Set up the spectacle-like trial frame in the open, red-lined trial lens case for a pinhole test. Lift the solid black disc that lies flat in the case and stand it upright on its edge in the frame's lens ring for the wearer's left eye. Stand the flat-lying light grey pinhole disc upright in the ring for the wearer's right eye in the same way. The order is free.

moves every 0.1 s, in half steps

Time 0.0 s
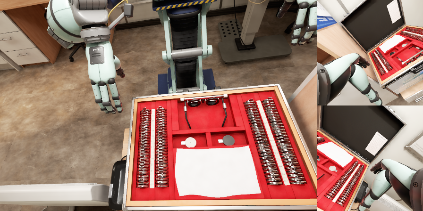C558 R456594323499600500499500400096t515488623i521606624m504606625r487607622e401587395 L576590360500600500499500600096t515512623i521394624m504394625r487393622e643574422

R499498504 L501500504
Rt507504501i500503499m500501500 L499498504
Rt537527501i501509496m500509499r500504499
Rt558557487i503525486m500522495r499513495
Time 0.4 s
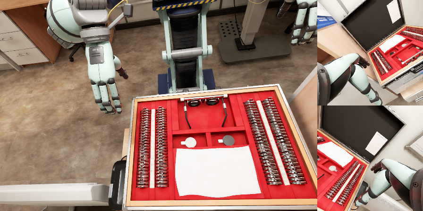C558 R456594323499600500499500400095t537501625i522610622m504612625r487609621e401587395 L576590360500600500499500600096t515512623i521394624m504394625r487393622e643574422

Rt551582467i505531479m500539482r497528485
Rt512589453i505530475m500536479r495531480
Rt487563463i503515485
Rt479533481i501504496m501508493r498509492
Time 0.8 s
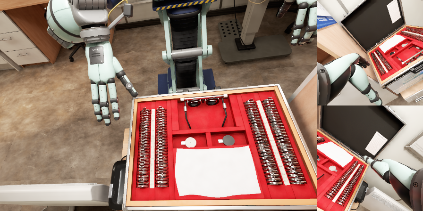C558 R456594323499600500499500400034t567596578i526640601m504651604r483641602e401587395 L576590360500600500499500600096t515512623i521394624m504394625r487393622e643574422

Rt486510496i499499502m501499501
Rt494495506i493476518m500478514r501488509
Rt492479512i490442527m499425517r503448520
Rt484465511i492420521m501400482r506409497
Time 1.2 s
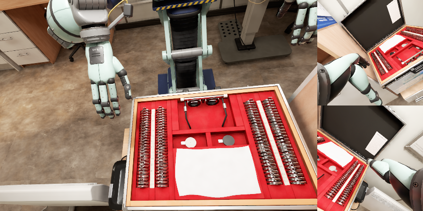C558 R456594323499600500499500400000t554589586i518603625m503602624r485609618e401587395 L576590360500600500499500600096t515512623i521394624m504394625r487393622e643574422

Rt472456501i498434507m502420456r506414459
Rt473463494i500463498m503464455r504451450
Rt479475493i501488498r502487468
Rt491489496i500497499m500499494r501499491
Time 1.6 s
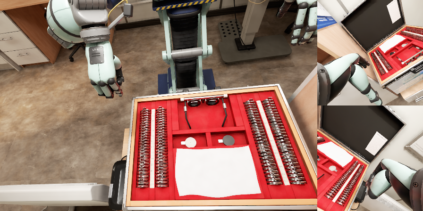C558 R456594323499600500499500400000t524547583i517553626m506543576r490540571e401587395 L576590360500600500499500600096t515512623i521394624m504394625r487393622e643574422

R501500503t495497497i501496499m500500498r500500494
R525514496498498499500t498498498i500496499
R559534486496496499500
R585550478494494498500
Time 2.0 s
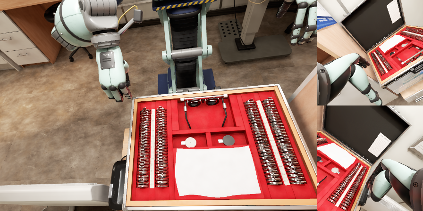C558 R463599321499600499501499400000t521544580i517548625m506544575r490540566e404589393 L576590360500600500499500600096t515512623i521394624m504394625r488393622e643574422

R593556474494492498500
R592556476492492497500
R590556477492494497500
R590554477493494496500
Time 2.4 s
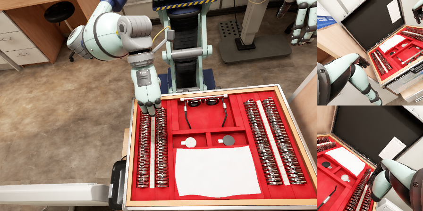C558 R483611315501600494506494400000t521544580i517548625m506544575r490540566e416596387 L576590360500600500499500600096t515512623i521394624m504394625r487393622e643574422

R590554475493494496500e569526476
R590554475492492497500 L501498503
R590554475492492497500
R590554477492494497500
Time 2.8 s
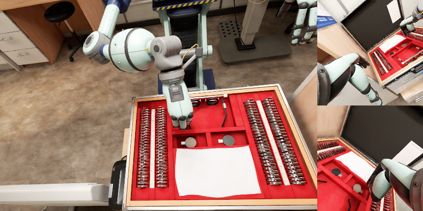C558 R502623308503599490511490401000t521544580i517548625m506544575r490540566e429601383 L576590360500600500499500600096t515512623i521394624m504394625r488393622e643575422

R590556477493494496500
R590554475493492496500
R590556475492492497500
R566540484
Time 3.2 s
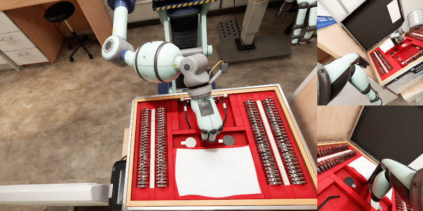C558 R520635302505599486516485402000t521544580i517548625m506544575r490540566e445606382 L576590360500600500499500600096t515512623i521394624m504394625r487393622e643574422

R531518496496498499500
hold
hold
hold
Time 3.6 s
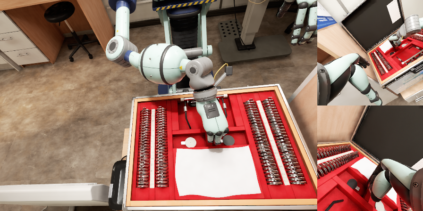C558 R522636302506599485516484403000t521544580i517548625m506544575r490540566e448607382 L576590360500600500499500600096t515512623i521394624m504394625r488393622e643574422

hold
hold
hold
hold
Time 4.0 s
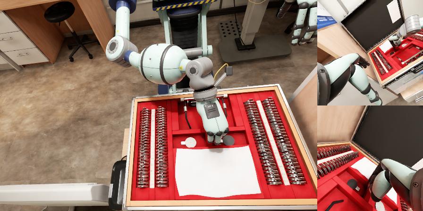C558 R522636302506599485516484403000t521544580i517548625m506544575r490540566e448607382 L576590360500600500499500600096t515512623i521394624m504394625r487393622e643575422

R498496506
R498496506e509492497
hold
R499496504
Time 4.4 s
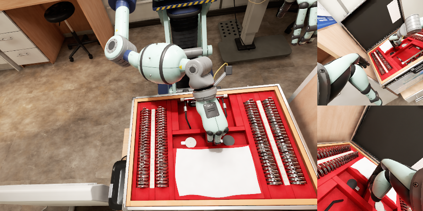C558 R522635302506599485516484403000t521544580i517548625m506544575r490540566e447606381 L576590360500600500499500600096t515512623i521394624m504394625r487393622e643574422

hold
R499502504
R498518506
R496536507
R496546507
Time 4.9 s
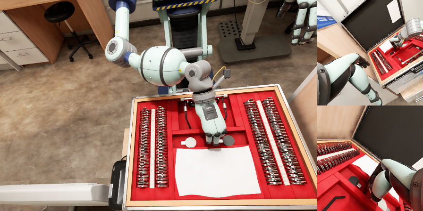C558 R521641302506599485516484403000t521544580i517548625m506544575r490540566e447608382 L576590360500600500499500600096t515512623i521394624m504394625r487393622e643574422

R497546503
R499534504
R503518505
R509506505501500498500
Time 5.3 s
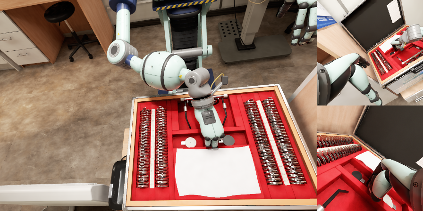C558 R521647302506599485516484403000t521544580i517548625m506544575r490540566e447612384 L576590360500600500499500600096t515512623i521394624m504394625r487393622e643574422

R518502504501500496500
R522498503500500494500
R522498503500500494500
R522498505500500494500
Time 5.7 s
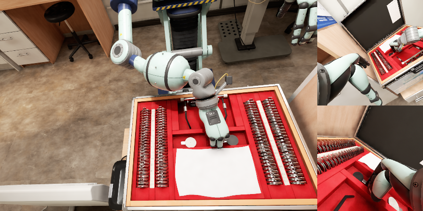C558 R526647302510598486516484403000t521544580i517548625m506544575r490540566e450613384 L576590360500600500499500600096t515512623i521394624m504394625r487393622e643574422

R522498505502500494500
R520500504502500494500
R522500503500500494500
R522500503
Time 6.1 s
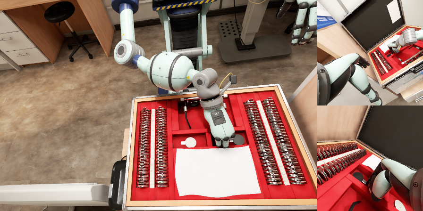C558 R531648302514598486515484402000t521544580i517548625m506544575r490540566e453613384 L576590360500600500499500600096t515512623i521394624m504394625r487393622e643574422

R518500504
hold
R506496506
R506488506e515486494
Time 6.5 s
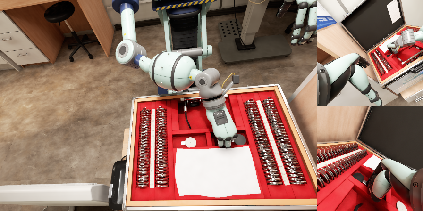C558 R532647302514598486515484402000t521544580i517548625m506544575r490540566e455613384 L576590360500600500499500600096t515512623i521394624m504394625r487393622e643574422

R507478504
R509470505
R512470508i500499500
R515472507
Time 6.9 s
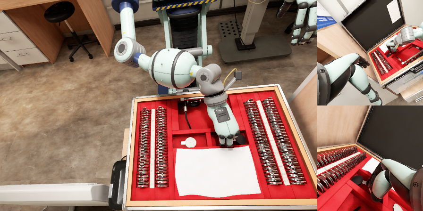C558 R533642302514598486515484402000t521544580i517548625m506544575r490540566e455610383 L576590360500600500499500600096t515512623i521394624m504394625r487393622e643574422

R519474506
R520478504
R520480504
R522484505
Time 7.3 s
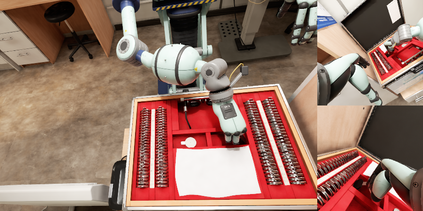C558 R536638302514598486515484402000t521544580i517546624m506544575r490540566e458608382 L576590360500600500499500600096t515512623i521394624m504394625r487393622e643574422

R523486506
R525488506i500502501e535480497
R525492506i500503501e533476496
R520494504e530478497
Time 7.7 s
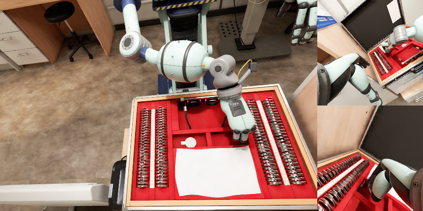C558 R542636302514598486515484402000t521544580i518548625m506544575r490540566e462604381 L576590360500600500499500600096t515512623i521394624m504394625r487393622e643574422

R514494503i500501500e526480498
R507494504e520484498
R501490504i500499500e513486498
R499488504e511484497
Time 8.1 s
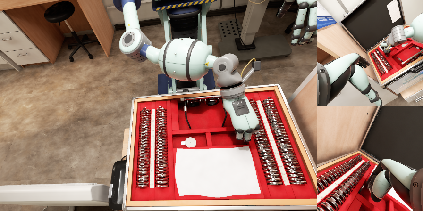C558 R543635302514598486515484402000t521544580i517548625m506544575r490540566e463601380 L576590360500600500499500600096t515512623i521394624m504394625r488393622e643574422

R499486504e509480497
R501478504e510470495
R501470504e510464495
R499476504
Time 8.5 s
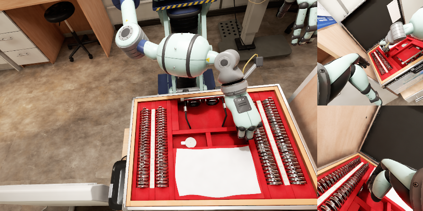C558 R543630302514598486515484402000t521544580i518548625m506544575r490540566e462595379 L576590360500600500499500600096t515512623i521394624m504394625r487393622e643574422

R498490506
hold
hold
Ri500501500
Rt500500508i499509502
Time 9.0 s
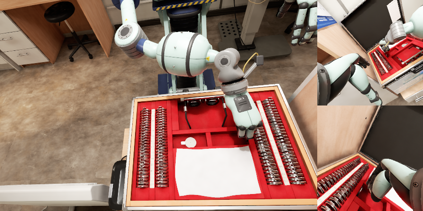C558 R543630302514598486515484402000t521544580i518548624m506544575r490540566e462594379 L576590360500600500499500600096t515512623i521394624m504394625r487393622e643574422

Rt498492529i497528504
Rt495468543i497546502
Rt495449534i499547497
Rt496454516i500532495
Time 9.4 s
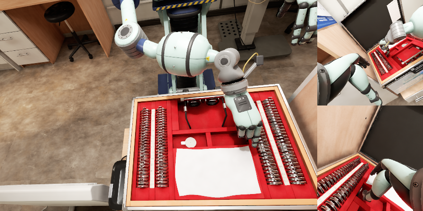C558 R543630302514598486515484402047t516507625i515596627m506544575r490540566e462594379 L576590360500600500499500600096t515512623i521394624m504394625r488393622e643574422

Rt499471501
Rt499488498
hold
Rt499502500i500499500
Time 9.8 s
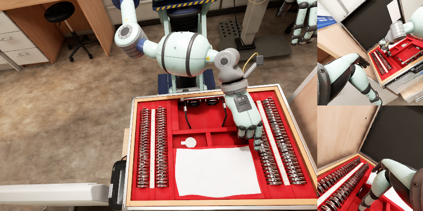C558 R543630302514598486515484402070t515488623i515604624m506544575r490540566e462594379 L576590360500600500499500600096t515512623i521394624m504394625r487393622e643574422

R501498504499492504500t500507501i500496501e513490500
R503498505495478509500t500510501i500493501
R503496505493470515500t500511501i500493500
R502500507493468515500t500511500i500494499
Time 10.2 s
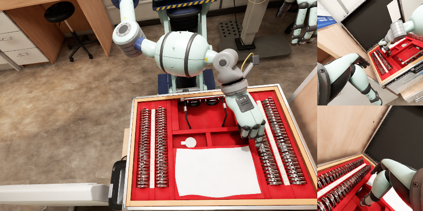C558 R543630302509598485531483407053t515500625i515593627m506544575r490540566e461592378 L576590360500600500499500600096t515512623i521394624m504394625r487393622e643574422

R504500506491468514500t500511500
R504500506491466514500t500511500i500496499
R504498508491466516500t500511500i500493500
R502498507491468516500t500511500i500491500
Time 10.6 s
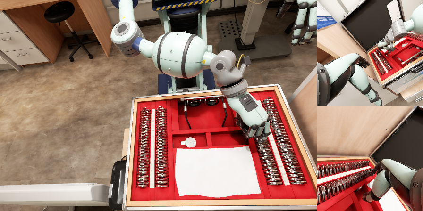C558 R544631302503598481552482416039t515512625i515587626m506544575r490540566e460591378 L576590360500600500499500600096t515512623i521394624m504394625r487393622e643574422

R502498507493468515500t500510500i500489500
R502498507493468515500t500509500i500489500
R502498507493468515500i500489500
R502500507491468514500t500502500i500495500
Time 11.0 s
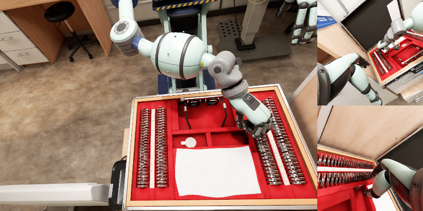C558 R544631303497597475574485434020t515523625i515572626m506544575r490540566e459590378 L576590360500600500499500600096t515512623i521394624m504394625r487393622e643574422

R502500507491468514500t500499500
R501500509493468515500t501508498i501491498m500500498r500500499e523496501
R503500509492468516500t500501500i500497500m500500499r500500501e525488502
R503498509491466516500t500505499i500494499r500501500e525492502
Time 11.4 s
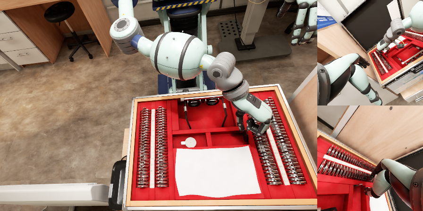C558 R545631303493594468588491454014t515526624i516567625m506543573r490540566e460588378 L576590360500600500499500600096t515512623i521394624m504394625r488393622e643574422

R501498509491466514500t499497501i499503501m500500501r500500501e525498502
R501498509493468515500t500498500e530504504
R501500509493468515500
R501500509491468514500t500499500
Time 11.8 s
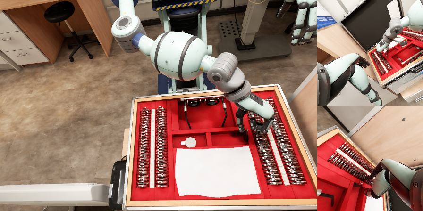C558 R546631303492592461597499477017t515524624i515569626m506543574r490540566e462587378 L576590360500600500499500600096t515512623i521394624m504394625r488393622e643574422

R499500508491468514500
R499500508491468516500
R501498509494476513500e536496506
hold
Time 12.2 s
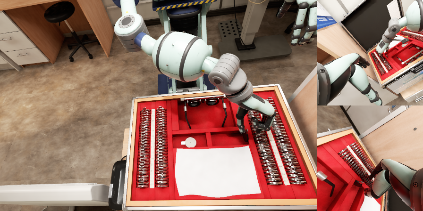C558 R546631303491589455600508496017t515524624i515570626m506543574r490540566e464586378 L576590360500600500499500600096t515512623i521394624m504394625r487393622e643575422

hold
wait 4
R498498506
hold
R498498506
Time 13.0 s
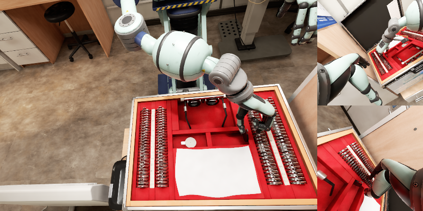C558 R546631303491589455600508496017t515524624i515570626m506543574r490540566e465586378 L576590360500600500499500600096t515512623i521394624m504394625r487393622e643575422

hold
hold
R499510515487500500500t500502500i500496499
R500522525477500501500t500505500i500493500
R500528525479500499500i500494500
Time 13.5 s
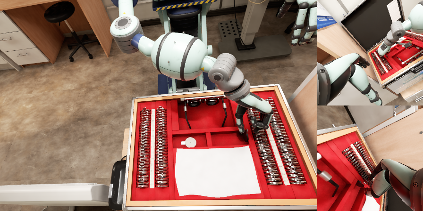C558 R546635305491584446600508495012t515527624i515565626m506543574r490540566e460587378 L576590360500600500499500600096t515512623i521394624m504394625r487393622e643575422

R501522517488500498500t500504500i500495500
R499514510t500504500
Ri501495499
R500500506t501511497i502487496m500500498r500500498
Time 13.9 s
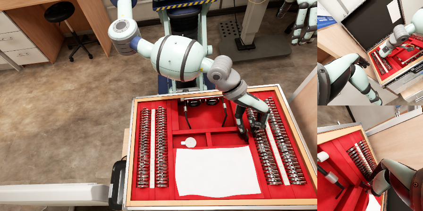C558 R546637306491582444600507495005t515532624i516560625m506543574r490540566e458589378 L576590360500600500499500600096t515512623i521394624m504394625r487393622e643575422

Rt500501500i500501500m499500500r500500499
Ri499504501m500500501r500500501
Rm500500501r500500501
hold
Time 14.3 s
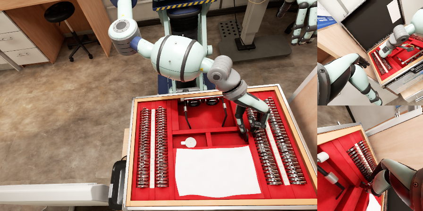C558 R546637306492582444600507495005t515532624i515561625m506544574r490540566e458589378 L576590360500600500499500600096t515512623i521394624m504394625r487393622e643575422

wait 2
R499496508t500504500i500497500
Rt500505500i501496500
R498498506t500505500i501495500
Rt500504500i501495500
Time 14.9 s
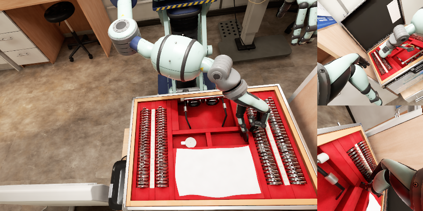C558 R546637306492582444600507495000t515536624i516557625m506543574r490540566e458589378 L576590360500600500499500600096t515512623i521394624m504394625r487393622e643575422

Rt500504500i500495500
Rt500504500i500495500
Rt500501500i500497500
Rt500504498i501495498m500500499r500500499
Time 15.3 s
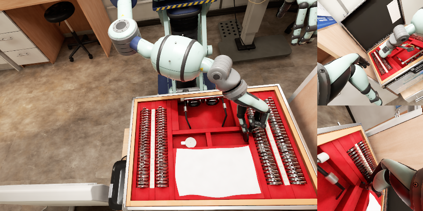C558 R546637306492582444600507495000t515539625i516554626m506543574r490540566e458589378 L576590360500600500499500600096t515512623i521394624m504394625r487393622e643575422

Ri501496498m500500497r500500497
Rt501508498i501494498
Ri501497499m500500497r500500497
Ri500497499m500500497r500501498
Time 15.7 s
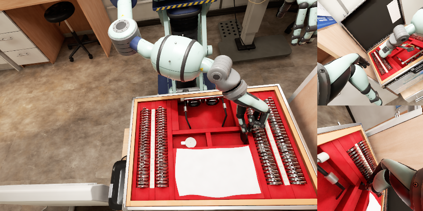C558 R546637306492582444600507495000t515537625i517551625m506544571r490540563e458589378 L576590360500600500499500600096t515512623i521394624m504394625r487393622e643575422

Rt501508498r500501498
R496486505
R495468503
R489454509498506499500
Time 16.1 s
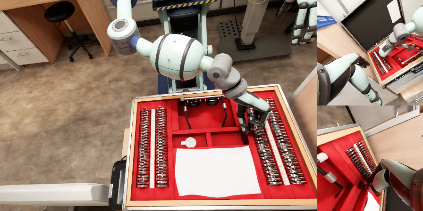C558 R546636306492582444600507495000t515538625i517551625m506544569r490541561e457588378 L576590360500600500499500600096t515512623i521394624m504394625r487393622e643575422

R480456521495518496500e482474498
R473460531492528493500e469474498
R473468537492534493500e473488499 Le492508485
R474478540492536491500
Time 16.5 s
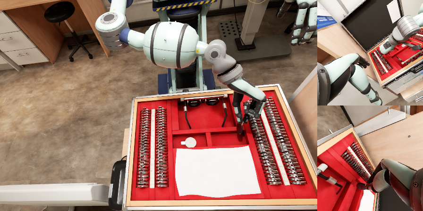C558 R541627311485580442597502477000t515538625i517551625m506544569r490541561e450582377 L576590360500600501499499600096t515512623i521394624m504394625r488393622e643575422

R475480538492536491500
R475486538492536491500
R475484536490536492500
R475488536490534492500
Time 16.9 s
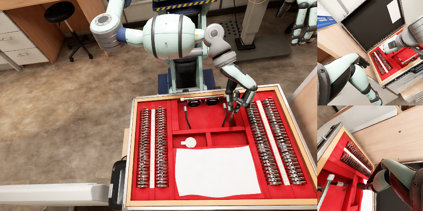C558 R535623318475578442588493453000t515538625i517551625m506544569r490541561e446583378 L576590360500600500499500600096t515512623i521394624m504394625r487393622e643575421

R475490536492534491500
R474492535492536491500
R474492535490536492500e513512500
R475494536490536492500e517508499
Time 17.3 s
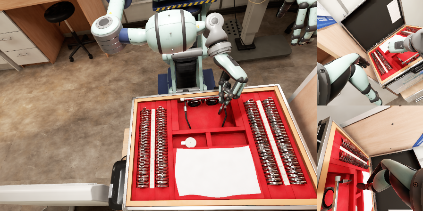C558 R529621325466576444573484433000t515538625i517551626m506544569r490541561e446585378 L576590360500600501499499600096t515512623i521394624m504394625r487393622e643575422

R475496536490536491500
R475500536492536491500
R476496534492536493500
R475498536492536493500
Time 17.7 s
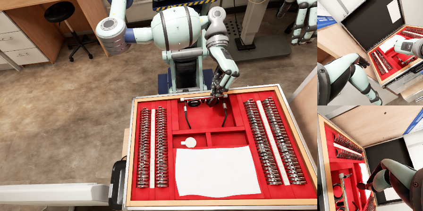C558 R524621332457575449552474418000t515538625i517551626m506544569r490541561e450586378 L576590360500600500499500600096t515512623i521394624m504394625r487393622e643575422

R475500536492536493500
R474498534492536493500
R476500534492536493500e519500500
R480502535492534491500e528442497
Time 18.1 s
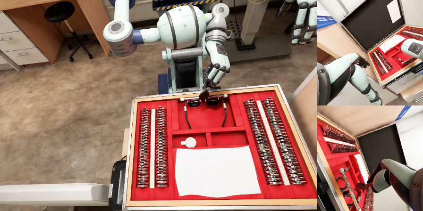C558 R518621339450575457528466410000t515538625i517551626m506544569r490541561e454589378 L576590360500600500499500600096t515512623i521394624m504394625r488393622e643575422

R479506533492532491500e538390500
R474508534492534493500e546378509
R472508533492536491500e552402515
R478512529494532492500e539440515
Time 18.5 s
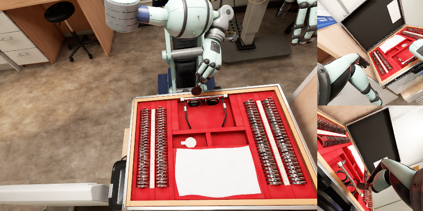C558 R513623346445575464503459409000t515538625i517552626m506544569r490541561e463566379 L576590360500600500499500600096t515512623i521394624m504394625r487393622e643575422

R489502515e518472508
hold
hold
hold
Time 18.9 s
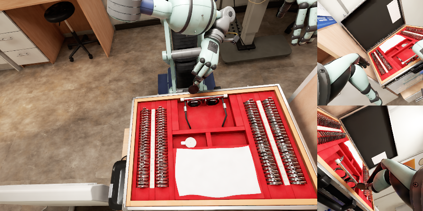C558 R511623347444576467496458409000t515538625i517552626m506544569r490541561e466562380 L576590360500600501499499600096t515512623i521394624m504394625r487393622e643575422

hold
R501512496498504499500
R500526487497508497500
R501532484497510495500
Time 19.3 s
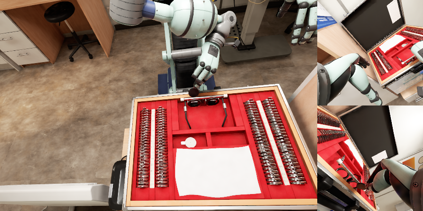C558 R511627346444576468492457410000t515538625i517552626m506544569r490541561e467564380 L576590360500600500499500600096t515512623i521394624m504394625r487393622e643575422

R501528485499508496500e500538494
R501522490499504497500e502538494
R499518496500502500500e497534495
R500514494508500501500e491532495
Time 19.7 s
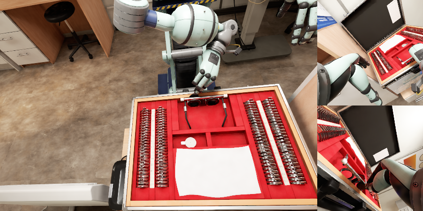C558 R511632343444577470489457410000t515538625i517552626m506544569r490541561e467570379 L576590360500600500499500600096t515512623i521394624m504394625r488393622e643574422

R501510492517500499500e483532494
R500504494e482522496
R498500499504500499500
hold
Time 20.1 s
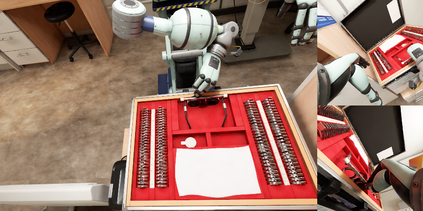C558 R511633342444579476488464407000t515538625i517552626m506544569r490541561e465574378 L576590360500600501499499600096t515512623i521394624m504394625r488393622e643575421

hold
Rt501506498i500498499
Rt500502500i500499500
Rt500499500i500501500e494516498
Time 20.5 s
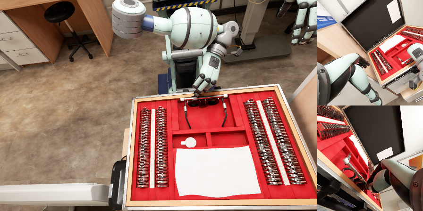C558 R511633342444579476488464407000t515537625i517552626m506544569r490541561e465574378 L576590360500600500499500600096t515512623i521394624m504394625r487393622e643575421

hold
Rt500499499
Ri499503501
Rt500498500i499506501
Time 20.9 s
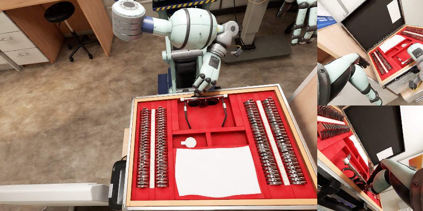C558 R511633342444579476488464407000t514535625i517552626m506544569r490541561e464575378 L576590360500600500499500600096t515512623i521394624m504394625r488393622e643575422

Rt501495500i498515501m500500502r500500501
Rt500492500i498515500m500500503r500499503
Rt500493500i499511499m500500504r500499504
Rt500496500i500504499
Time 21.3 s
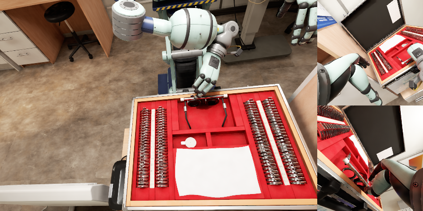C558 R511633342444579476488464407012t515528625i515566626m506544572r490540565e464575378 L576590360500600500499500600096t515512623i521394624m504394625r487393622e643575422

Rt500500499m500500502r500500502
hold
Rm500500501
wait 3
R501500503
R499500502502500501500
R497500495510500501500e492520497
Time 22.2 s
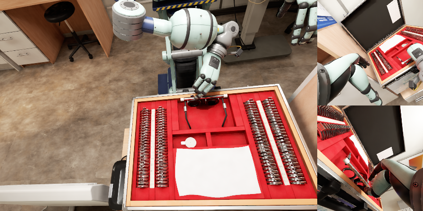C558 R511633342444579477488464407011t515528624i515565626m506543574r490540566e464575378 L576590360500600500499500600096t515512623i521394624m504394625r487393622e643575422

R496500486519500500500
R497504484528500499500e490504499
R499508489532500500500e496496501
R502502494523500499500e502498501
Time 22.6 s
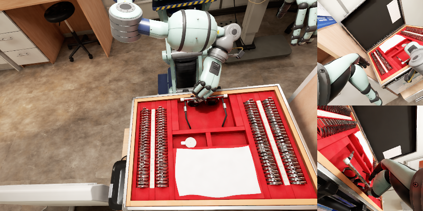C558 R511635339444582492488482402011t515528624i515565626m506543574r490540566e462576378 L576590360500600501499499600096t515512623i521394624m504394625r488393622e643575422

hold
hold
hold
R499500504i500498500
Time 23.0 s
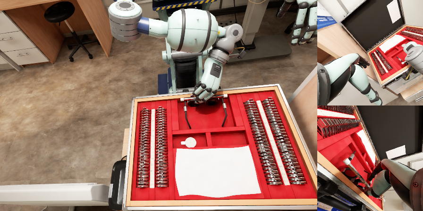C558 R511635339444583495488486402011t515528624i515565626m506543574r490540566e462575378 L576590360500600500499500600096t515512623i521394624m504394625r487393622e643575422

Rt500503501i500494500
hold
Rt500504500i500494500
Rt500506500i501494500
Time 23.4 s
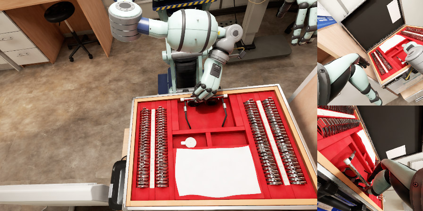C558 R511635339444583495488486402005t515531625i516560626m506543574r490540566e462576378 L576590360500600500499500600096t515512623i521394624m504394625r487393622e643575422

Rt500506500i501494500
Ri501494500
Rt500505500i500494500
Rt501504499
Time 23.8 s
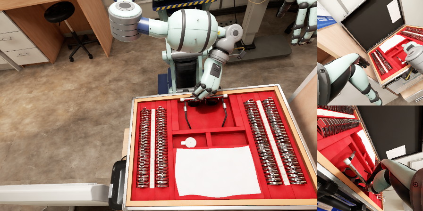C558 R511635339444583495488486402000t515536625i516554626m506544574r490540566e462576378 L576590360500600500499500600096t515512623i521394624m504394625r487393622e643575422

Rt501505498i501495498m500500498r500500498
Rm500500497r500500497
Rm500500497
Rm500500497r500500497
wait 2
Rt500502499i500498499
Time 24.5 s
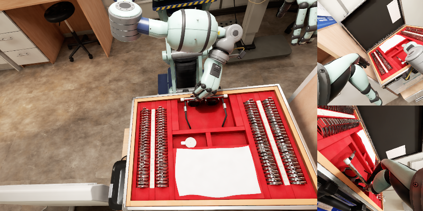C558 R511635339444583495488486402000t515536624i516554626m506544570r490540561e462576378 L576590360500600500499500600096t515512623i521394624m504394625r488393622e643575422

R501498504t500499500i500499500m500500501r500500501
Ri500501500
hold
Rt500499500i500501500
Ri500502500
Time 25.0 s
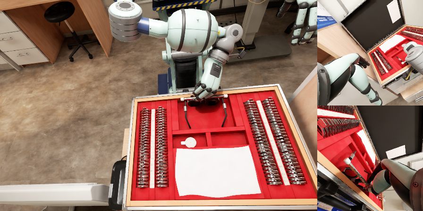C558 R511635339444583495488486402000t515535624i516555626m506544571r490540562e462576378 L576590360500600500499500600096t515512623i521394624m504394625r487393622e643575422

Rt500495500i499505500
Rt500492500i499509500m500500502r500500502
R499498504t500491500i499511500r500500503
Rm500500502r500500503
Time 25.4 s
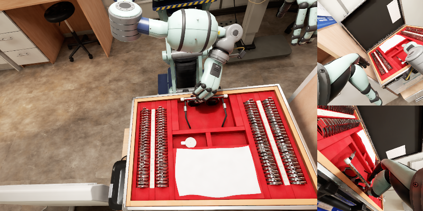C558 R511635339444583495488486402013t515526625i515565626m506544572r490540564e462576378 L576590360500600500499500600096t515512623i521394624m504394625r487393622e643575422

Rt500498500m500500502
Rr500500501
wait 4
R501500504
R500500506
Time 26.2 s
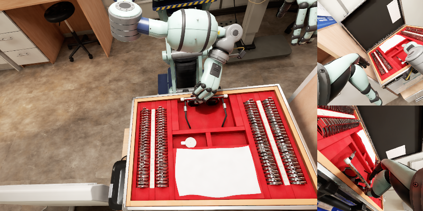C558 R511635339444583495488486402015t515525625i515568626m506544574r490540566e462576378 L576590360500600500499500600096t515512623i521394624m504394625r487393622e643575422

R499498508497500501500
R499496510494500500500
R494498511492500499500
R489500509494500500500e494494500
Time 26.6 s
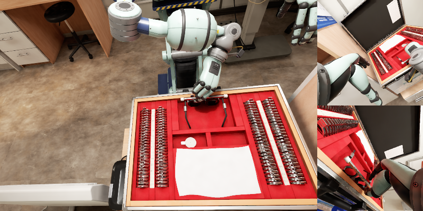C558 R510635340444583491488482402015t515525625i515568626m506544574r490540566e462576378 L576590360500600500499500600096t515512623i521394624m504394625r488393622e643575422

R484500505496500501500e494488500
R484498503496500501500e496486501
R486500504496500501500e494494500
hold
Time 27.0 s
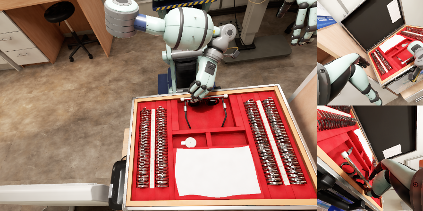C558 R507635340444582489489479403015t515525625i515568626m506544574r490540566e460572378 L576590360500600501499500600096t515512623i521394624m504394625r488393622e643575422

hold
hold
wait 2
R500498500504500499500t500504500i500495500
R499500497508500501500t500506500i500493500
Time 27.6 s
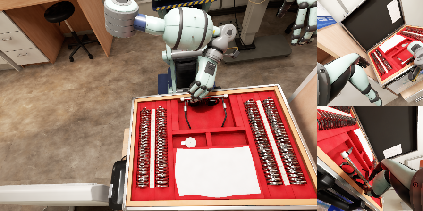C558 R507635340444582491488481403013t515527625i515566626m506544574r490540566e460572378 L576590360500600500499500600096t515512623i521394624m504394625r488393622e643575422

R497500495511500499500
R499500496509500499500t500505500i500493500
Rt500505500i501493500
Rt500505500i501493500
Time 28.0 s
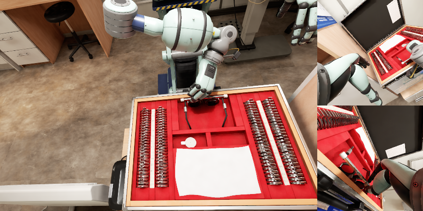C558 R507635339444583495488486402002t515533625i516558626m506544574r490540566e459572378 L576590360500600500499500600096t515512623i521394624m504394625r487393622e643575422

Rt500505500i501492499
Rt501503499i501495498
Rt501505498i501494497m500500498r500500498
Ri501495498m500500497r500500497
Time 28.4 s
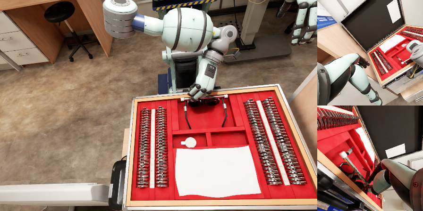C558 R507635339444583495488486402001t515534625i516556626m506544573r490540565e459572378 L576590360500600500499500600096t515512623i521394624m504394625r488393622e643575422

Rm500500497
Rm500500497r500500497
Rm500500497r500501498
Rr500501498
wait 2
Rt500502499i500497499
Rt500501500i500501500
Rt500499500
Ri500501500
Rt500499500i500501500
Rt500499500i500501500
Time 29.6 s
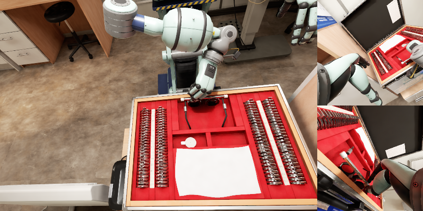C558 R507635339444583495488486402003t515532624i516557626m507544569r490541561e459572378 L576590360500600500499500600096t515512623i521394624m504394625r487393622e643575422

Rt500495500i499505500m500500501r500500501
Rt500492500i499510499m500500502r500499503
Rt500491500i499511499r500499504
R499498502t500494500m500500502
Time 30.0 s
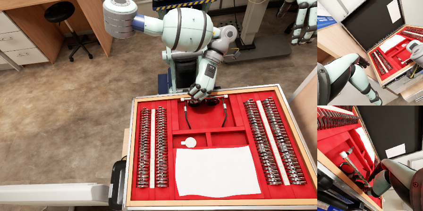C558 R507635339444583495488486402014t515525625i515565625m507544570r490540563e459572378 L576590360500600500499500600096t515512623i521394624m504394625r487393622e643575422

Rt501498500m500500502r500500502
Rt501501500m500500502
Rt500501500m500500502r500500501
Rt500501500m500500502
R501494504
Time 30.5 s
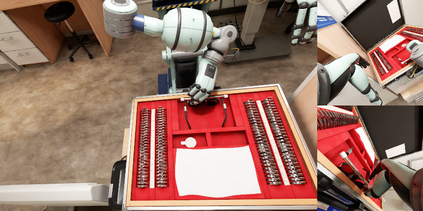C558 R507635339444583495488486402018t515524624i515570625m507544573r490540566e459572378 L576590360500600500499500600096t515512623i521394624m504394625r488393622e643575422

R501490504
R501480504
R499468504
R496462501504498493500
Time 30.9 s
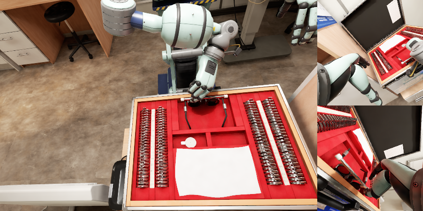C558 R507630339444583495489486402018t515524624i515570625m507544574r490540566e459570378 L576590360500600500499500600096t515512623i521394624m504394625r487393622e643575422

R494462492508492484500
R492468485510488476500
R491476482511488472500e442496502
R491480482512488470500
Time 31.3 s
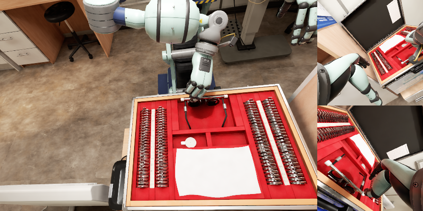C558 R506625336460592498495495400018t515524624i515570625m507544574r490540566e448567379 L576590360500600500499500600096t515512623i521394624m504394625r487393622e643575422

R493482483509488472500
R494484487508492477500
R496492494504496489500
hold
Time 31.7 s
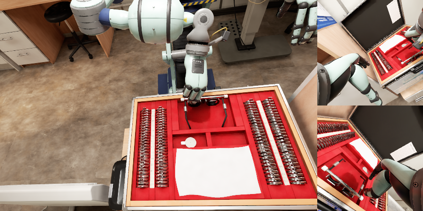C558 R505623333472596500500500400018t515524624i515570625m507544574r490540566e439567380 L576590360500600500499500600096t515512623i521394624m504394625r487393622e643575422

hold
hold
hold
hold
R501498504t515506500i500508501m499500505r500500502
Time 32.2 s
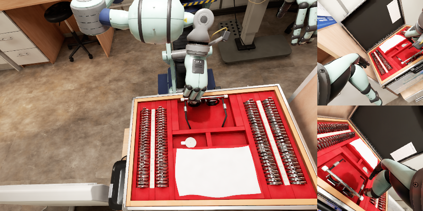C558 R505623333472596500500500400017t515524625i515570625m507544574r490540566e439567380 L576590360500600500499500600096t515512623i521394624m504394625r488393622e643575422

Rt539524493i500533497m498511532r500499516
Rt550544477i503558484m496554551r497525548
Rt537558462i508558477m497598529r493576547
Rt504560455i509538479m500598496r493598519
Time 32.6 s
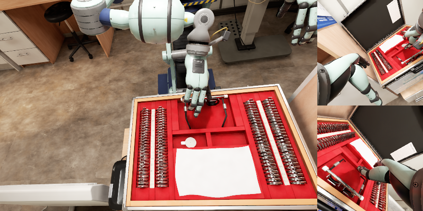C558 R506623333472596500500500400034t571573597i520631609m502615625r485585621e439567380 L576590360500600500499500600096t515512623i521394624m504394625r487393622e643575422

Rt492539469i508515488m502560476r495582484
Ri505506494m502512492r499530485
Rt497501500i499493507m500493506r500506494
Rt496488509i492464523m499454521r501475514
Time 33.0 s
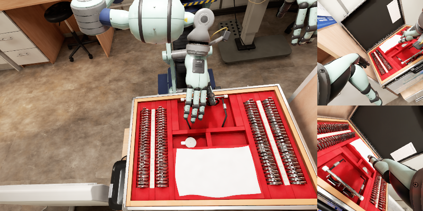C558 R506623333472596500500500400024t560601576i524636605m504643612r483637604e439567380 L576590360500600500499500600096t515512623i521394624m504394625r487393622e643575422

Rt489473513i490430527m500412500r504433512
Rt477460509i495422515m502410468r507408479
Rt467454496i499447502m502442453r506428453
Rt475468494m502481467r504468454
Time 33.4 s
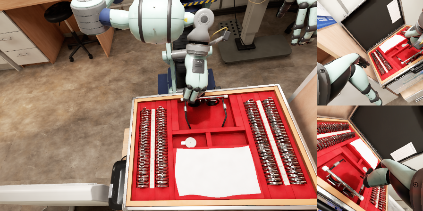C558 R506623333472596500500500400000t532557585i517555627m506545585r490541581e439567380 L576590360500600500499500600096t515512623i521394624m504394625r487393622e643575422

Rt485483495
Rt494496497i500496499m500499493r500499493
R496500499499498497500t497497498i500496499r500500496
R484510473497494491500t498497499i501496499m500500496
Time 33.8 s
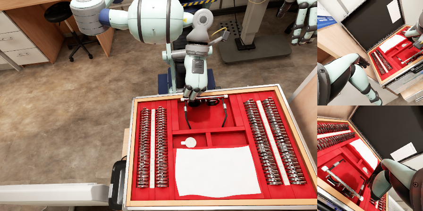C558 R505623332473596499501499400000t522546580i517550625m506544575r490540567e438567380 L576590360500600500499500600096t515512623i521394624m504394625r487393622e643575422

R468518445493490483500i501497499
R458524429492488479500r500500499e447538508
R457524427491488476500i500499500e448536510
R458526429489488475500
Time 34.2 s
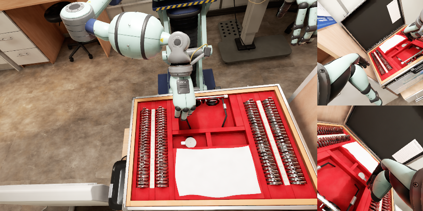C558 R498629317489599492509493401000t521544581i517548625m506544574r490540566e427573382 L576590360500600500499500600096t515512623i521394624m504394625r488393622e643575422

R458524429489486477500
R458526429490486478500
R461524432490488478500
R476516458494492485500
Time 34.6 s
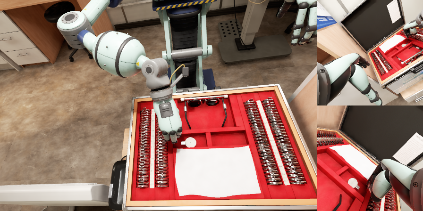C558 R490634302504599486516485402000t521544581i517548625m506544574r490540566e418581385 L576590360500600500499500600096t515512623i521394624m504394625r487393622e643575422

R490504486
R501496503499500497500
hold
hold
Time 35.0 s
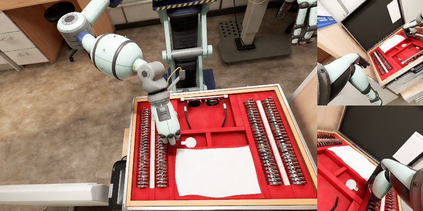C558 R490634302506599485516484403000t521544581i517548625m506544574r490540566e417582385 L576590360500600500499500600096t515512623i521394624m504394625r487393622e643575422

hold
hold
hold
R500522506
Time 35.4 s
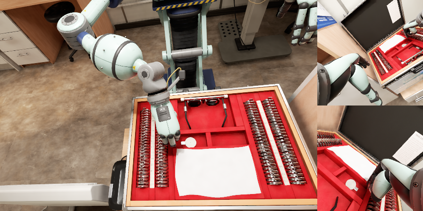C558 R490634301506599485516484403000t521544581i517548625m506544574r490540566e417582385 L576590360500600500499500600096t515512623i521394624m504394625r488393622e643575422

R501546509e516528495
R499560508e519534494
R501554504e518532496
R501542504
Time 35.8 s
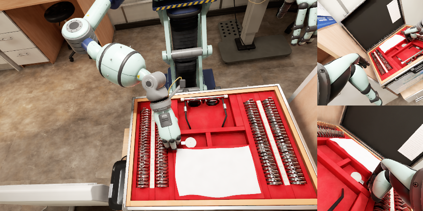C558 R490647302506599486516485403000t521544581i517548625m506544574r490540566e417587385 L576590360500600501499499600096t515512623i521394624m504394625r487393622e643575422

R503518503
R509508505499500497500
R517504506501500496500
R522504505502500494500
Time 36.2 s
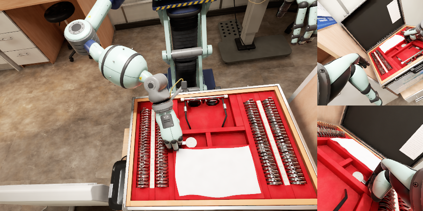C558 R492647302508599485516484403000t521544581i517548624m506544574r490540566e418589385 L576590360500600500499500600096t515512623i521394624m504394625r488393622e643574422

R524504504502500494500
R522506505502500494500
R522506505502500494500
R522506505502500494500
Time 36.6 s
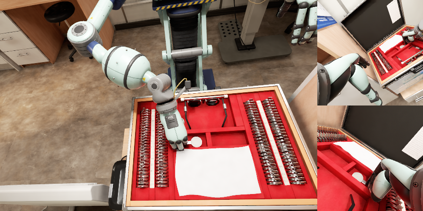C558 R496647302512598486515484402000t521544580i517547624m506544574r490540566e420590384 L576590360500600500499500600096t515512623i521394624m504394625r487393622e643574422

R523506506502500494500i499501500
R523506506
R522506505i499502501
Ri499500500
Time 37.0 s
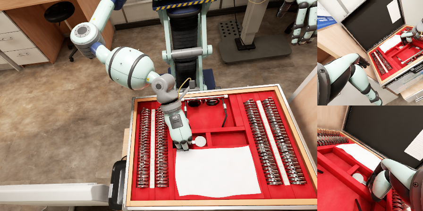C558 R500648302514598486514484402000t521544580i517546624m506544574r490540566e423591383 L576590360500600500499500600096t515512623i521394624m504394625r487393622e643574422

R511504506i499500500
R511494506500498500500i499503501
R511484506
R513474506i499504501
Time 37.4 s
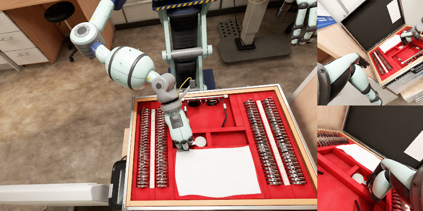C558 R500646301514598486514484402000t521544580i517550625m506544574r490540566e423591383 L576590360500600501499499600096t515512623i521394624m504394625r487393622e643574422

R514470509e517486493
R518472510i500499500
R523474508i500501500
R525478506i499500500
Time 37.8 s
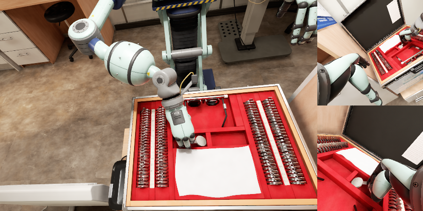C558 R502640301514598486514484402000t521544580i517552626m506544574r490540566e424587383 L576590360500600500499500600096t515512623i521394624m504394625r487393622e643575422

R527482507i500499500
R528486509i501494498
R531488508i500496499
R533494509i500496499
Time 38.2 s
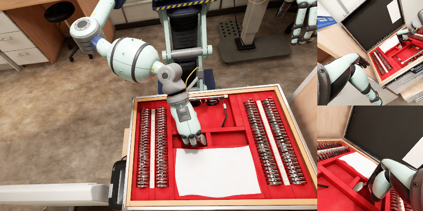C558 R506636301514598485514483402000t521544580i517549625m506544574r490540566e427585382 L576590360500600500499500600096t515512623i521394624m504394625r487393622e643575422

R531498508
R525502508i500497499
R518504508i501496499
R510504508i501495498
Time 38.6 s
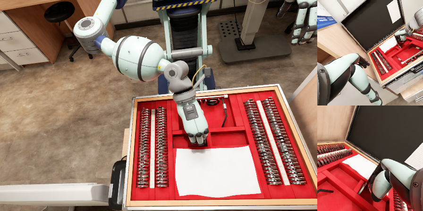C558 R511635302515598486515483402000t521544580i517550625m506544574r490540566e430585380 L576590360500600500499500600096t515512623i521394624m504394625r487393622e643575422

R504502506
R501500504i500496499
R501494504i500497499
R500480506i500499500
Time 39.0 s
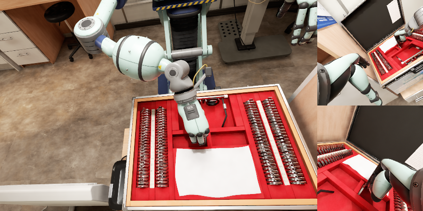C558 R511635302514598486515484402000t521544580i518544623m506544574r490540566e431585380 L576590360500600500499500600096t515512623i521394624m504394625r487393622e643575422

R502470507i500501500
R501476504
R501490504
Ri499504501
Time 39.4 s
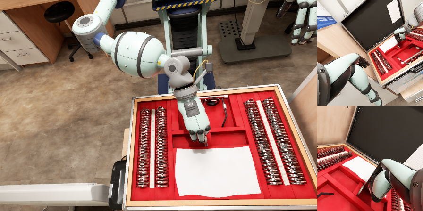C558 R511631302514598486515484402000t521544580i518545623m506544574r490540566e431583380 L576590360500600500499500600096t515512623i521394624m504394625r488393622e643575422

hold
Ri500502501
Rt500501503i499505502
Rt499498519i498520505
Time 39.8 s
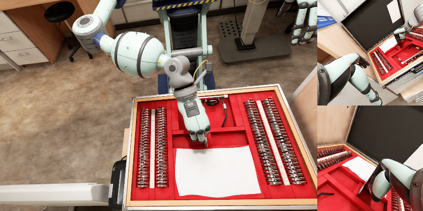C558 R511631302514598486515484402000t521544582i517548625m506544574r490540566e431583380 L576590360500600500499500600096t515512623i521394624m504394625r487393622e643575422

Rt497479539i497536505
Rt495456540i498551499
Rt496448524i500542496
Rt497464506
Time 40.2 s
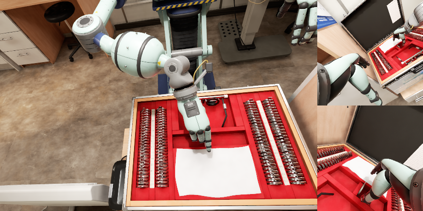C558 R511631302514598486515484402058t516499626i515600626m506544574r490540566e431583380 L576590360500600500499500600096t515512623i521394624m504394625r487393622e643575422

Rt499483498
Rt500493498i500503499
Rt500496499
R501498504499494502500t500505501i500491502e516500495
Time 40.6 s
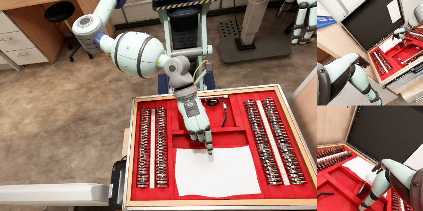C558 R511631302514598486515484402072t515488623i515606624m506544574r490540566e431583380 L576590360500600500499500600096t515512623i521394624m504394625r488393622e643575422

R503498505496482507500t500510501i500487502e511498497
R503498505494474513500t500513501i500486501
R503498505491468514500t500512500i500488500
R503502505491468516500t499511500i499489500
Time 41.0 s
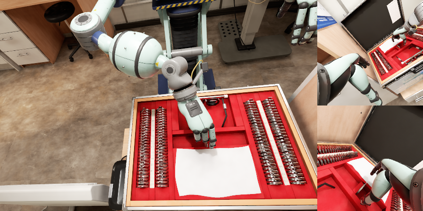C558 R512631302509598484536482408048t515503624i516588625m506544574r490540566e430581380 L576590360500600500499500600096t515512623i521394624m504394625r487393622e643574422

R503500505491468516500t500511500i500489500
R504498506493468515500t500511500i500489500
R503498505493468515500t500511500i500489500
R503498505491468514500t500510500i500490500
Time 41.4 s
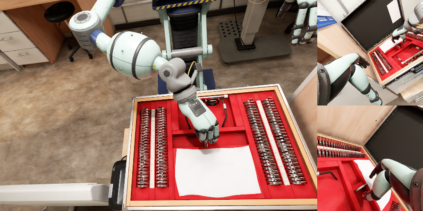C558 R512631302502598479558482420028t515516625i515574625m506544574r490540566e430580381 L576590360500600500499500600096t515512623i521394624m504394625r488393622e643574422

R504500508491468514500t500509500i500495500
R504500508493468515500t500500499i500497500
R504500508492468516500t501512498i501485497m500500498r500500498
R504500508491466516500t500501500i500498500m500500501r500501500e521500494 Le492504487
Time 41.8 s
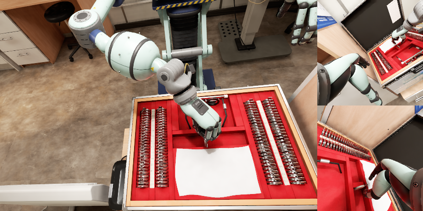C558 R513631302496596474576486437014t515525624i516564624m506544573r490540565e430579380 L576590360500600500499500600096t515512623i521394624m504394625r487393622e643574422

R504500508491466514500t500502500i500497499m500500501r500500501
R502500507491468514500i499507501r500500501
R504498508493468515500
R504500508492468516500
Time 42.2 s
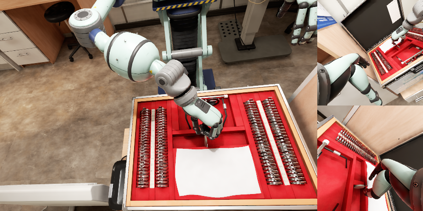C558 R513632302493594467590492458017t515524624i515569625m506544575r490540566e431578380 L576590360500600500499500600096t515512623i521394624m504394625r488393622e643574422

R504500508491468516500
R502500507491468514500
R502500507493468515500
R502500507492468516500
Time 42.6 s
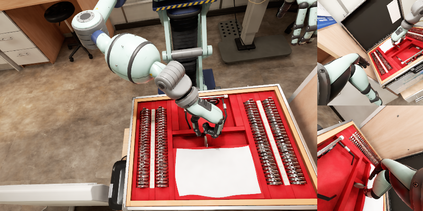C558 R514632303492591460598501480017t515524624i515569625m506544575r490540566e432579380 L576590360500600500499500600096t515512623i521394624m504394625r488393622e643574422

R502500507491468516500
R502500507492472512500
R500498506496484507500
hold
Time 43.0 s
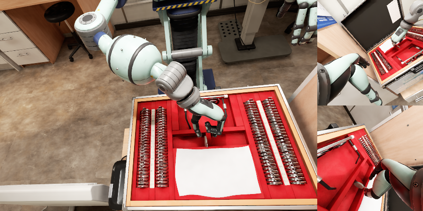C558 R514632303492589455600507496017t515524624i515569625m506544575r490540566e434581379 L576590360500600500499500600096t515512623i521394624m504394625r487393622e643574422

hold
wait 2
R501506492510502501500t500502500i500498500
R501514479521500501500t500504500i500496500
R502518475525500500500i500496500
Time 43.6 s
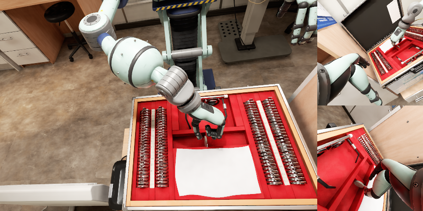C558 R514634300491592461600508496015t515525624i515568625m506544575r490540566e439582378 L576590360500600500499500600096t515512623i521394624m504394625r487393622e643574422

R502518480523500501500t500503500i500496500
R501518492515500501500t500503500i500496500
R499516502506500500500i500496500
Rt500503500
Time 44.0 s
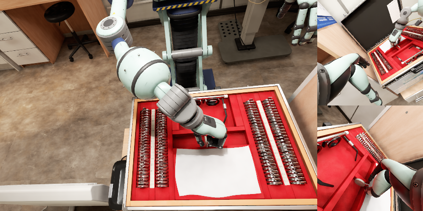C558 R515638297491596473600508498010t515529624i515564625m506544575r490540566e450585378 L576590360500600501499500600096t515512623i521394624m504394625r488393622e643574422

Rt500503500
R497498508t500506499i501493498m500500499r500500499
Rt501516495i503483494m500500497r500500497
Rt500498501i500501501m500500499r500500501
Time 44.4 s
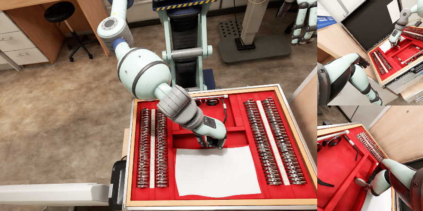C558 R515639297491596473600508498000t516536623i517555623m506544573r490540565e450586378 L576590360500600500499500600096t515512623i521394624m504394625r487393622e643574422

Rt500499501i499503501m500500501r500500501
R497494508t500502500i500499500m500500499r500500499
Rt499498501i499504501m500500501r500500501
Rr500500501
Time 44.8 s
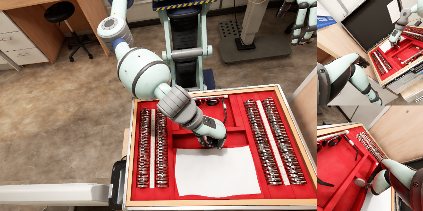C558 R515638297491596473600508498000t515537623i516555624m506544573r490540565e451586378 L576590360500600500499500600096t515512623i521394624m504394625r488393622e643574422

hold
Rt500498500
hold
R497498508t500505500i500496500
Ri500495500
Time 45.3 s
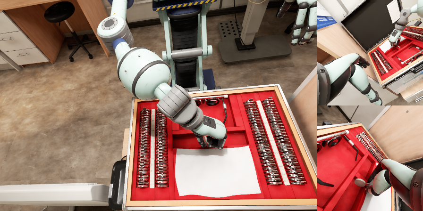C558 R515638297491596473600508498004t515533624i515560626m506544574r490540566e451586378 L576590360500600500499500600096t515512623i521394624m504394625r487393622e643574422

Ri501494500
Rt500505500i501494500
Rt500505500i501494500
Rt500505500
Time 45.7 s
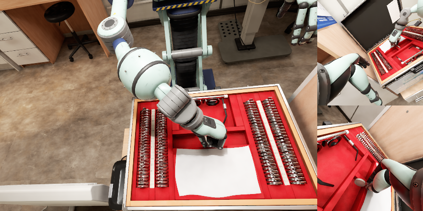C558 R515638297491596473600508498000t515539625i516554626m506544574r490540566e451586378 L576590360500600500499500600096t515512623i521394624m504394625r488393622e643574422

Rt501503498i501495498m500500499r500500499
Rt501505497i501495498m500500497r500500497
Rt501505498
Ri500498499m500500497r500500497
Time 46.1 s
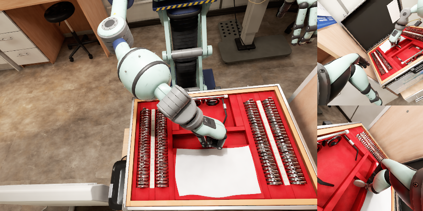C558 R514639297491596473600508498000t515537625i517550625m506544572r490540564e451586378 L576590360500600500499500600096t515512623i521394624m504394625r488393622e643574422

Rm500500497r500500497
hold
hold
R496476507
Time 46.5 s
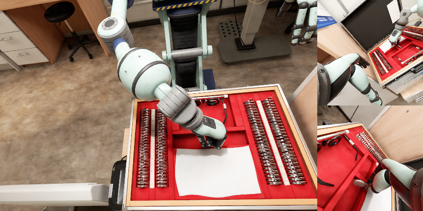C558 R514639297491596473600508498000t515536625i517550625m506544569r490540561e451586378 L576590360500600500499500600096t515512623i521394624m504394625r487393622e643574422

R492456506498502499500e521480501
R493450515494512500500
R498456527490522499500
R503466535488530498500
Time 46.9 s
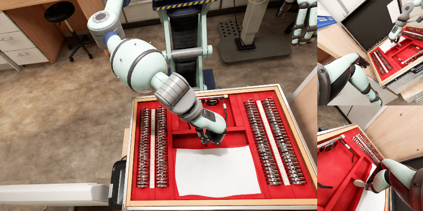C558 R514630298489595470599508489000t515536625i517550625m506544569r490540561e443579378 L576590360500600500499500600096t515512623i521394624m504394625r488393622e643574422

R504470537486534497500
R508476540485534499500
R509480543486534497500
R508482545486536497500
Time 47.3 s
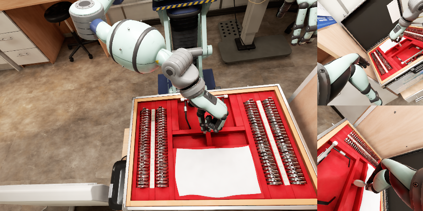C558 R515625305482591463594504465000t515536625i517550625m506544569r490540561e435570380 L576590360500600501499499600096t515512623i521394624m504394625r487393622e643574422

R508484545486536497500
R509486543486536497500
R509492543486536497500e524486497
R509492543484536499500e527494496
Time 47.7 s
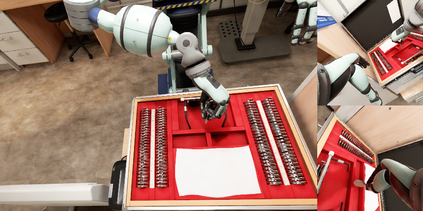C558 R516623313474588459581497442000t515536625i517550625m506544569r490540561e435563381 L576590360500600501499499600096t515512623i521394624m504394625r488393622e643574422

R509492543484536499500e532502494
R510492541486536497500e543506491
R510494541486536497500
R511498542485536499500
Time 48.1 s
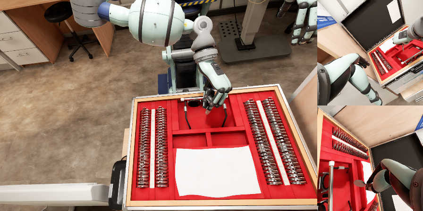C558 R518621321465583458564488424000t515536625i517550625m506544569r490540561e441562380 L576590360500600500499500600096t515512623i521394624m504394625r487393622e643574422

R511500542485536499500
R510498541485536499500
R510498541485536499500
R511500542485536499500e568516497
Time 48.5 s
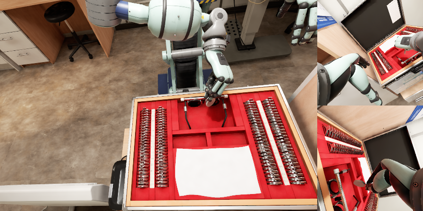C558 R519621329455579459542479412000t515536625i517550625m506544569r490540561e452563379 L576590360500600500499500600096t515512623i521394624m504394625r488393622e643574422

R512500540485536499500e570516500
R512500540484536499500e561532499
R512500540484536499500e554558497
R512504540485536499500e553570499
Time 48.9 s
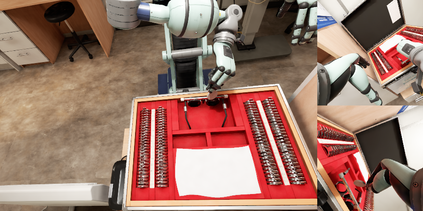C558 R522621337446575463518467407000t515536625i517550625m506544569r490540561e465568379 L576590360500600500499500600096t515512623i521394624m504394625r487393622e643574422

R514510540485536499500e572520511
R514514540485536499500e588462527
R514510540485536499500e595442538
R511508531490528499500e570466531
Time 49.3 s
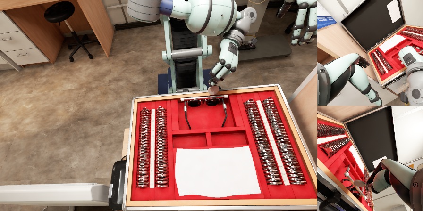C558 R524623345438572471494458410000t515536625i517550625m506544569r490540561e482564384 L576590360500600501499499600096t515512623i521394624m504394625r488393622e643574422

R503502516e531490514
hold
R497498501500500500500
hold
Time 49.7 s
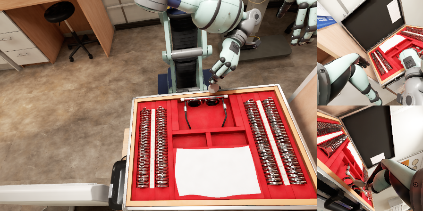C558 R525624347436572473488456411000t515536625i517550625m506544569r490540561e486562386 L576590360500600501499499600096t515512623i521394624m504394625r488393622e643574422

hold
hold
R499500504
hold
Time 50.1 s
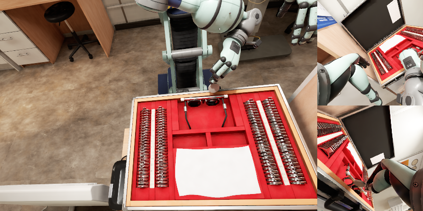C558 R525624347436572472488455411000t515536625i517550625m506544569r490540561e486562386 L576590360500600500499500600096t515512623i521394624m504394625r487393622e643574422

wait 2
R501500504
hold
R499500504
hold
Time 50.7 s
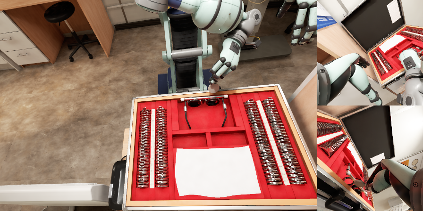C558 R525624347436572472488455411000t515536625i517550625m506544569r490540561e486562386 L576590360500600500499500600096t515512623i521394624m504394625r487393622e643574422

hold
R497510495499500497500e492524491
R496522488e485540487
R492530485499500496500e482544485
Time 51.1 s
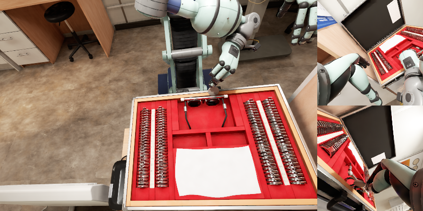C558 R524627345437572472488455411000t515537625i517550625m506544569r490540561e485565385 L576590360500600500499500600096t515512623i521394624m504394625r487393622e643574422

R494528485e485542489
R497520489e492540491
R499518496502498501500e494532494
R499514496509498499500e490530492
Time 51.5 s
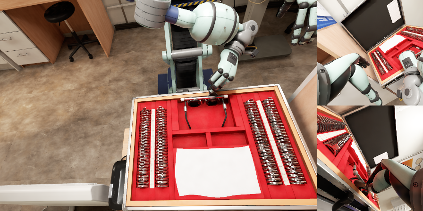C558 R524632342438573473488456411000t515537625i517550625m506544569r490540561e483572383 L576590360500600500499500600096t515512623i521394624m504394625r488393622e643574422

R499510491517500499500e482530492
R498504493e489526494
R498500499504500499500
hold
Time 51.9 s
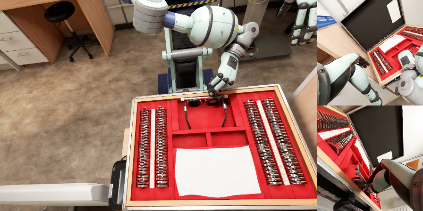C558 R524633341438576478487463408000t515537625i517550625m506544569r490540561e480575382 L576590360500600501499499600096t515512623i521394624m504394625r487393622e643574422

hold
hold
hold
R499500502t501504499i500499500
Rt500499500i500501500
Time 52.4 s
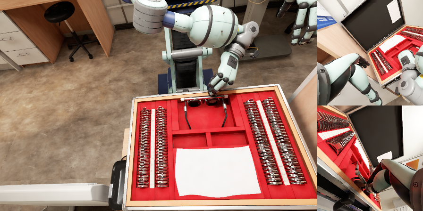C558 R524633341438576478487463408000t515537625i517550625m506544569r490540561e480575382 L576590360500600500499500600096t515512623i521394624m504394625r487393622e643574422

Re496514499
Rt500499500
Rt500499500i499502501
Ri499504501
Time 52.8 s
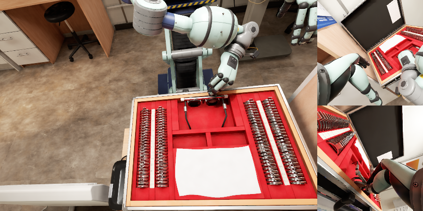C558 R524633341438576478487463408000t514534625i517550625m506544569r490540561e480576382 L576590360500600500499500600096t515512623i521394624m504394625r487393622e643574422

Rt501496500i499508502
Rt501494499i499511500m500500503r500500502
Rt501492499i499511500m500500504r500500504
Rt500492499i499510499m500500504
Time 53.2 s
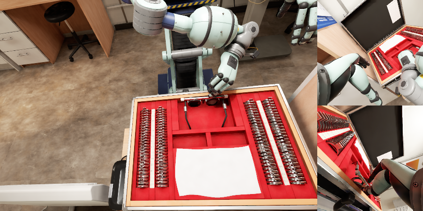C558 R524633341438576478487463408008t515529625i516560626m506544571r490540563e480576382 L576590360500600500499500600096t515512623i521394624m504394625r487393622e643574422

Rt500496500r500500503
Rt500499500m500500501
Rt500502500m500500501
Rt500503500
hold
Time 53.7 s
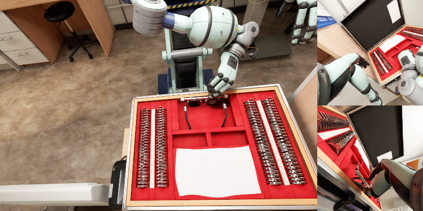C558 R524633341438576478487463408013t515527625i515566626m506544574r490540566e480576382 L576590360500600500499500600096t515512623i521394624m504394625r487393622e643574422

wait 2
R501500504
R500500500506500500500
R499500491515500501500e491524497 Le494504487
R497498489516500501500e487526496
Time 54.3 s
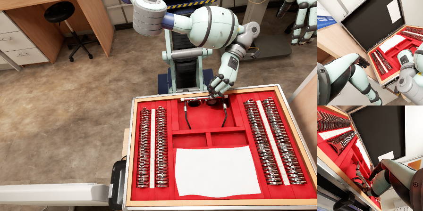C558 R524633340438577482487468406013t515527625i515566626m506544574r490540566e479577382 L576590360500600500499500600096t515512623i521394624m504394625r487393622e643574422

hold
R499498502
hold
hold
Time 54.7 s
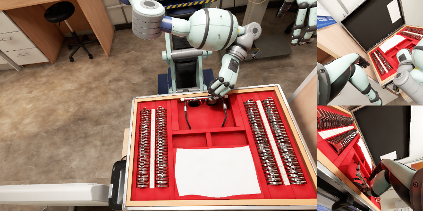C558 R523634339438577485488471405013t515527625i515566626m506544574r490540566e478579381 L576590360500600500499500600096t515512623i521394624m504394625r488393622e643574422

hold
hold
R499500502504500499500t500504500i500496500
R500502500511500499500t499505500i500494500e496520499 Le494504487
R499502497513500498500t499505500 Le493514483
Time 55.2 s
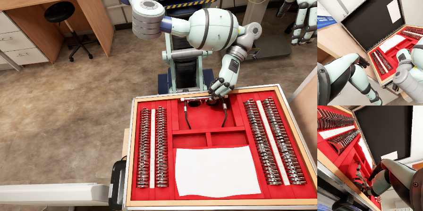C558 R524634339438578487488475404008t515530625i515563626m506544574r490540566e478580381 L576590360500600500499500600096t515512623i521394624m504394625r487393622e643574422

R497504497513500500500t500505500i501494500e498524499
R497502497513500500500t500505500i501494500
R496504499513500500500t501505500i501494500e500524500
Rt500503500i500494500
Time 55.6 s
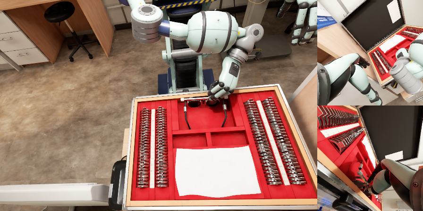C558 R523635338439579495487484402001t515534625i516557626m506544574r490540566e477583381 L576590360500600500499500600096t515512623i521394624m504394625r487393622e643574422

R499500502t501504498i501496498m500500499
Rt501505498i501495498m500500497r500500498
Rt501506498r500500497
Rm500500497
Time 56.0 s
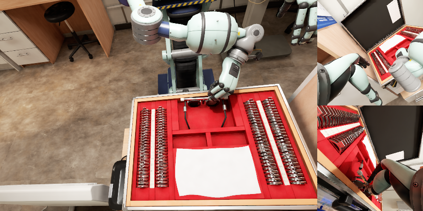C558 R523635338438579496487485402001t515535624i516556626m506544572r490540564e477583381 L576590360500600500499500600096t515512623i521394624m504394625r488393622e643574422

Rt500505499m500500497r500500497
Rm500500497r500501498
Rt501504499r500501498
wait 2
Rt500502499i500498499
Rt499500500i500501500
Rt500499500
Ri500501500
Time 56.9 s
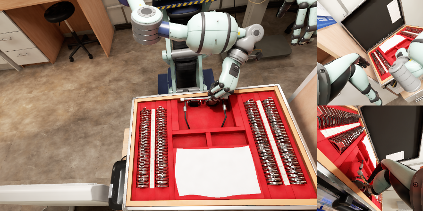C558 R523635338439579496488485402003t514533625i516558626m506544568r490541561e477583381 L576590360500600500499500600096t515512623i521394624m504394625r487393622e643574422

Rt500499500i500501500
R499498504t500499500i500502500
Rt500495500i499505500r500500501
Rt501493500i499508500m500500502r500499503
Rt501491500i499510500m500499503r500499504
Rt500494500m500499504
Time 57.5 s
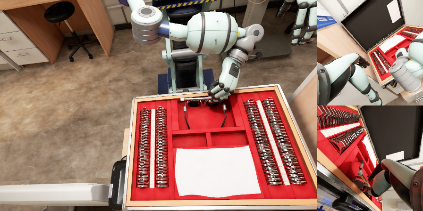C558 R523635338439579496488485402013t515527625i515565626m506544570r490540563e477583381 L576590360500600500499500600096t515512623i521394624m504394625r487393622e643574422

Rt500497500r500500502
Rm500500502
Rm500501502r500500501
hold
Rt500501500
hold
R499496504
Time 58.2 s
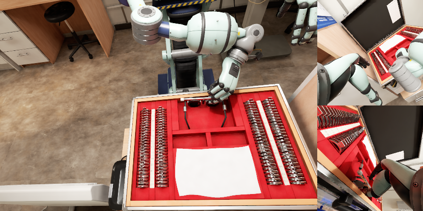C558 R523635338439579496487485402017t515524625i515570626m507544574r490540566e477583381 L576590360500600500499500600096t515512623i521394624m504394625r488393622e643574422

R499490504
R496474505501500498500
R491452508497498495500
R478442510494494487500
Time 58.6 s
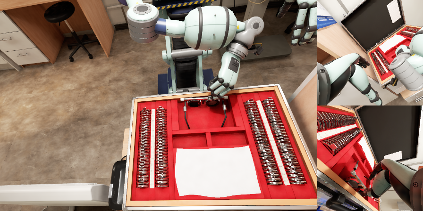C558 R522628339441580494488484402017t515525625i515570626m507544574r490540566e474581380 L576590360500600500499500600096t515512623i521394624m504394625r488393622e643574422

R461448510491490476500e423464485
R450458511487486470500e399456488
R448462510485486468500e394458495
R450460511487486468500e394456503
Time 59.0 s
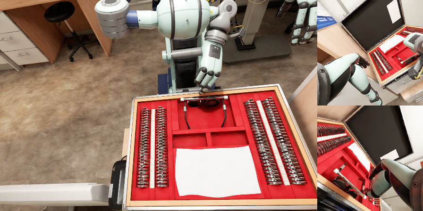C558 R513620340461590480494476403017t515525625i515570626m507544574r490540566e455571378 L576590360500600500499500600096t515512623i521394624m504394625r487393622e643575422

R449464513487486468500e396466510
R450464511487486468500
R448464510487486468500
R448464510487486468500
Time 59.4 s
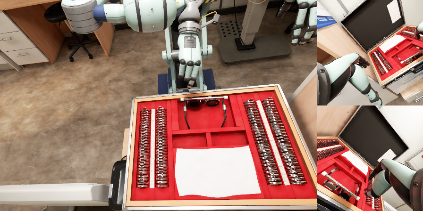C558 R503613341485594468498468405017t515525625i515570626m507544574r490540566e432566381 L576590360500600500499500600096t515512623i521394624m504394625r487393622e643575422

R448464510487484468500
R461472510489488475500
R481484506
R497496503
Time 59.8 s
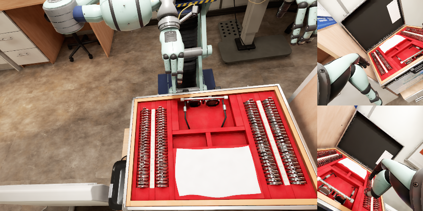C558 R497608342500593462500462407017t515525625i515570626m507544574r490540566e415568387 L575590360500600500499500600096t515512623i521394624m504394625r488393622e643575422

hold
hold
R499498504500500500500
R499498504
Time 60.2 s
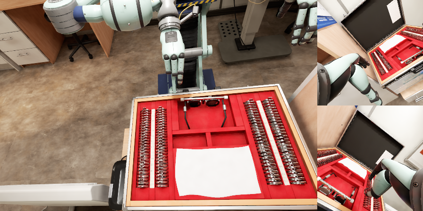C558 R497609342500593462500462407017t515525625i515570626m507544574r490540566e415568387 L576590360500600500499500600096t515512623i521394624m504394625r488393622e643575422

hold
hold
hold
hold
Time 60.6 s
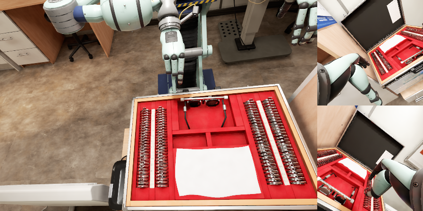C558 R497609342500593462500462407017t515525625i515570626m507544574r490540566e415568387 L576590360500600500499500600096t515512623i521394624m504394625r487393622e643575422

hold
hold
hold
hold
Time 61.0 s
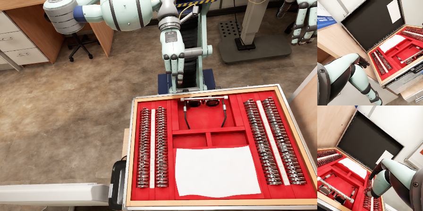C558 R497609342500593462500462407017t515525625i515570626m507544574r490540566e415568387 L576590360500600500499500600096t515512623i521394624m504394625r488393622e643575422

hold
hold
hold
hold
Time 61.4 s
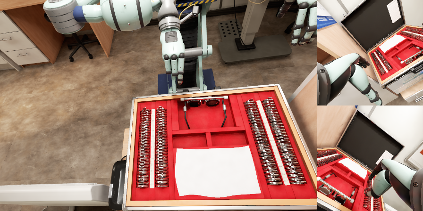C558 R497609342500593462500462407017t515525625i515570626m507544574r490540566e415568387 L576590360500600500499500600096t515512623i521394624m504394625r488393622e643575422

done
